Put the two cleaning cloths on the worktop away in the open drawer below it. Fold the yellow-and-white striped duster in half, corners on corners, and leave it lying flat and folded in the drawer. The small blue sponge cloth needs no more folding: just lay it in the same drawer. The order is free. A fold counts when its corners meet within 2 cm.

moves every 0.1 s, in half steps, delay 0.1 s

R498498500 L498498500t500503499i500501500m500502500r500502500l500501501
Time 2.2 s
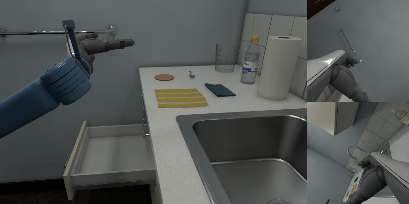C524 R529540281474486596597499526137t521485675i530648677m506649678r482650673l460647646e465532121 L464526428561490579579500439136t521515675i530352677m506351678r482350673l460353646e353583368

Lt499512495i501497499m500514501r500512502l499509505
Lt499511496i501514504m499514501r498514503l496512506
Li504514504m498511502r494514502l496512506
Li504514503m498508502r495514501l497513505
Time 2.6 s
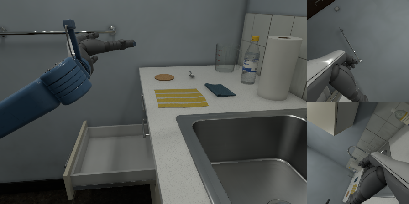C524 R529540281474486596597499526137t521485675i530648677m506649678r482650673l460647646e465532121 L464526428561490579579500439136t520526671i531359679m505364679r481363675l457364651e353583368

Li502514503m499508502r498514501l497513504
Li500514502m500509502r501514500l498513504
Li499514501m500510501r502514500l499513503
Li499514501m500510501r502513500l499513502
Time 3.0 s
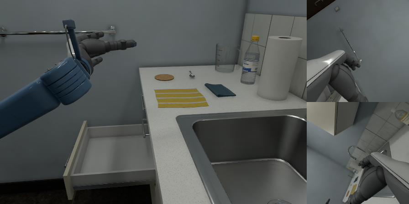C524 R529540281474486596597499526137t521485675i530648677m506649678r482650673l460647646e465532121 L464526428561490579579500439129t520527671i534378683m504375682r478382676l453380657e353583368

Li499514500m500510500r501511500l500513502
Li499514499m501510500r501511499l501513501
Li499514499m501510500r501511499l503511500
Li499514498m501510500r501510499l502506500
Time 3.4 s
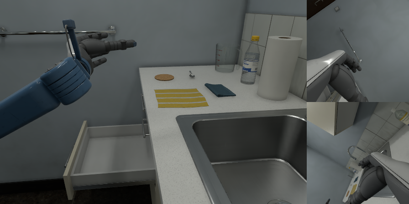C524 R529540281474486596597499526137t521485675i530648677m506649678r482650673l460647646e465532121 L464526428561490579579500439113t520527671i532397682m504389682r480397675l454399660e353583368

Li499513498m500510499r501509499l502505499
Li498513498m500510499r501509499l502505499
Li499510498m500510499r501509499
L496498498i499510498m501510499r501509499l502504499
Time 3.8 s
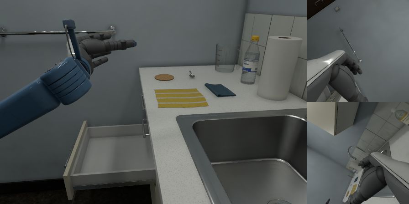C524 R529540281474486596597499526137t521485675i530648677m506649678r482650673l460647646e465532121 L464526428561490579579500439098t520527671i530415680m505402681r481410674l457406658e353583368

L494496498m501510498r501507499l502504499
Lm501510498l502504499
Lm500509498l501504499
Ll501503499
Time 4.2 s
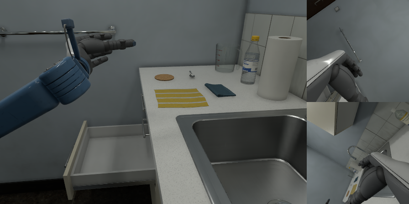C524 R529540281474486596597499526137t521485675i530648677m506649678r482650673l460647646e465532121 L463526428561490579579500439087t520527671i530422679m506415679r482418673l459411657e353583368

Ll501503499
Ll501502499
L500498500l501502499
L502494502502502500500
L506490504506504502500e502500504
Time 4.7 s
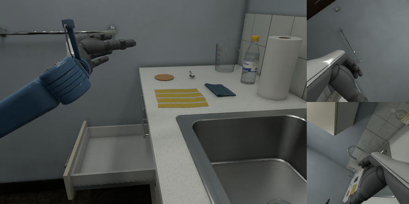C524 R529540281474486596597499526137t521485675i530648677m506649678r482650673l460647646e465532121 L464526428561490579579500439085t520527671i530422679m505419678r482418673l461416655e353583368

L510486507508504503500e502500502
L514484507510506505500e502500504
L519480509512508505500e502496508
L523478509516510507500e500496506
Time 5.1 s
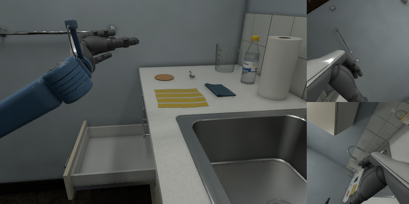C524 R529540281474486596597499526137t521485675i530648677m506649678r482650673l460647646e465532121 L467523430564487576577506436085t520527671i530422679m505419678r482418673l461416655e353583369

L529472510519510509500e501496508
L533472510521512511500e501496510
L537470510523514511500e501496512
L539472510525514512500e499494512
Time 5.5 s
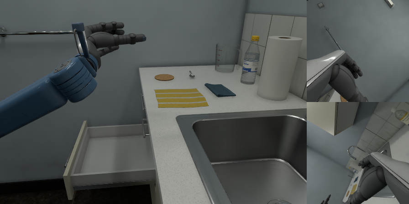C524 R529540281474486596597499526137t521485675i530648677m506649678r482650673l460647646e465532121 L474518432570482569571520433085t520527671i530422679m505419678r482418673l461416655e353582371

L541472507525514514500e499492514
L545474507527516518500e497492514
L546476505529518520500e495494516
L550480503529518522500e495492516
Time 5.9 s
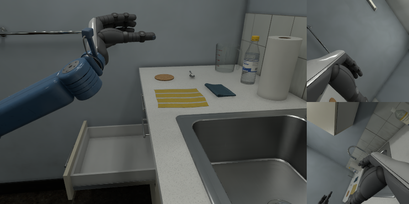C524 R529540281474486596597499526137t521485675i530648677m506649678r482650673l460647646e465532121 L484512433579479557561539431085t520527671i530422679m505419678r482418673l461416655e353581373

L550486501530518524500e497492516
L550492501530520524500e497490516
L550502501530520526500e495492516
L550506501530520530500e497490518
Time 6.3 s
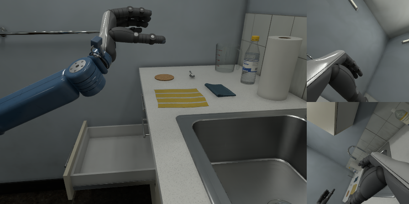C524 R529540281474486596597499526137t521485675i530648677m506649678r482650673l460647646e465532121 L495510433589482542544562435085t520527671i530422679m505419678r482418673l461416655e352579376

L548514501530518532500e497490518
L544522501530518532500e497490518
L540530503528518532500e497490516
L537538508526518534500e497490516
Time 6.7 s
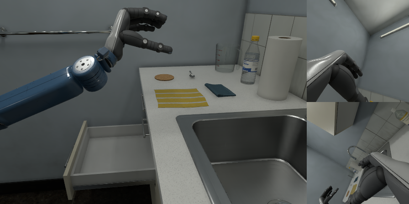C524 R529540281474486596597499526137t521485675i530648677m506649678r482650673l460647646e465532121 L505514433595493530523580444085t520527671i530422679m505419678r482418673l461416655e351577380

L533546508524518537500e497490518
L525552510524518539500e497490518
L517556513522516537500e497490516
L511558517520516537500e499488516
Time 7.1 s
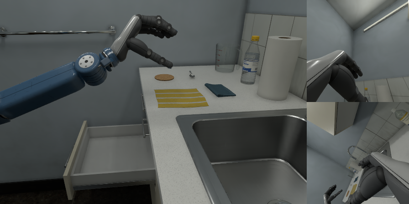C524 R529540281474486596597499526137t521485675i530648677m506649678r482650673l460647646e465532121 L513525434597516517492591460085t520527671i530422679m505419678r482418673l461416655e350575384

L505564520518516537500e499490516
L497566522516514537500e499490516
L491566523514512535500e497490516
L486564525514512535500e495486520
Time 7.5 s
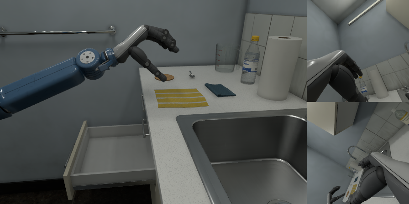C524 R529540281474486596597499526137t521485675i530648677m506649678r482650673l460647646e465532121 L514539438592538510465590474085t520527671i530422679m505419678r482419673l461416655e350574386

L479562523512512533500e499492514
L476558526510510531500e501492512
L475552522508510530500e501490514
L473548522508508526500e501490514
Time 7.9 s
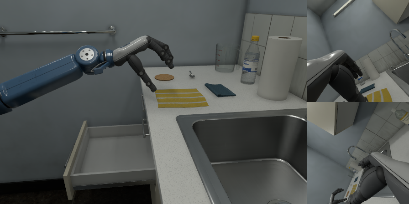C524 R529539281474486596597499526137t521485675i530648677m506649678r482650673l460647646e465532121 L510553443582557507445582484085t520527671i530422679m505419678r482419673l461416655e349571389

L473544520507508524500e499492514
L473538518505506522500e501492512
L475530516503506520500e503492512
R498498496 L475526514503504518500e503492512
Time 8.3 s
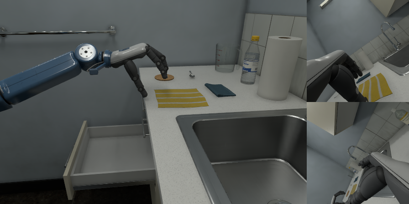C524 R529539282474486596597499526137t521485675i530648677m506649678r482650673l460647646e465532121 L504563447572569505432572491085t520527671i530422679m505419678r482419673l461416655e348570391

L479522511503504516500e503494510
L482516507503504512500e503496510
L486510505501502508500e502496508
L490504503500502506500e502496506
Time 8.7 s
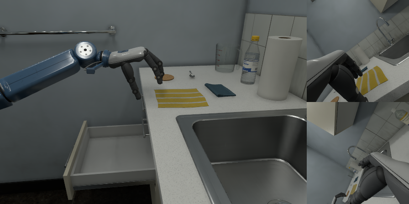C524 R529540281474486596597499526137t521485675i530648677m506649678r482650673l460647646e465532120 L500568449566575505425566494085t520527671i530422679m505419678r482419673l461416655e348569392

Le504498504
L498496498
hold
hold
hold
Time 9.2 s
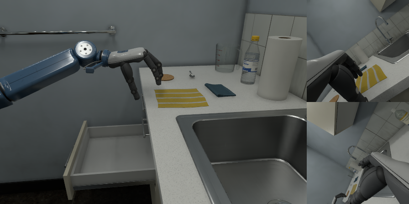C524 R529540281474486596597499526137t521485675i530648677m506649678r482650673l460647646e465532121 L499569450564577504423564495085t520527671i530422679m505419678r482419673l461416655e348569392

hold
L500496496
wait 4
Le525524480
Le548544461
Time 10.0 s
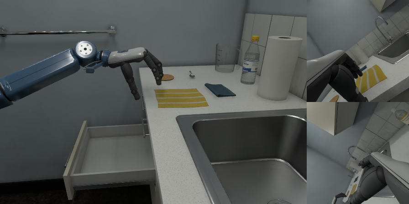C524 R529540281474486596597499526137t521485675i530648677m506649678r482650673l460647646e465532121 L500569449564577504423564495085t520527671i530422679m505419678r482419673l461416655e348569393

Le561554450
Le563548452
Le565544454
Le569538456
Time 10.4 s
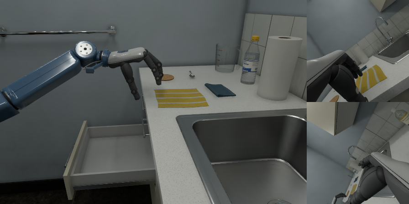C524 R529540281474486596597500526137t521485675i530648677m506649678r482650673l460647646e465532121 L500569449564576504424564495085t520527671i530422679m505419678r482419673l461416655e358578384

L498496498e571536455
Le573532457
Le576528459
Le578522461
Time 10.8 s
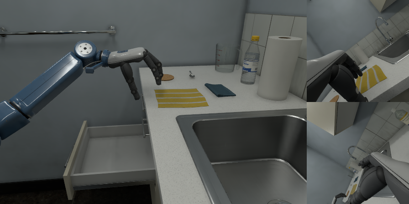C524 R529540281474486596597499526137t521485675i530648677m506649678r482650673l460647646e465532121 L499569449565576504424565495085t520527671i530422679m505419678r482419673l461416655e372585374

Le578518461
Le580516463
L498498498e580512465
L498498500500498502500e582508467
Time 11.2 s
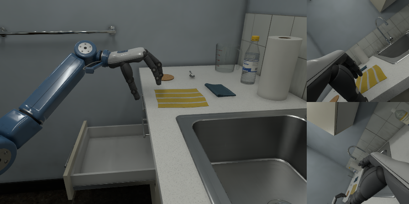C524 R529540281474486596597499526137t521485675i530648677m506649678r482650673l460647646e465532120 L500568449565576504424565495085t520527671i530422679m505419678r482419673l461416655e388590366

Le582502469
Le584498471
Le585494475
Le585490477
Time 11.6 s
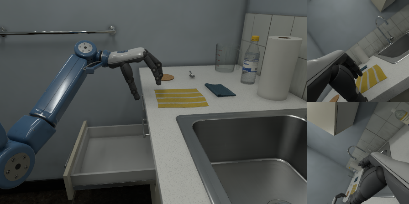C524 R529540281474486596597499526137t521485675i530648677m506649678r482650673l460647646e465532120 L500569449565576505424565494085t520527671i530422679m505419678r482419673l461416655e404591358

Le583486479
Le583482481
Le581480483
Le581476485
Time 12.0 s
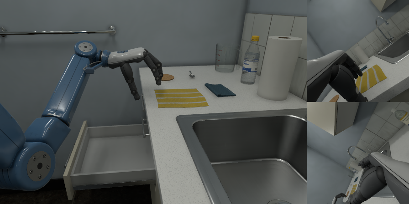C524 R529540281474486596597499526137t521485675i530648677m506649678r482650673l460647646e465532120 L500569449565576505424565494085t520527671i530422679m505419678r482419673l461416655e420588353

Le579472487
Le577468489
Le568470492
hold
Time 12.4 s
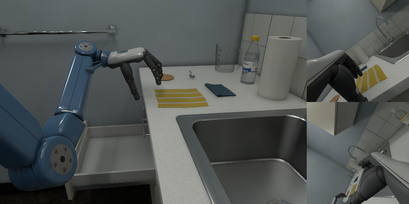C524 R529540281474486596597499526137t521485675i530648677m506649678r482650673l460647646e465532120 L500569449565576505424565494085t520527671i530422679m505419678r482419673l461416655e436583350

hold
hold
L500508498500500504500
L504520496500500506500e478510499
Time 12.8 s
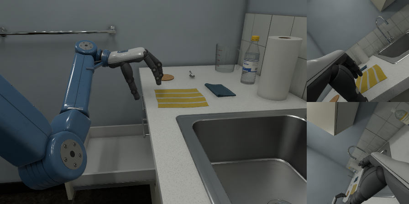C524 R529540281474486596597499526137t521485675i530648677m506649678r482650673l460647646e465532120 L500568449564577505424564494085t520527671i530422679m505419678r482419673l461416655e441581349

L506526496499502508500e460518501
L506526496499500508500e466516500
L506528496500500506500e482508495
L508530494500500506500e494504492
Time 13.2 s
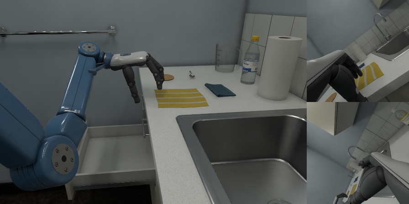C524 R529540281474486596597499526137t521485675i530648677m506649678r482650673l460647646e465532120 L501574449560580504420560494085t520527671i530422679m505419678r482419673l461416655e435584350

L508528496501500508500e498502494
L506526496501500508500
L506524496501500508500
L506522496500500506500
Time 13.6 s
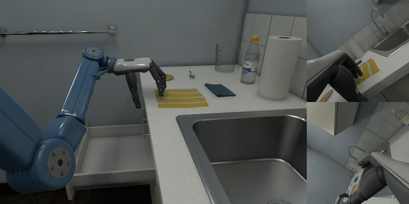C524 R529540281474486596597499526137t521485675i530648677m506649678r482650673l460647646e465532120 L502580448555583504417556495085t520527671i530422679m505419678r482419673l461416655e433585348

L504514496500500504500
hold
hold
hold
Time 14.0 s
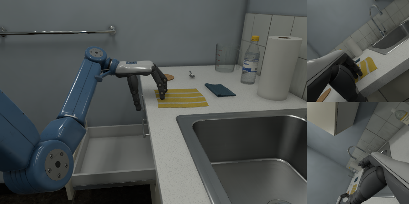C524 R529540281474486596597499526137t521485675i530648677m506649678r482650673l460647646e465532120 L503583447553585504416553495086t520527671i530421679m505419678r482419673l461416655e433585348

hold
L484506497499500492500
L468508496501498484500
L451510493502496476500i500502499e488510465
L445512491502496474500e486510461
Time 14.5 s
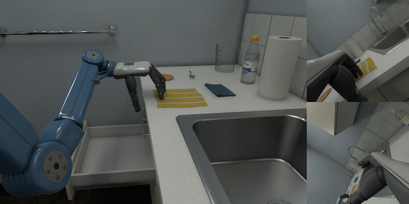C524 R529540281474486596597499526137t521485675i530648677m506649678r482650673l460647646e465532120 L501583447558582504418558495087t520527671i530420679m505419678r482419673l461416655e431586346

L443512492502496472500e466516464
L445510493502496474500e444522469
L449510493500496476500e434524474
L458508495501496478500e438520478
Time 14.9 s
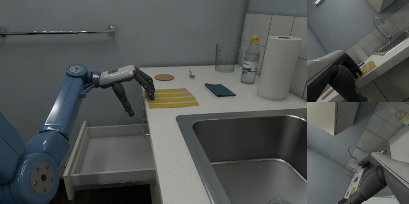C524 R529540281474486596597499526137t521485675i530648677m506649678r482650673l460647646e465532120 L491584446572569508431572494087t520527671i530419679m505419678r482419673l461416655e425589339

L472506496e459512487
L488504499500500494500
hold
hold
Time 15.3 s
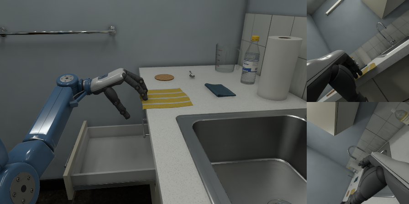C524 R529539281474486596597499526137t521485675i530648677m506649678r482650673l460647646e465532120 L486584445578562510439579493087t520527671i530419679m505419678r482419673l461416655e416592336

hold
Lt506482505
L498500500t504466509
Lt499472507
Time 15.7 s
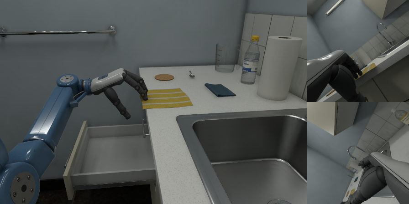C524 R529540281474486596597499526137t521485675i530648677m506649678r482650673l460647646e465532121 L486584445578561509439579493082t522522673i530419679m505419678r482419673l461416655e416592336

Lt498471504
Lt501469501
Lt503469500
Lt504470497
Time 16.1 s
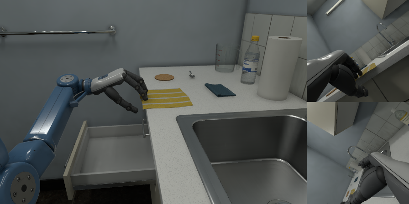C524 R529540281474486596597499526137t521485675i530648677m506649678r482650673l460647646e465532120 L486584445578561509439579493040t523480681i530420679m505419678r482419673l461416655e416592336

Lt504470495
Lt504471492
Lt503481494
hold
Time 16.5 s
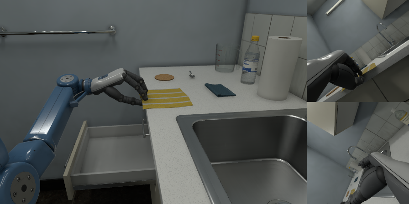C524 R529540281474486596597499526137t521485675i530648677m506649678r482650673l460647646e465532120 L486584445578561509439579493000t528441675i530419679m505419678r482419673l461416655e416592336

hold
hold
L498496500499498510500e474506506
L502490500497498520500e451510515
L502486500496498530500
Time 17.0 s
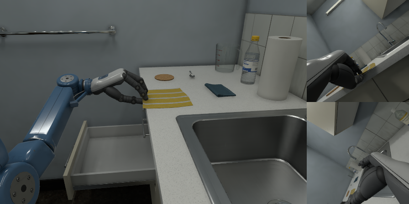C524 R529540281474486596597499526137t521485675i530648677m506649678r482650673l460647646e465532120 L486584445577563509437578492000t529438674i530418679m505419678r482419673l461416655e415592336

L504484500496498536500
R498498500 L506480500496498538500
L506480500494498538500
L506480502494496536500
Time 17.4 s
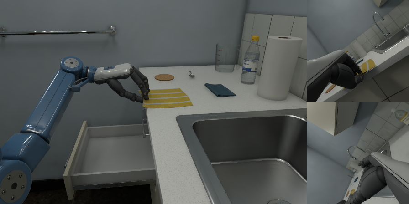C524 R529540281474486596597499526137t521485675i530648677m506649678r482650673l460647646e465532120 L486583445560580508421560489000t529437674i530418679m505419678r482419673l461416655e408593343

L508482501496498534500
L512484501496498532500e490490563
L512484501496498532500e477488574
L514486501496498532500e485482573
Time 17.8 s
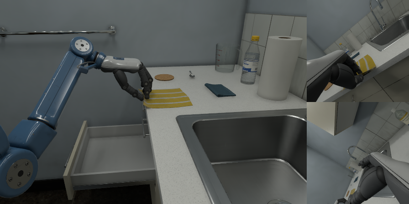C524 R529540281474486596597499526137t521485675i530648677m506649678r482650673l460647646e465532120 L487581445537593505409538486000t529437674i530418679m505419678r482419673l461416655e406591354

L514486501496498532500e504478568
L516486501496500528500
L518486501496500526500
L520486503496500524500
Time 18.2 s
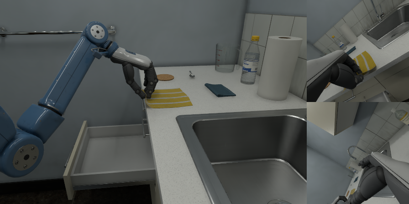C524 R529540281474486596597499526137t521485675i530648677m506649678r482650673l460647646e465532120 L489579446515599503402515484000t529437674i530418679m505419678r482419673l461416655e405587368

L520488503496500524500
L522488503496500524500
L526486502498500524500
L530486504497500522500
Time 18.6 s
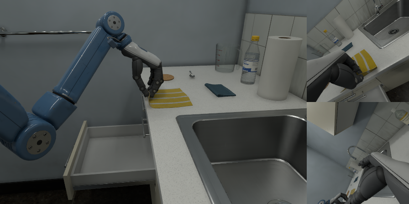C524 R529540281474486596597499526137t521485675i530648677m506649678r482650673l460647646e465532120 L493578446497600499401497484000t529437674i530418679m505419678r482419673l461416655e411582379

L532486504497500518500
L538488506497500514500
L544490505499500510500
L551492507500500506500e547474515
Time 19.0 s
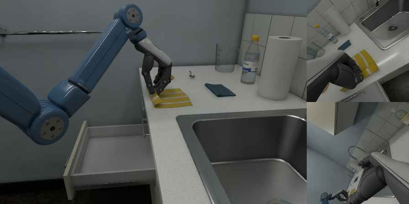C524 R529540281474486596597499526137t521485675i530648677m506649678r482650673l460647646e465532120 L499576447483598496403482484000t529437674i530418679m505419678r482419673l461416655e418575388

L555496507
L553498507
L544498505
L526496502502500498500
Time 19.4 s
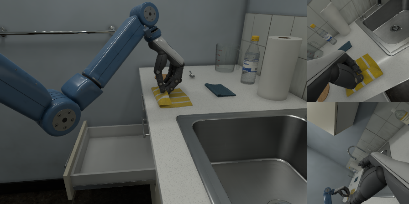C524 R529540281474486596597499526137t521485675i530648677m506649678r482650673l460647646e465532120 L510575449479598496404478484000t529437674i530418679m505419678r482419673l461416655e426570391

hold
hold
hold
hold
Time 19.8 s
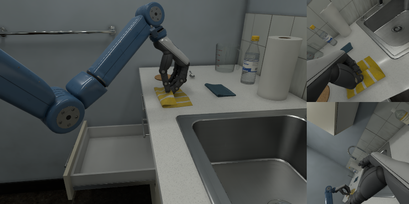C524 R529540281474486596597499526137t521485675i530648677m506649678r482650673l460647646e465532120 L513575450479598496404479484000t529437674i530418679m505419678r482419673l461416655e428569391

hold
L514500501
L530504504
L544506505
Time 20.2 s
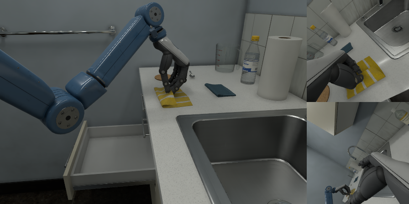C524 R529540281474486596597499526137t521485675i530648677m506649678r482650673l460647646e465532120 L514576450479598497404479484000t529437674i530418679m505419678r482419673l461416655e429569391

L548506505
L546504505
L540504505
L522502503
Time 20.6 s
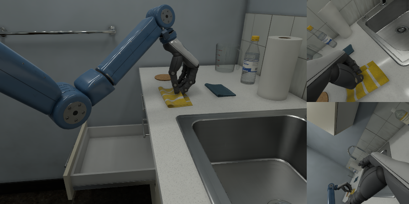C524 R529540281474486596597500526137t521485675i530648677m506649678r482650673l460647646e465532120 L524578451479598496404478484000t529437674i530418679m505419678r482419673l461416655e435565392

hold
hold
L498496496
L500496496
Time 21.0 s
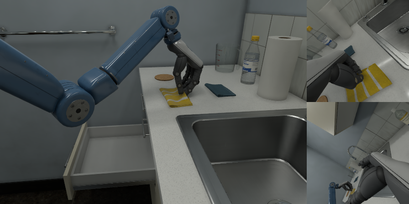C524 R529540281474486596597499526137t521485675i530648677m506649678r482650673l460647646e465532120 L527578452479598496404479484000t529437674i530418679m505419678r482419673l461416655e436564393

hold
hold
L500496498
hold
hold
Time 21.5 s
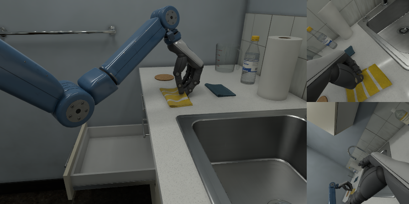C524 R529540281474486596597499526137t521485675i530648677m506649678r482650673l460647646e465532120 L527578452479598497404479484000t529437674i530418679m505419678r482419673l461416655e436564392

hold
Lt500517502
Lt502520504
Lt502522503
Lt500522502
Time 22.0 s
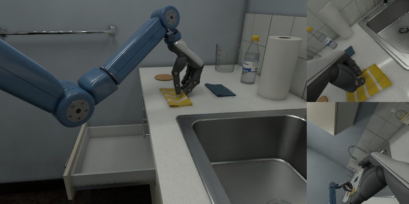C524 R529540281474486596597499526137t521485675i530648677m506649678r482650673l460647646e465532120 L527578452479598497404479484012t530454677i530422678m505419678r482419673l461416655e436564392

Lt498520501
Lt498520500
Lt499512499
hold
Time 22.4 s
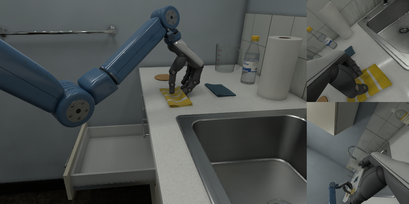C524 R529540281474486596597499526137t521485675i530648677m506649678r482650673l460647646e465532120 L527578452479598497404479484037t528479678i530423678m505419678r482419673l461416655e436564392

hold
Lt500499500
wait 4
L496496498
hold
hold
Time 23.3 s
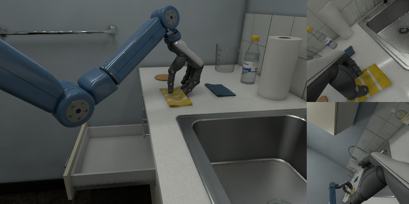C524 R529540281474486596597499526137t521485675i530648677m506649678r482650673l460647646e465532120 L527578452479598497404479484039t528481677i530423678m505419678r482419673l461416655e436564392

hold
L516494501
L532492504
L541484507500506500500
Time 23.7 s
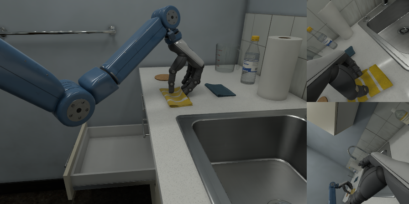C524 R529539281474486596597499526137t521485675i530648677m506649678r482650673l460647646e465532120 L529578452480598496404479484039t528481677i530423678m505419678r482419673l461416655e437564393

L535478510500512500500
L521466517502522498500
L507462520502530498500
L491470521500536496500e512468527
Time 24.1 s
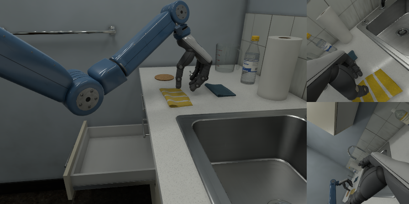C524 R529540281474486596597500526137t521485675i530648677m506649678r482650673l460647646e465532120 L535574455478598499402478495039t528481677i530423678m505419678r482419673l461416655e443557397

L483482517498538494500
L479494513496540494500
L477498513498540496500
L475498514498538496500
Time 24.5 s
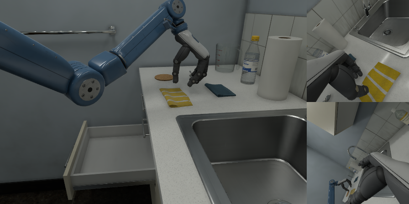C524 R529540281474486596597499526137t521485675i530648677m506649678r482650673l460647646e465532120 L533571459482598503404481522039t528481677i530423678m505419678r482419673l461416655e443552402

L475500512496538496500
L475498514496538496500
L477498513496538496500
L477498513498538496500e490470533
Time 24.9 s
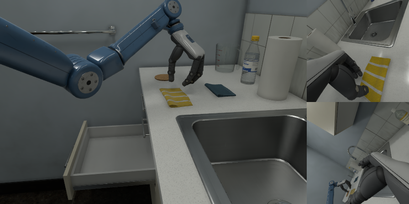C524 R529540281474486596597499526137t521485675i530648677m506649678r482650673l460647646e465532120 L528572462486599506413485547039t528481677i530423678m505419678r482419673l461416655e441548407

L475500512496538496500e480466539
L473500514496538496500e477460544
L475498514496538494500e479456543
L475498514496538494500e483454541
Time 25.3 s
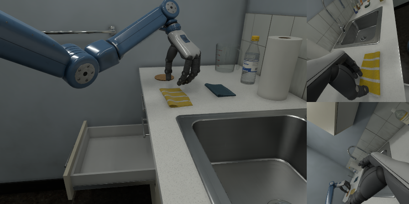C524 R529539281474486596597499526137t521485675i530648677m506649678r482650673l460647646e465532120 L524572465490599507429488570039t528481677i530423678m505419678r482419673l461416655e436542415

L475500514496538496500e488454537
L477500513498536496500e494454532
L479498511498534496500e498454530
L482496507498526496500e502462524
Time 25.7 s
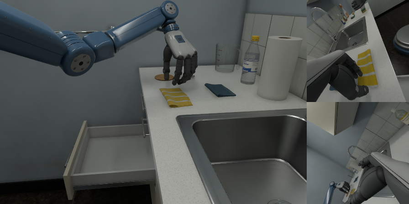C524 R529540281474486596597499526137t521485675i530648677m506649678r482650673l460647646e465532120 L520573469495600507450491586039t528481677i530423678m505419678r482419673l461416655e432534423

L484498505498518498500e505472516
L492498502498510500500e508480505
hold
hold
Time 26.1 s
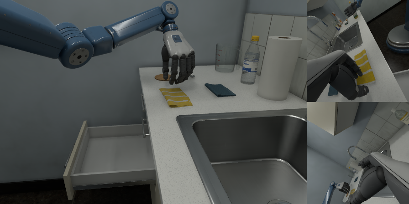C524 R529540281474486596597499526137t521485675i530648677m506649678r482650673l460647646e465532120 L518573470497600506460493592039t528481677i530423678m505419678r482419673l461416655e431529426

L498496496
hold
L500502498
L502514500500498500500
L506524502500496500500e504490502
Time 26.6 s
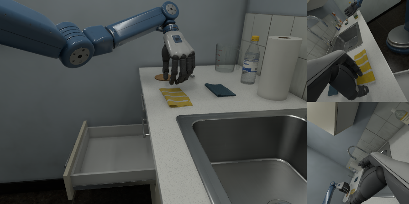C524 R529540281474486596597499526137t521485675i530648677m506649678r482650673l460647646e465532120 L518573470497600506460493592039t528481677i530423678m505419678r482419673l461416655e431528426

L506530504e502488502
L504528504502496498500
L500524502
L492516501500494498500
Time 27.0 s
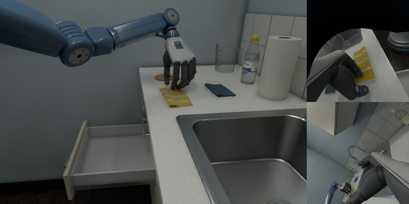C524 R529540281474486596597499526137t521485675i530648677m506649678r482650673l460647646e465532120 L520580471497600506458493590039t528481677i530423678m505419678r482419673l461416655e431527427

L476508502500484500500
L462508504500474500500
L450506507502466500500
L446506505500462500500
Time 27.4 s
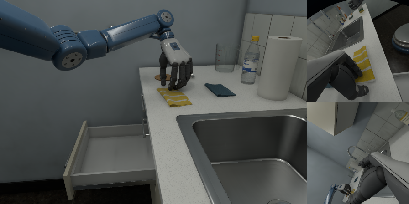C524 R529540281474486596597499526137t521485675i530648677m506649678r482650673l460647646e465532120 L516580472497600506447493584038t528481677i530424677m506420677r482419673l461416655e425531427

L446506501500458502500
L448506497500458502500
L449506491500460500500
L451508487500460500500
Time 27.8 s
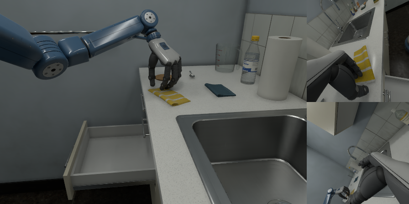C524 R529540281474486596597499526137t521485675i530648677m506649678r482650673l460647646e465532120 L506580473495600505425493566038t528481677i530425677m506420678r482419673l461416655e408539428

L453508483498460502500
L457508479498460502500
L460508476500460502500
L462508474498460498500
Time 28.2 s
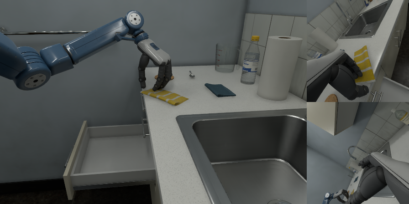C524 R529540281474486596597499526137t521485675i530648677m506649678r482650673l460647646e465532120 L498580470495600503410494543037t528481677i530425677m506420677r482419673l461416655e393547424

L464508472496462492500
L468510472495466484500
L470510474495472478500
L472512476494474472500
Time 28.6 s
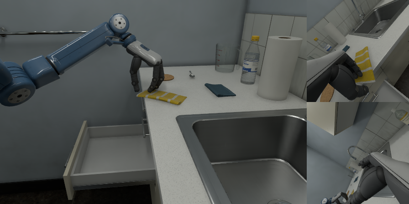C524 R529540281474486596597499526137t521485675i530648677m506649678r482650673l460647646e465532120 L492581465503600500402503518037t528481677i530425677m506420677r482419673l461416655e382558415

L474512476496476470500
L476512473498478468500e472572406
L478514473498478468500e480570399
L480514473500478468500e483566393
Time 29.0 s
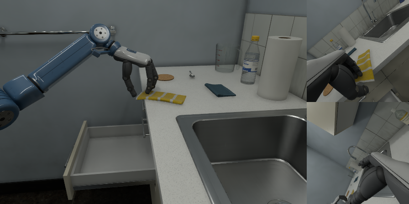C524 R529540281474486596597499526137t521485675i530648677m506649678r482650673l460647646e465532120 L489581461525597500403525502039t528481677i530423678m505420678r482419673l461416655e374572399

L482514473500480468500e487558391
L482514471502480468500
L484514471504480468500
L488514471506478468500
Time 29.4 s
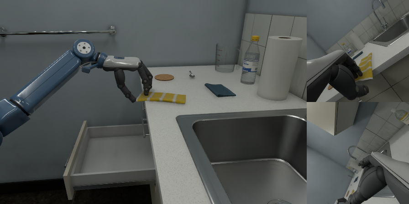C524 R529540281474486596597499526137t521485675i530648677m506649678r482650673l460647646e465532121 L487582457547588507413547489040t528481677i530422678m505418678r482419673l461416655e370584377

L490514471506480468500e485532391
L492514470506480466500e458518406
L492514470508480465500e439506422
L494514472510482467500e442500432
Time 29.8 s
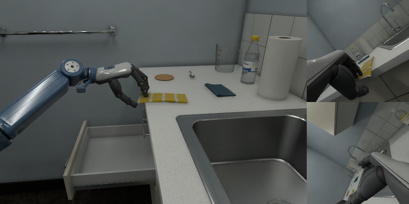C524 R529540281474486596597499526137t521485675i530648677m506649678r482650673l460647646e465532121 L486583452564575519428567480040t528481677i530421679m505419678r482419673l461416655e366590356

L496512474510484473500e454498445
L497510482507488482500e472498464
L498506492501494490500e487500483
hold
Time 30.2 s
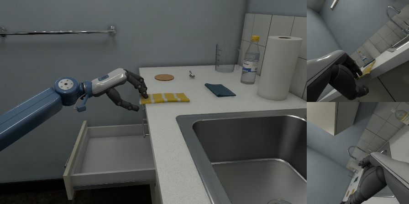C524 R529540281474486596597499526137t521485675i530648677m506649678r482650673l460647646e465532121 L486584448573562530442579477041t528481677i530420679m505419678r482419673l461416655e357590344

hold
hold
Lt497484501
Lt497480500
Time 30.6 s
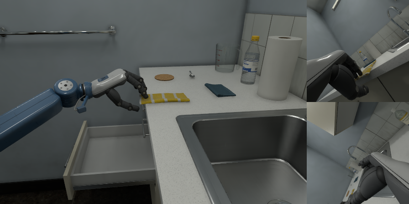C524 R529540281474486596597499526137t521485675i530648677m506649678r482650673l460647646e465532121 L486584448573561529443579477040t528480677i530420679m505419678r482419673l461416655e356590344

Lt499480499
Lt502479498
Lt502481497
Lt502481497
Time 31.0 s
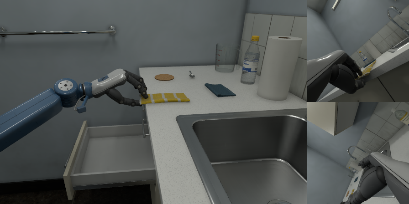C524 R529540281474486596597499526137t521485675i530648677m506649678r482650673l460647646e465532121 L486584448573561529443579477011t527452677i530420679m505419678r482419673l461416655e356590344

Lt502483496
hold
Lt502488497
Lt503482494
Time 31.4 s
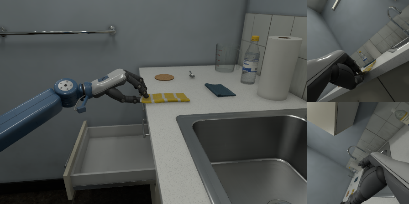C524 R529540281474486596597499526137t521485675i530648677m506649678r482650673l460647646e465532121 L486584448573561529443579477000t528439675i530418679m505419678r482419673l461416655e356590344

Lt504476490
Lt504473487
Lt504473486
Lt504473485
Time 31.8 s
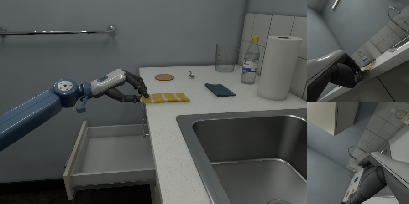C524 R529539281474486596597499526137t521485675i530648677m506649678r482650673l460647646e465532121 L485585448573562529443579477000t529433673i531413681m505417679r482419673l461416655e356590344

L502496500500500502500
L500484502496500506500t503476487e474486534
L496468504495500512500t503479489e458476559
L489442513493502518500t502482491e459470581
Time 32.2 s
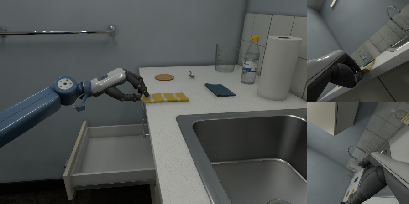C524 R529540281474486596597499526137t521485675i530648677m506649678r482650673l460647646e465532121 L485584449571564528440577476000t529429671i531410681m505418679r482419673l461416655e354589346

L481424521492502525500t502493497i499513497e481474587
L476406538492502525500t501501500i499513497
L473404548491504523500t501503501
L466408558493506518500i499513497
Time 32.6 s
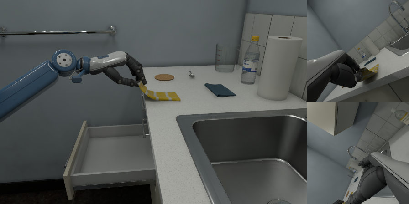C524 R529540281474486596597499526137t521485675i530648677m506649678r482650673l460647646e465532121 L481569454560576523429565473000t529429671i531410681m505419678r482419673l461416655e348583363

L456418565495508516500t500501501
L446434572497510510500
L439448574497510508500e481446577
L437462574498510506500
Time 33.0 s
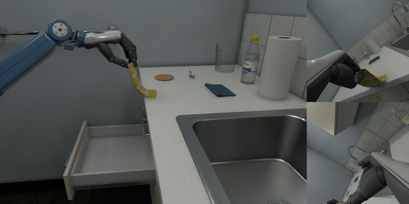C524 R529540281474486596597499526137t521485675i530648677m506649678r482650673l460647646e465532121 L472555468554583516421556475000t529434673i531414681m505419678r482419673l461416655e344572385

L444468566500508504500
L455478551500506502500
L470484534500504502500
L483492515
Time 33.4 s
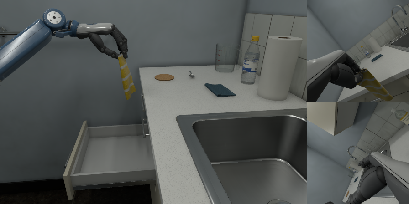C524 R529540281474486596597499526137t521485675i530648677m506649678r482650673l460647646e465532120 L462549480553584512418554480000t529435673i531415681m505419678r482419673l461416655e342564395

L494494502
hold
hold
hold
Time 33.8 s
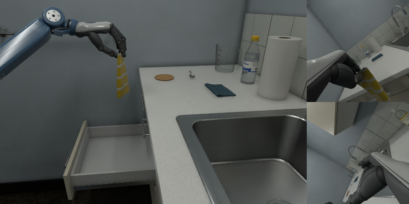C524 R529540281474486596597499526137t521485675i530648677m506649678r482650673l460647646e465532120 L461549481552584513418554480000t529435673i531415681m505419678r482419673l461416655e341563397

hold
hold
hold
hold
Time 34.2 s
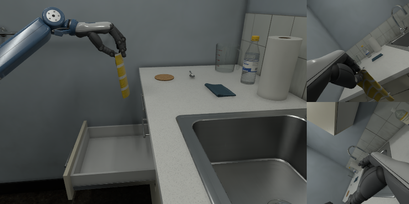C524 R529540281474486596597499526137t521485675i530648677m506649678r482650673l460647646e465532121 L461549481552584513418554480000t529435673i531415681m505419678r482419673l461416655e341563396

hold
hold
hold
hold
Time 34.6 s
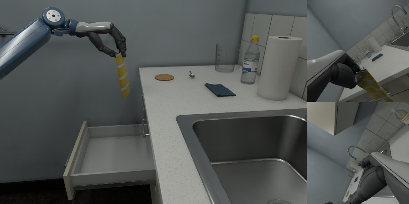C524 R529540281474486596597499526137t521485675i530648677m506649678r482650673l460647646e465532121 L461549481552584513418554480000t529435673i531415681m505419678r482419673l461416655e341563396

hold
hold
hold
hold
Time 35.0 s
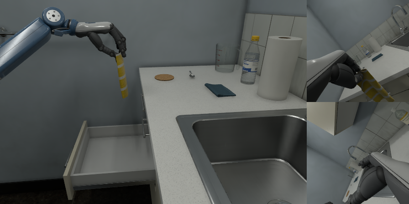C524 R529540281474486596597499526137t521485675i530648677m506649678r482650673l460647646e465532121 L461549481552584513418554480000t529435673i531415681m505419678r482419673l461416655e341563396

hold
hold
hold
hold
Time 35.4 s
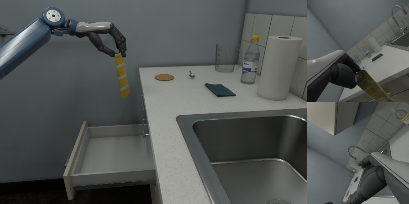C524 R529540281474486596597499526137t521485675i530648677m506649678r482650673l460647646e465532120 L461549481552584513418554480000t529435673i531415681m505419678r482419673l461416655e341563396

hold
hold
hold
hold
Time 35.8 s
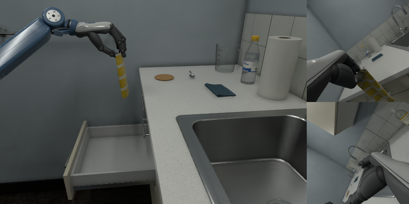C524 R529540281474486596597499526137t521485675i530648677m506649678r482650673l460647646e465532120 L461549481552584513418554480000t529435673i531415681m505419678r482419673l461416655e341563396

hold
hold
hold
hold
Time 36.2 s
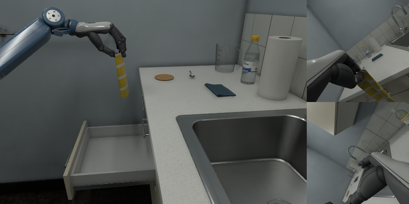C524 R529540281474486596597499526137t521485675i530648677m506649678r482650673l460647646e465532120 L461549481552584513418554480000t529435673i531415681m505419678r482419673l461416655e341563396

hold
hold
hold
hold
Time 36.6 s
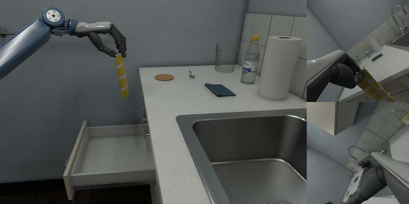C524 R529540281474486596597499526137t521485675i530648677m506649678r482650673l460647646e465532120 L461549481552584513418554480000t529435673i531415681m505419678r482419673l461416655e341563396

hold
L498500498
L498514504
L497532514
L496556524498498502500
L496574534498496504500
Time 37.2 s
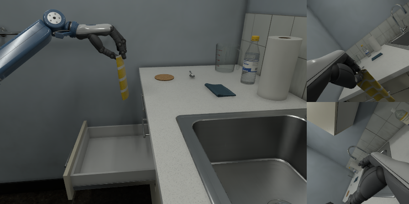C524 R529540281474486596597499526137t521485675i530648677m506649678r482650673l460647646e465532120 L461552483552585513418553480000t529435673i531415681m505419678r482419673l461416655e342563396

L497590540
L497596542500496504500
L495598542500496504500
L495598542500494504500
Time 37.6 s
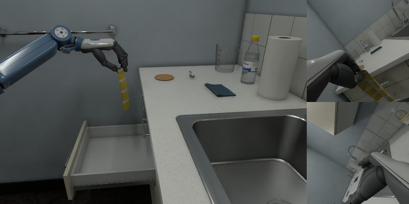C524 R529540281474486596597499526137t521485675i530648677m506649678r482650673l460647646e465532120 L460570491550586512417551478000t529435673i531415681m505419678r482419673l461416655e345566395

L495598542500494504500
L495600542
L497598542502496504500
L498602538500494504500
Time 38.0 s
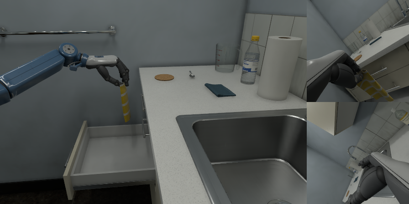C524 R529540281474486596597499526137t521485675i530648677m506649678r482650673l460647646e465532120 L459590500547587513416549475000t529435673i531415681m505419678r482419673l461416655e351568395

L504602532502494502500
L508604526502494500500
L513606517504494498500
L517606513504494498500
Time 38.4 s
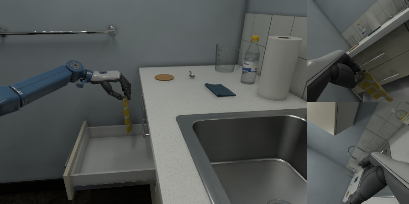C524 R529540281474486596597499526137t521485675i530648677m506649678r482650673l460647646e465532120 L460612507546588514417548473000t529435673i531415681m505419678r482419673l461416655e360571395

L522606507504494496500
L522604503504492496500
L510598497
L492586497502496500500
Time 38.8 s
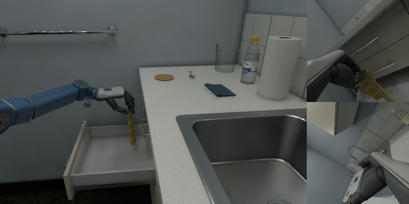C524 R529540281474486596597499526137t521485675i530648677m506649678r482650673l460647646e465532120 L464634509548586517419551470000t529435673i531415681m505419678r482419673l461416655e373575394

L470570496
L455560493500498504500
L449554491498498506500
L447554489497498508500
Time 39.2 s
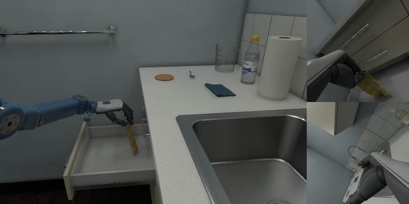C524 R529540281474486596597499526137t521485675i530648677m506649678r482650673l460647646e465532120 L460650508548586518420551469000t529435673i531415681m505419678r482419673l461416655e378576394

L447556491497500508500
L447556491499500508500
L449554491499500508500
L447556489497500508500
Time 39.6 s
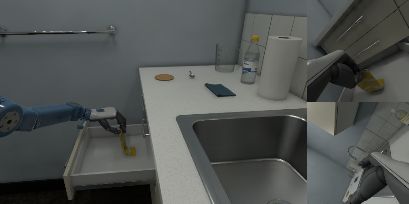C524 R529540281474486596597499526137t521485675i530648677m506649678r482650673l460647646e465532120 L449662507544588517418547468000t529435673i531415681m505419678r482419673l461416655e378575395

L447552491497500508500
L447550491497500510500
L449548489497500512500
L451544491495500514500
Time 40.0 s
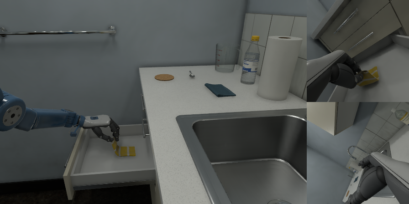C524 R529540281474486596597499526137t521485675i530648677m506649678r482650673l460647646e465532120 L439674505539591515415542467000t529435673i531415681m505419678r482419673l461416655e378572400

L457536493495500512500
L466526494497500512500
L478514495
hold
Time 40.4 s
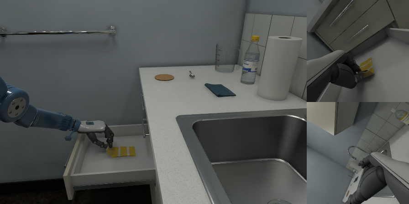C524 R529540281474486596597499526137t521485675i530648677m506649678r482650673l460647646e465532120 L430682503532594512413534466000t529435673i531415681m505419678r482419673l461416655e379568405

hold
hold
hold
Lt500516502
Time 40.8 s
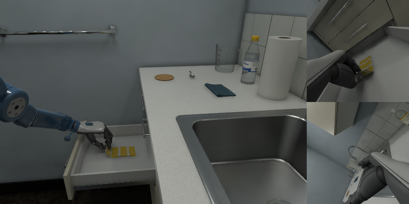C524 R529540281474486596597499526137t521485675i530648677m506649678r482650673l460647646e465532120 L428683503531594512412533466000t529435673i531415681m505419678r482419673l461416655e379568405

Lt502519503
Lt502520503i499506498
Lt500521502
Lt498521501
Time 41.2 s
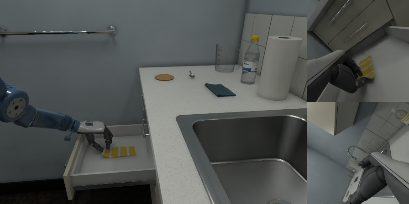C524 R529540281474486596597499526137t521485675i530648677m506649678r482650673l460647646e465532120 L428683503530594512412533466014t531456677i530423678m505419678r482419673l461416655e379568405

Lt497519500
hold
Lt499505500
Lt500501500
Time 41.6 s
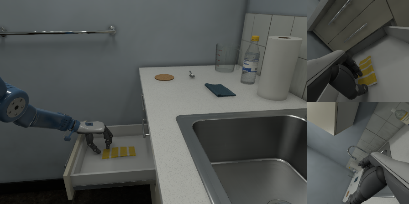C524 R529540281474486596597499526137t521485675i530648677m506649678r482650673l460647646e465532120 L428683503530594512412533466035t528477677i530423678m505419678r482419673l461416655e379568405

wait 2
L496478498
L496458498
L500434498500500500500
L508418499
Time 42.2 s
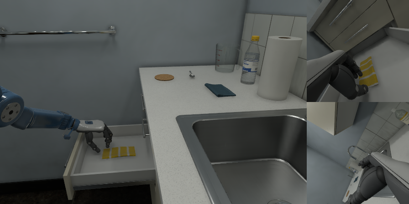C524 R529540282474486596597500526137t521485675i530648677m506649678r482650673l460647646e465532120 L428680503530595512412532466035t528478677i530423678m505419678r482419673l461416655e374571400

L518402499e435512460
L526394494e438506466
L531390484502498496500e439506462
L530390474501496492500e443506457
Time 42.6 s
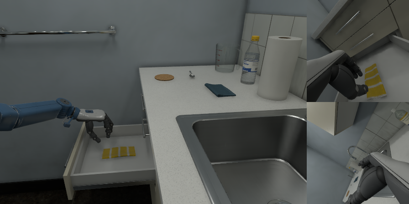C524 R529540281474486596597499526137t521485675i530648677m506649678r482650673l460647646e465532120 L431662503529595512412532466035t528478677i530423678m505419678r482419673l461416655e361574391

L528394462501494490500
L527396458503492490500
L527398452503492490500
L527398452503492490500
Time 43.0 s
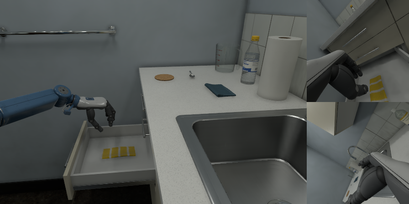C524 R529540281474486596597499526137t521485675i530648677m506649678r482650673l460647646e465532120 L438641497533593515415536462035t528478677i530423678m505419678r482419673l461416655e349576382

L527398452503494490500
L525398454503494492500
L527398454503492492500
L529396454503492492500e494510464
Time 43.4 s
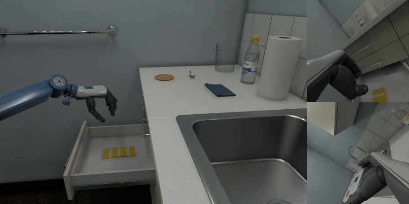C524 R529540281474486596597499526137t521485675i530648677m506649678r482650673l460647646e465532121 L443620488537591520419542459035t528478677i530423678m505419678r482419673l461416655e341576373

L531400454501492492500e506516466
L535398456502490494500e516518473
L543402457500488496500e531522480
L552402461500486498500e549526489
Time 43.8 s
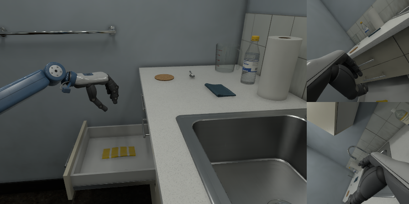C524 R529540281474486596597499526137t521485675i530648677m506649678r482650673l460647646e465532121 L450600479539589524424546454035t528478677i530423678m505419678r482419673l461416655e340579365

L558406464498484500500e568528498
L564408466496484502500e585528509
L572410469494482504500
L578416473494478506500
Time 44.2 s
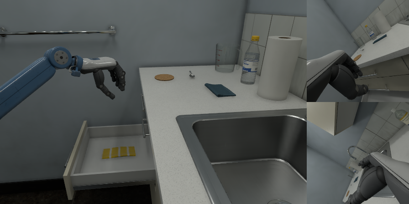C524 R529540281474486596597499526137t521485675i530648677m506649678r482650673l460647646e465532121 L461582472537589527429546446035t528478677i530423678m505419678r482419673l461416655e353585364

L587424477493476508500
L595436478491476509500
L603450479489476509500
L607462481487474509500
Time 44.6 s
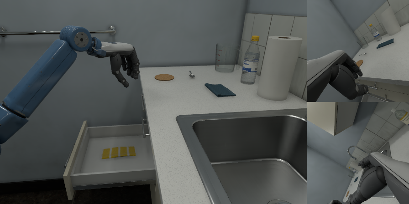C524 R529540281474486596597499526137t521485675i530648677m506649678r482650673l460647646e465532121 L478567467528592527437539432035t528478677i530423678m505419678r482419673l461416655e377587370

L611474483485474509500
L613484487485474509500
L614496489485476509500
L614504489484476507500
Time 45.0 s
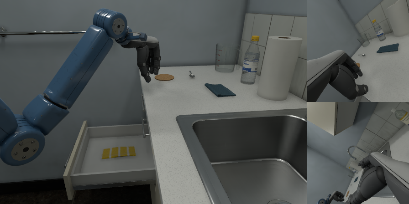C524 R529540281474486596597499526137t521485675i530648677m506649678r482650673l460647646e465532121 L500562464517596521450527418035t528478677i530423678m505419678r482419673l461416655e406584377

L614506489484476507500
L614508489484476507500
L614506489486476507500
L614508489486478505500
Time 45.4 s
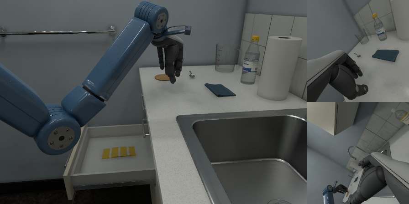C524 R529540281474486596597499526137t521485675i530648677m506649678r482650673l460647646e465532120 L523564461509599512464514408035t528478677i530423678m505419678r482419673l461416655e433575377

L614508491484476505500
L614510491484476505500
L608510489486478505500
L600508490488480505500
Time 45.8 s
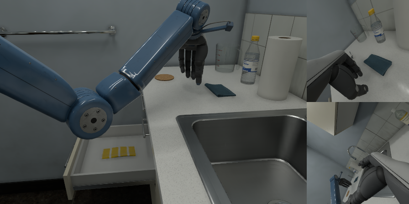C524 R529540281474486596597499526137t521485675i530648677m506649678r482650673l460647646e465532120 L546566459502600501480501402035t528478677i530423678m505419678r482419673l461416655e456561376

L578506493490484503500
L556504494494490500500
L526504494498496498500
L508502496
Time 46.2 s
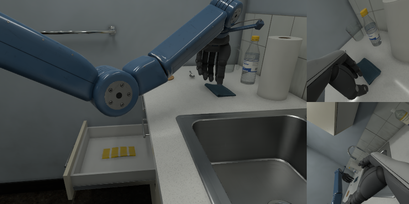C524 R529540281474486596597499526137t521485675i530648677m506649678r482650673l460647646e465532120 L562568458499600493493493400035t528478677i530423678m505419678r482419673l461416655e471546376

L498502498500500498500
hold
hold
L508508498
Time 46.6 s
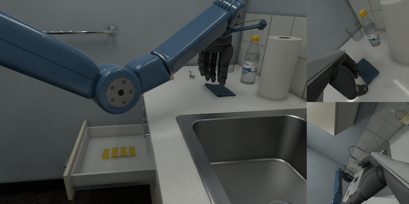C524 R529539281474486596597499526137t521485675i530648677m506649678r482650673l460647646e465532120 L563568457499600493493493400035t528478677i530423678m505419678r482419673l461416655e472546375

L518518499
L526528498500498500500
L524532500
L518530499
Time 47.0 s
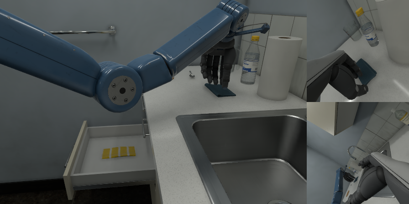C524 R529540281474486596597499526137t521485675i530648677m506649678r482650673l460647646e465532120 L567572457499600493494493400035t528478677i530423678m505419678r482419673l461416655e474544375

L508528499
L502526498
L498524498
L498512498
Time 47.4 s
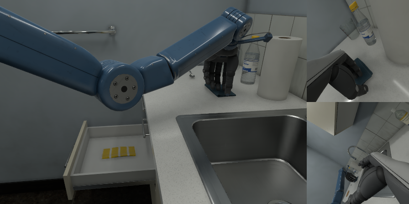C524 R529540281474486596597499526137t521485675i530648677m506649678r482650673l460647646e465532120 L570579458499600493494493400035t528478677i530423678m505419678r482419673l461416655e474544375

hold
hold
hold
L498504498
L498508498
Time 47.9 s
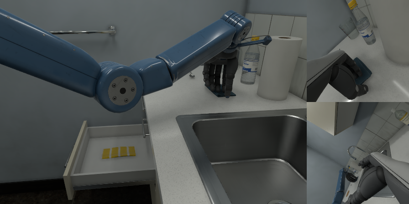C524 R529540281474486596597499526137t521485675i530648677m506649678r482650673l460647646e465532120 L570580458500600493494493400035t528478677i530424678m505420678r482419673l461416655e474544375

hold
hold
L484506501500508500500
L468506504500516500500
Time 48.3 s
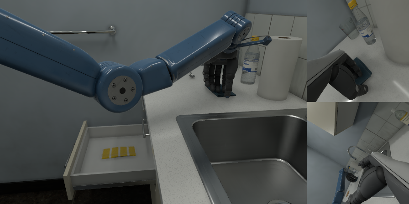C524 R529540281474486596597499526137t521485675i530648677m506649678r482650673l460647646e465532120 L570580458500600493494493400034t528478677i530424678m506420677r482419673l461416655e474544375

L446506507500526500500
L435506510500534500500
L427506513500540500500
L425506513500540500500e430550526
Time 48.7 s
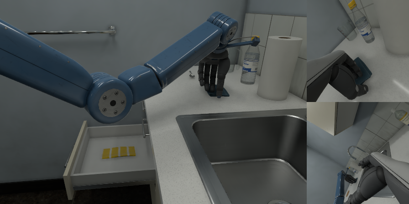C524 R529540281474486596597499526137t521485675i530648677m506649678r482650673l460647646e465532120 L562580459499600495478495403034t528478677i530425677m506421677r482419673l461416655e465554375

L425506513498540500500
L425506513498540502500
L425506513498540502500
L423506513498540500500
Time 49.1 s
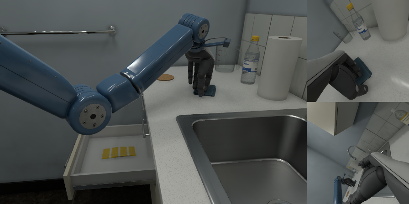C524 R529540281474486596597499526137t521485675i530648677m506649678r482650673l460647646e465532120 L548580461498600496452496413034t528478677i530425677m506421677r482419673l461416655e450563380

L423506513498540500500
L421506513500540500500
L423508513498540500500
L421508513498540500500
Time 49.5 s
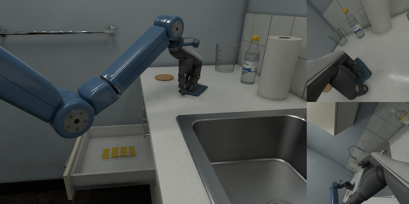C524 R529540281474486596597499526137t521485675i530648677m506649678r482650673l460647646e465532120 L533580464497600498429497429034t528478677i530424677m506420677r482419673l461416655e436569385

L421506511498540502500
L421508511498540502500
L421508511498540500500
L419508511498540500500
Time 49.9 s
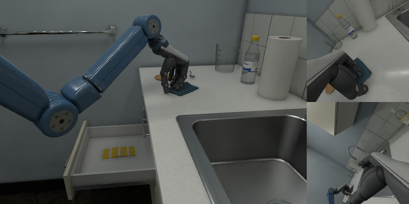C524 R529540281474486596597499526137t521485675i530648677m506649678r482650673l460647646e465532120 L519580467498600500413498451035t528478677i530424678m506420678r482419673l461416655e422572391

L416508509498540502500
L414508509498540502500
L410508508498540500500e445500519
L412510506498536494500
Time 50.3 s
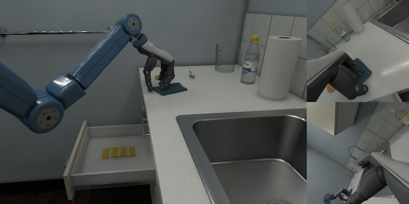C524 R529540281474486596597499526137t521485675i530648677m506649678r482650673l460647646e465532120 L503580469499600501403499477035t528478677i530423678m506420678r482419673l461416655e409572397

L432512500499524482500
L454512497500512472500
L468514496500504466500
L474516496500502464500
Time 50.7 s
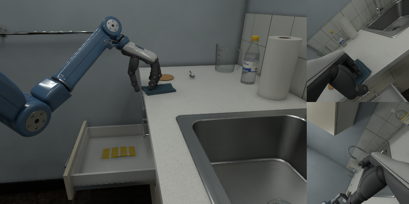C524 R529539281474486596597499526137t521485675i530648677m506649678r482650673l460647646e465532120 L491580470512599501401512495036t528478677i530422678m505419678r482419673l461416655e399576394

L476516496500500464500
L476516496500500464500
L476516496502500462500e504528440
L476516498502500462500e508526441
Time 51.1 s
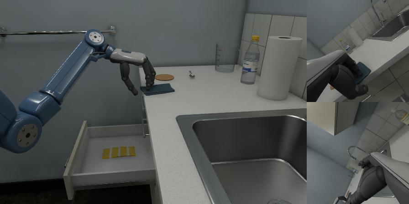C524 R529540281474486596597499526137t521485675i530648677m506649678r482650673l460647646e465532120 L488581469538593502408538496037t528478677i530421679m505418678r482419673l461416655e396583382

L478516497502500462500e513522445
L478516497502500462500
L478516495500500462500
L480516497500500464500
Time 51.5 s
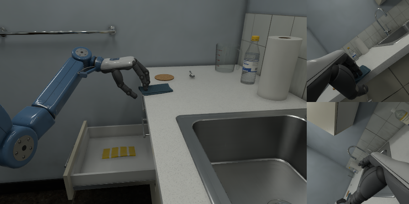C524 R529540281474486596597499526137t521485675i530648677m506649678r482650673l460647646e465532120 L485583469562578504422562497038t528478677i530420679m505418679r482419673l461416655e398587371

L484514497500500470500
L488512497501500478500
L492508497501500488500
hold
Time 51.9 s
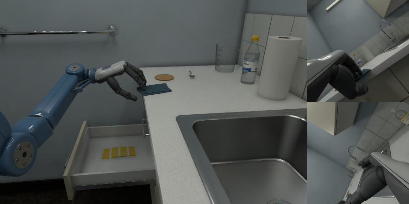C524 R529540281474486596597499526137t521485675i530648677m506649678r482650673l460647646e465532120 L483584469578563504437578497039t528478677i530418679m505417679r482419673l461416655e401589365

hold
Lt500484500
Lt497485501
Lt498482500
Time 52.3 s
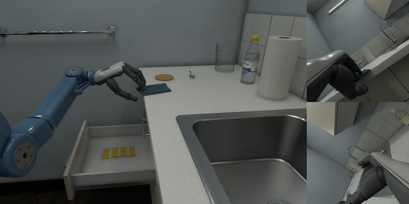C524 R529540281474486596597499526137t521485675i530648677m506649678r482650673l460647646e465532120 L483584469579561504439579497035t528474677i530418679m505417679r482419673l461416655e402589364

Lt500481498
Lt502479497
Lt503480496
Lt502483496
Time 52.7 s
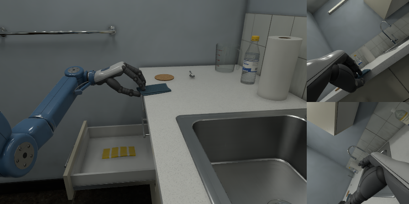C524 R529540281474486596597499526137t521485675i530648677m506649678r482650673l460647646e465532120 L483584469579561504439579497009t527448676i530418679m505417679r482419673l461416655e401589364

Lt502489497
hold
hold
L498490500498500506500
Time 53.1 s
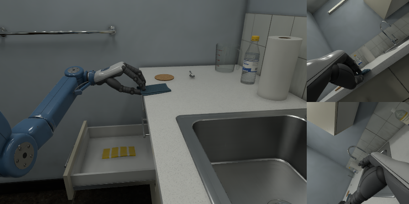C524 R529540281474486596597499526137t521485675i530648677m506649678r482650673l460647646e465532120 L483584469579561504439579497002t528439675i530416680m505417679r482419673l461416655e401589364

L494478502499500514500
L490454503499500522500
L482432501500502526500e475486544
L472410498500502526500e471482554
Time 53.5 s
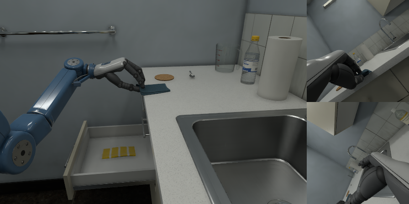C524 R529540281474486596597499526137t521485675i530648677m506649678r482650673l460647646e465532120 L481579469572569504431572496000t528439675i530416680m505419678r482419673l461416655e399589367

L457406493500502526500e465478556
L441422490499502522500
L431444490499502520500
L435470494499502516500
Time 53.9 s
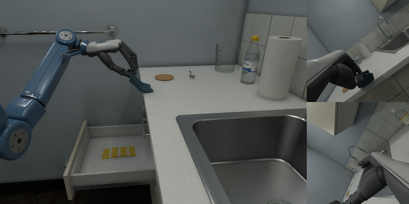C524 R529540281474486596597499526137t521485675i530648677m506649678r482650673l460647646e465532120 L471564468559581503419559497000t528439675i530416680m505419678r482419673l461416655e391585378

L452482495499502510500
L474494496
L490498497
hold
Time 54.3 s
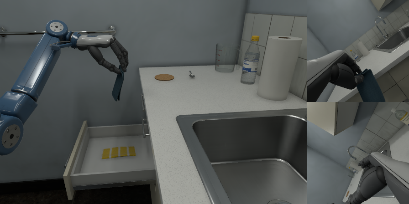C524 R529540281474486596597499526137t521485675i530648677m506649678r482650673l460647646e465532120 L463561468553584502416553497000t528439675i530416680m505419678r482419673l461416655e384583381

L498496498500500502500
hold
hold
hold
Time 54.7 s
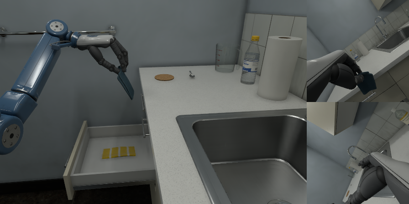C524 R529540281474486596597499526137t521485675i530648677m506649678r482650673l460647646e465532121 L463561468553585502415553497000t528439675i530416680m505419678r482419673l461416655e383583382

hold
hold
hold
hold
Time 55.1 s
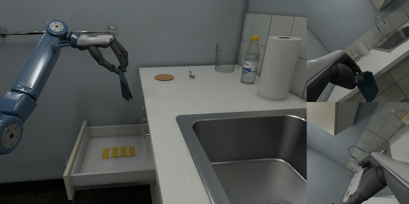C524 R529540281474486596597499526137t521485675i530648677m506649678r482650673l460647646e465532121 L463561468553585502415553497000t528439675i530416680m505419678r482419673l461416655e383583382

hold
hold
hold
hold
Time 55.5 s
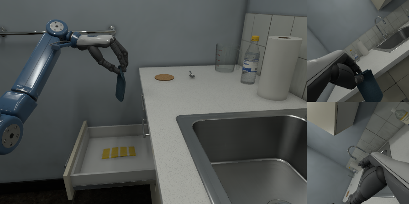C524 R529540281474486596597499526137t521485675i530648677m506649678r482650673l460647646e465532121 L463561468553585502415553497000t528439675i530416680m505419678r482419673l461416655e383583382

hold
hold
hold
hold
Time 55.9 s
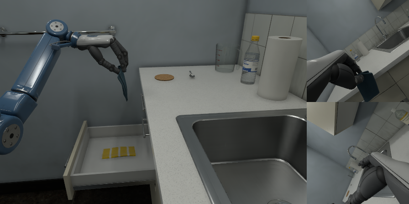C524 R529540281474486596597499526137t521485675i530648677m506649678r482650673l460647646e465532121 L463561468553585502415553497000t528439675i530416680m505419678r482419673l461416655e383583382

hold
hold
hold
hold
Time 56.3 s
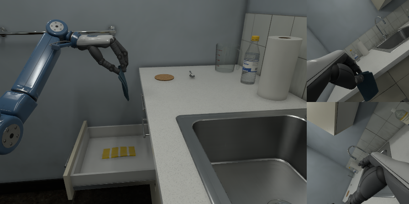C524 R529540281474486596597499526137t521485675i530648677m506649678r482650673l460647646e465532121 L463561468553585502415553497000t528439675i530416680m505419678r482419673l461416655e383583382

hold
hold
hold
hold
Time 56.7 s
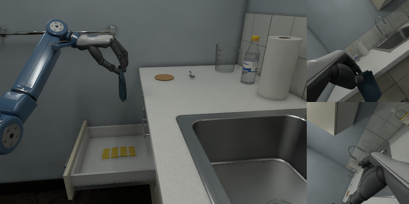C524 R529540281474486596597499526137t521485675i530648677m506649678r482650673l460647646e465532121 L463561468553585502415553497000t528439675i530416680m505419678r482419673l461416655e383583382

hold
hold
hold
hold
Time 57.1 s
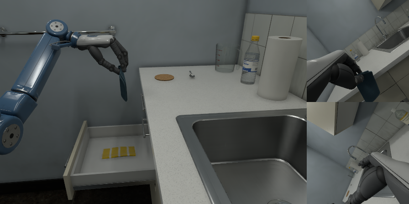C524 R529540281474486596597499526137t521485675i530648677m506649678r482650673l460647646e465532121 L463561468553585502415553497000t528439675i530416680m505419678r482419673l461416655e383583382

hold
hold
hold
hold
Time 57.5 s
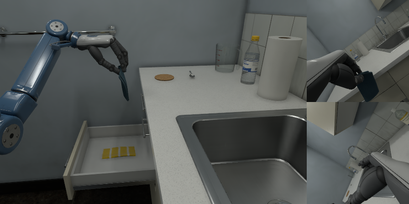C524 R529540281474486596597499526137t521485675i530648677m506649678r482650673l460647646e465532121 L463561468553585502415553497000t528439675i530416680m505419678r482419673l461416655e383583382

hold
hold
hold
hold
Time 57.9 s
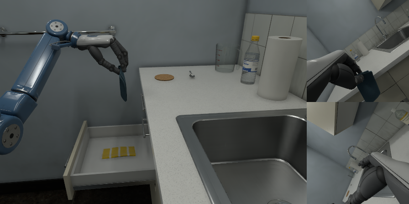C524 R529540281474486596597499526137t521485675i530648677m506649678r482650673l460647646e465532121 L463561468553585502415553497000t528439675i530416680m505419678r482419673l461416655e383583382

hold
L498514498
L498536498
L498566498e504514472
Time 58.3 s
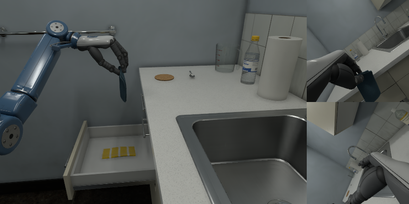C524 R529540281474486596597499526137t521485675i530648677m506649678r482650673l460647646e465532121 L463563468553585502415553497000t528439675i530416680m505419678r482419673l461416655e383583381

L496584500e504516466
L496598502500500502500e500516464
L496604502e496514466
L496608500e498514468
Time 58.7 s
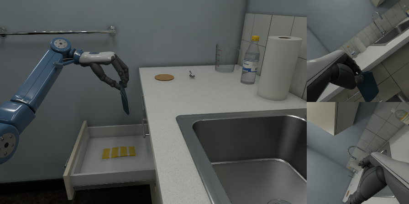C524 R529540281474486596597499526137t521485675i530648677m506649678r482650673l460647646e465532121 L463581468552585501415552497000t528439675i530416680m505419678r482419673l461416655e383586375

L496610500500500502500e500512470
L498608500e502510476
L500606502e505506480
L504608502502498502500e509506483
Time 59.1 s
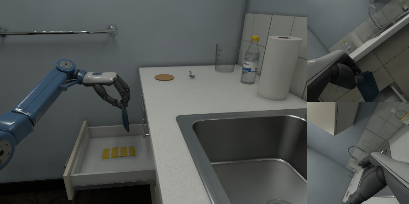C524 R529540281474486596597499526137t521485675i530648677m506649678r482650673l460647646e465532120 L462604469552586500414552497000t528439675i530416680m505419678r482419673l461416655e383588369

L506606504502500502500e511504491
L510608503e516502497
L514606505e520498505
L518606507502500500500e523496511
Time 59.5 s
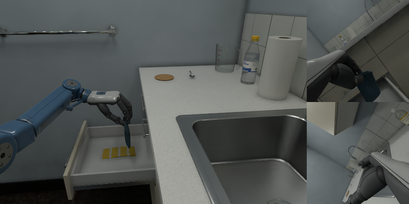C524 R529540281474486596597499526137t521485675i530648677m506649678r482650673l460647646e465532121 L464626470551586500414551498000t528439675i530416680m505419678r482419673l461416655e385589368

L518604507502500498500e525494518
L516604505e526492524
L512598503502500500500e524488529
L494586500e512490525
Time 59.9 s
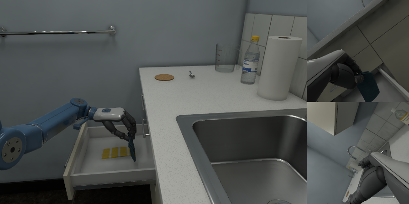C524 R529540281474486596597499526137t521485675i530648677m506649678r482650673l460647646e465532121 L468648471553585500415553498000t528439675i530416680m505419678r482419673l461416655e390588371

L472570498502500504500
L456558495502498508500
L449554493501500508500
L445554491501500508500
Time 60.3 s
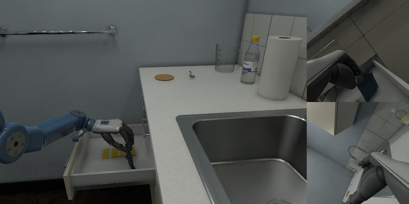C524 R529540281474486596597499526137t521485675i530648677m506649678r482650673l460647646e465532120 L462663471551586501414551499000t528439675i530416680m505419678r482419673l461416655e390586376

L443552494501500508500
L445550491501500510500
L445544493501500512500
L445538491501500512500
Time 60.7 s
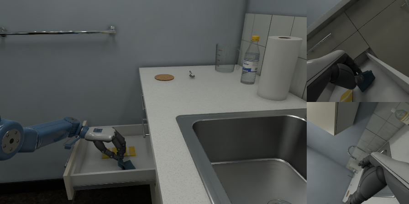C524 R529540281474486596597499526137t521485675i530648677m506649678r482650673l460647646e465532120 L451675470546589500411546499000t528439675i530416680m505419678r482419673l461416655e385585378

L445532493501500512500
L452524495501500510500
L460520495499500510500
L478510495
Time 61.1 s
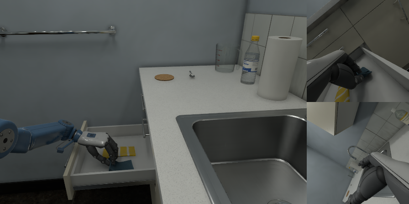C524 R529540281474486596597499526137t521485675i530648677m506649678r482650673l460647646e465532121 L441682468539592501408539499000t528439675i530416680m505419678r482419673l461416655e381584379

hold
hold
hold
hold
Lt501515501
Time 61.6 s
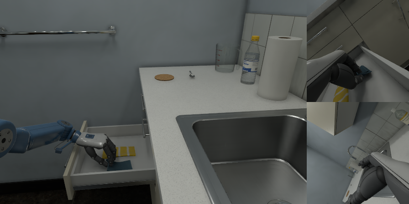C524 R529540281474486596597499526137t521485675i530648677m506649678r482650673l460647646e465532121 L439683468538593500407538499000t528439675i530416680m505419678r482419673l461416655e379584379

Lt502518502
Lt502519503
Lt499521502
Lt498520501
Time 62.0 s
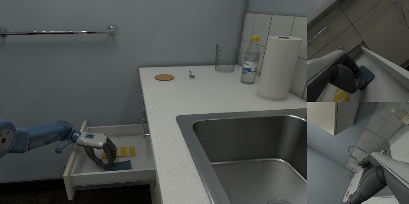C524 R529540281474486596597499526137t521485675i530648677m506649678r482650673l460647646e465532121 L439683468538593500407538499014t530456677i530423678m505419678r482419673l461416655e379584379

Lt498517500
Lt499509499
Lt500503499
hold
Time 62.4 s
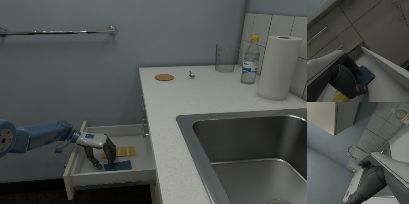C524 R529540281474486596597499526137t521485675i530648677m506649678r482650673l460647646e465532121 L439683468537593500407537499036t528478678i530423678m505419678r482419673l461416655e379584379

Lt500499500
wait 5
L500498500
hold
hold
hold
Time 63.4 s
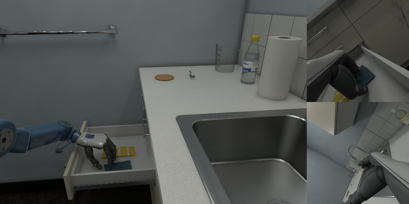C524 R529540281474486596597499526137t521485675i530648677m506649678r482650673l460647646e465532121 L439683468538593500407538499035t528477677i530423678m505419678r482419673l461416655e380584379

L496478498t493481500i500486500m500489500r500489500l501490500
L492458499t493485500i500484501m500486500
L496432498t495493499i500484500m500485500r501489500l501489500
L502418498t499505499i500486500m500488500r500487500l500488500e488516461
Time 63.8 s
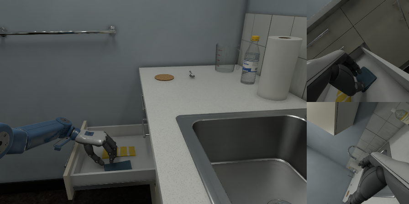C524 R529540281474486596597499526137t521485675i530648677m506649678r482650673l460647646e465532121 L438678468537593500407537499034t522463677i530409679m505407678r482409673l462406655e378585377

L512400499t500509500i500487500m500489500r500487500l499486500e492514460
L516390499500498498500t500511500i500488500m500489500r500487500l499486500
L518384499500496498500t500511500i500489500m500490500r500489500l500488500
L514384495500494494500t500511500i500490500m500490500r500489500l500490500
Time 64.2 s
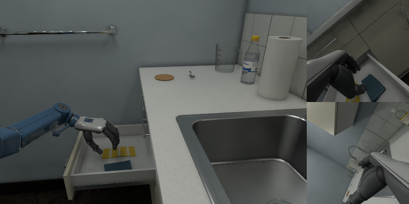C524 R529540281474486596597499526137t521485675i530648677m506649678r482650673l460647646e465532120 L441658468537593501407537498060t521474677i530393678m505392678r482392673l461389656e375588368

L512382495499490492500t500511500i500490500m500490500r500489500l501493500
L507382492499488492500t500508500i500492500m500492500r500492500l500492499e500510466
L509382491499488490500e506508470
L509384491499488490500e508508473
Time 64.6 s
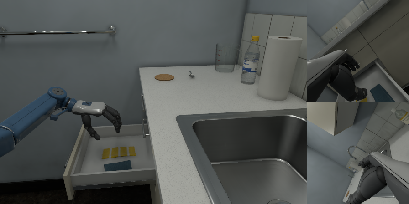C524 R529540281474486596597499526137t521485675i530648677m506649678r482650673l460647646e465532121 L443635468540591504409540492085t521486677i530380678m505381678r482380673l461377655e373590361

L508388494499486490500e507506478
L505396492499488492500e509506481
L506416494499490492500
L504440496500494494500
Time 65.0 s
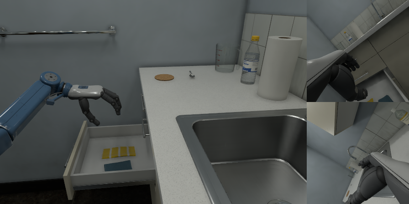C524 R529540281474486596597499526137t521485675i530648677m506649678r482650673l460647646e465532121 L445613467544589509412545484086t521487677i530379678m505380678r482379673l461376655e374591356

L502468496
hold
hold
hold
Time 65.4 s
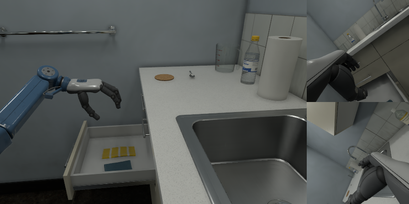C524 R529540281474486596597499526137t521485675i530648677m506649678r482650673l460647646e465532121 L446607466546588509413547482086t521487677i530379678m505380678r482379673l461376655e374592355

hold
hold
hold
hold
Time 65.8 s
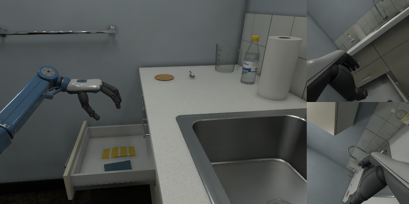C524 R529540281474486596597499526137t521485675i530648677m506649678r482650673l460647646e465532121 L446608466546588509414547482086t521487677i530379678m505380678r482379673l461376655e374592355

hold
hold
hold
hold
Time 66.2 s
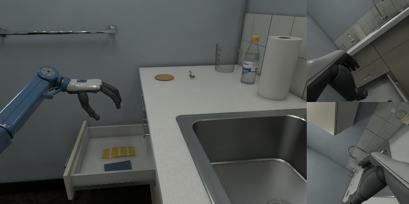C524 R529540281474486596597499526137t521485675i530648677m506649678r482650673l460647646e465532121 L446608466546588509414547482086t521487677i530379678m505380678r482379673l461376655e374592356

done
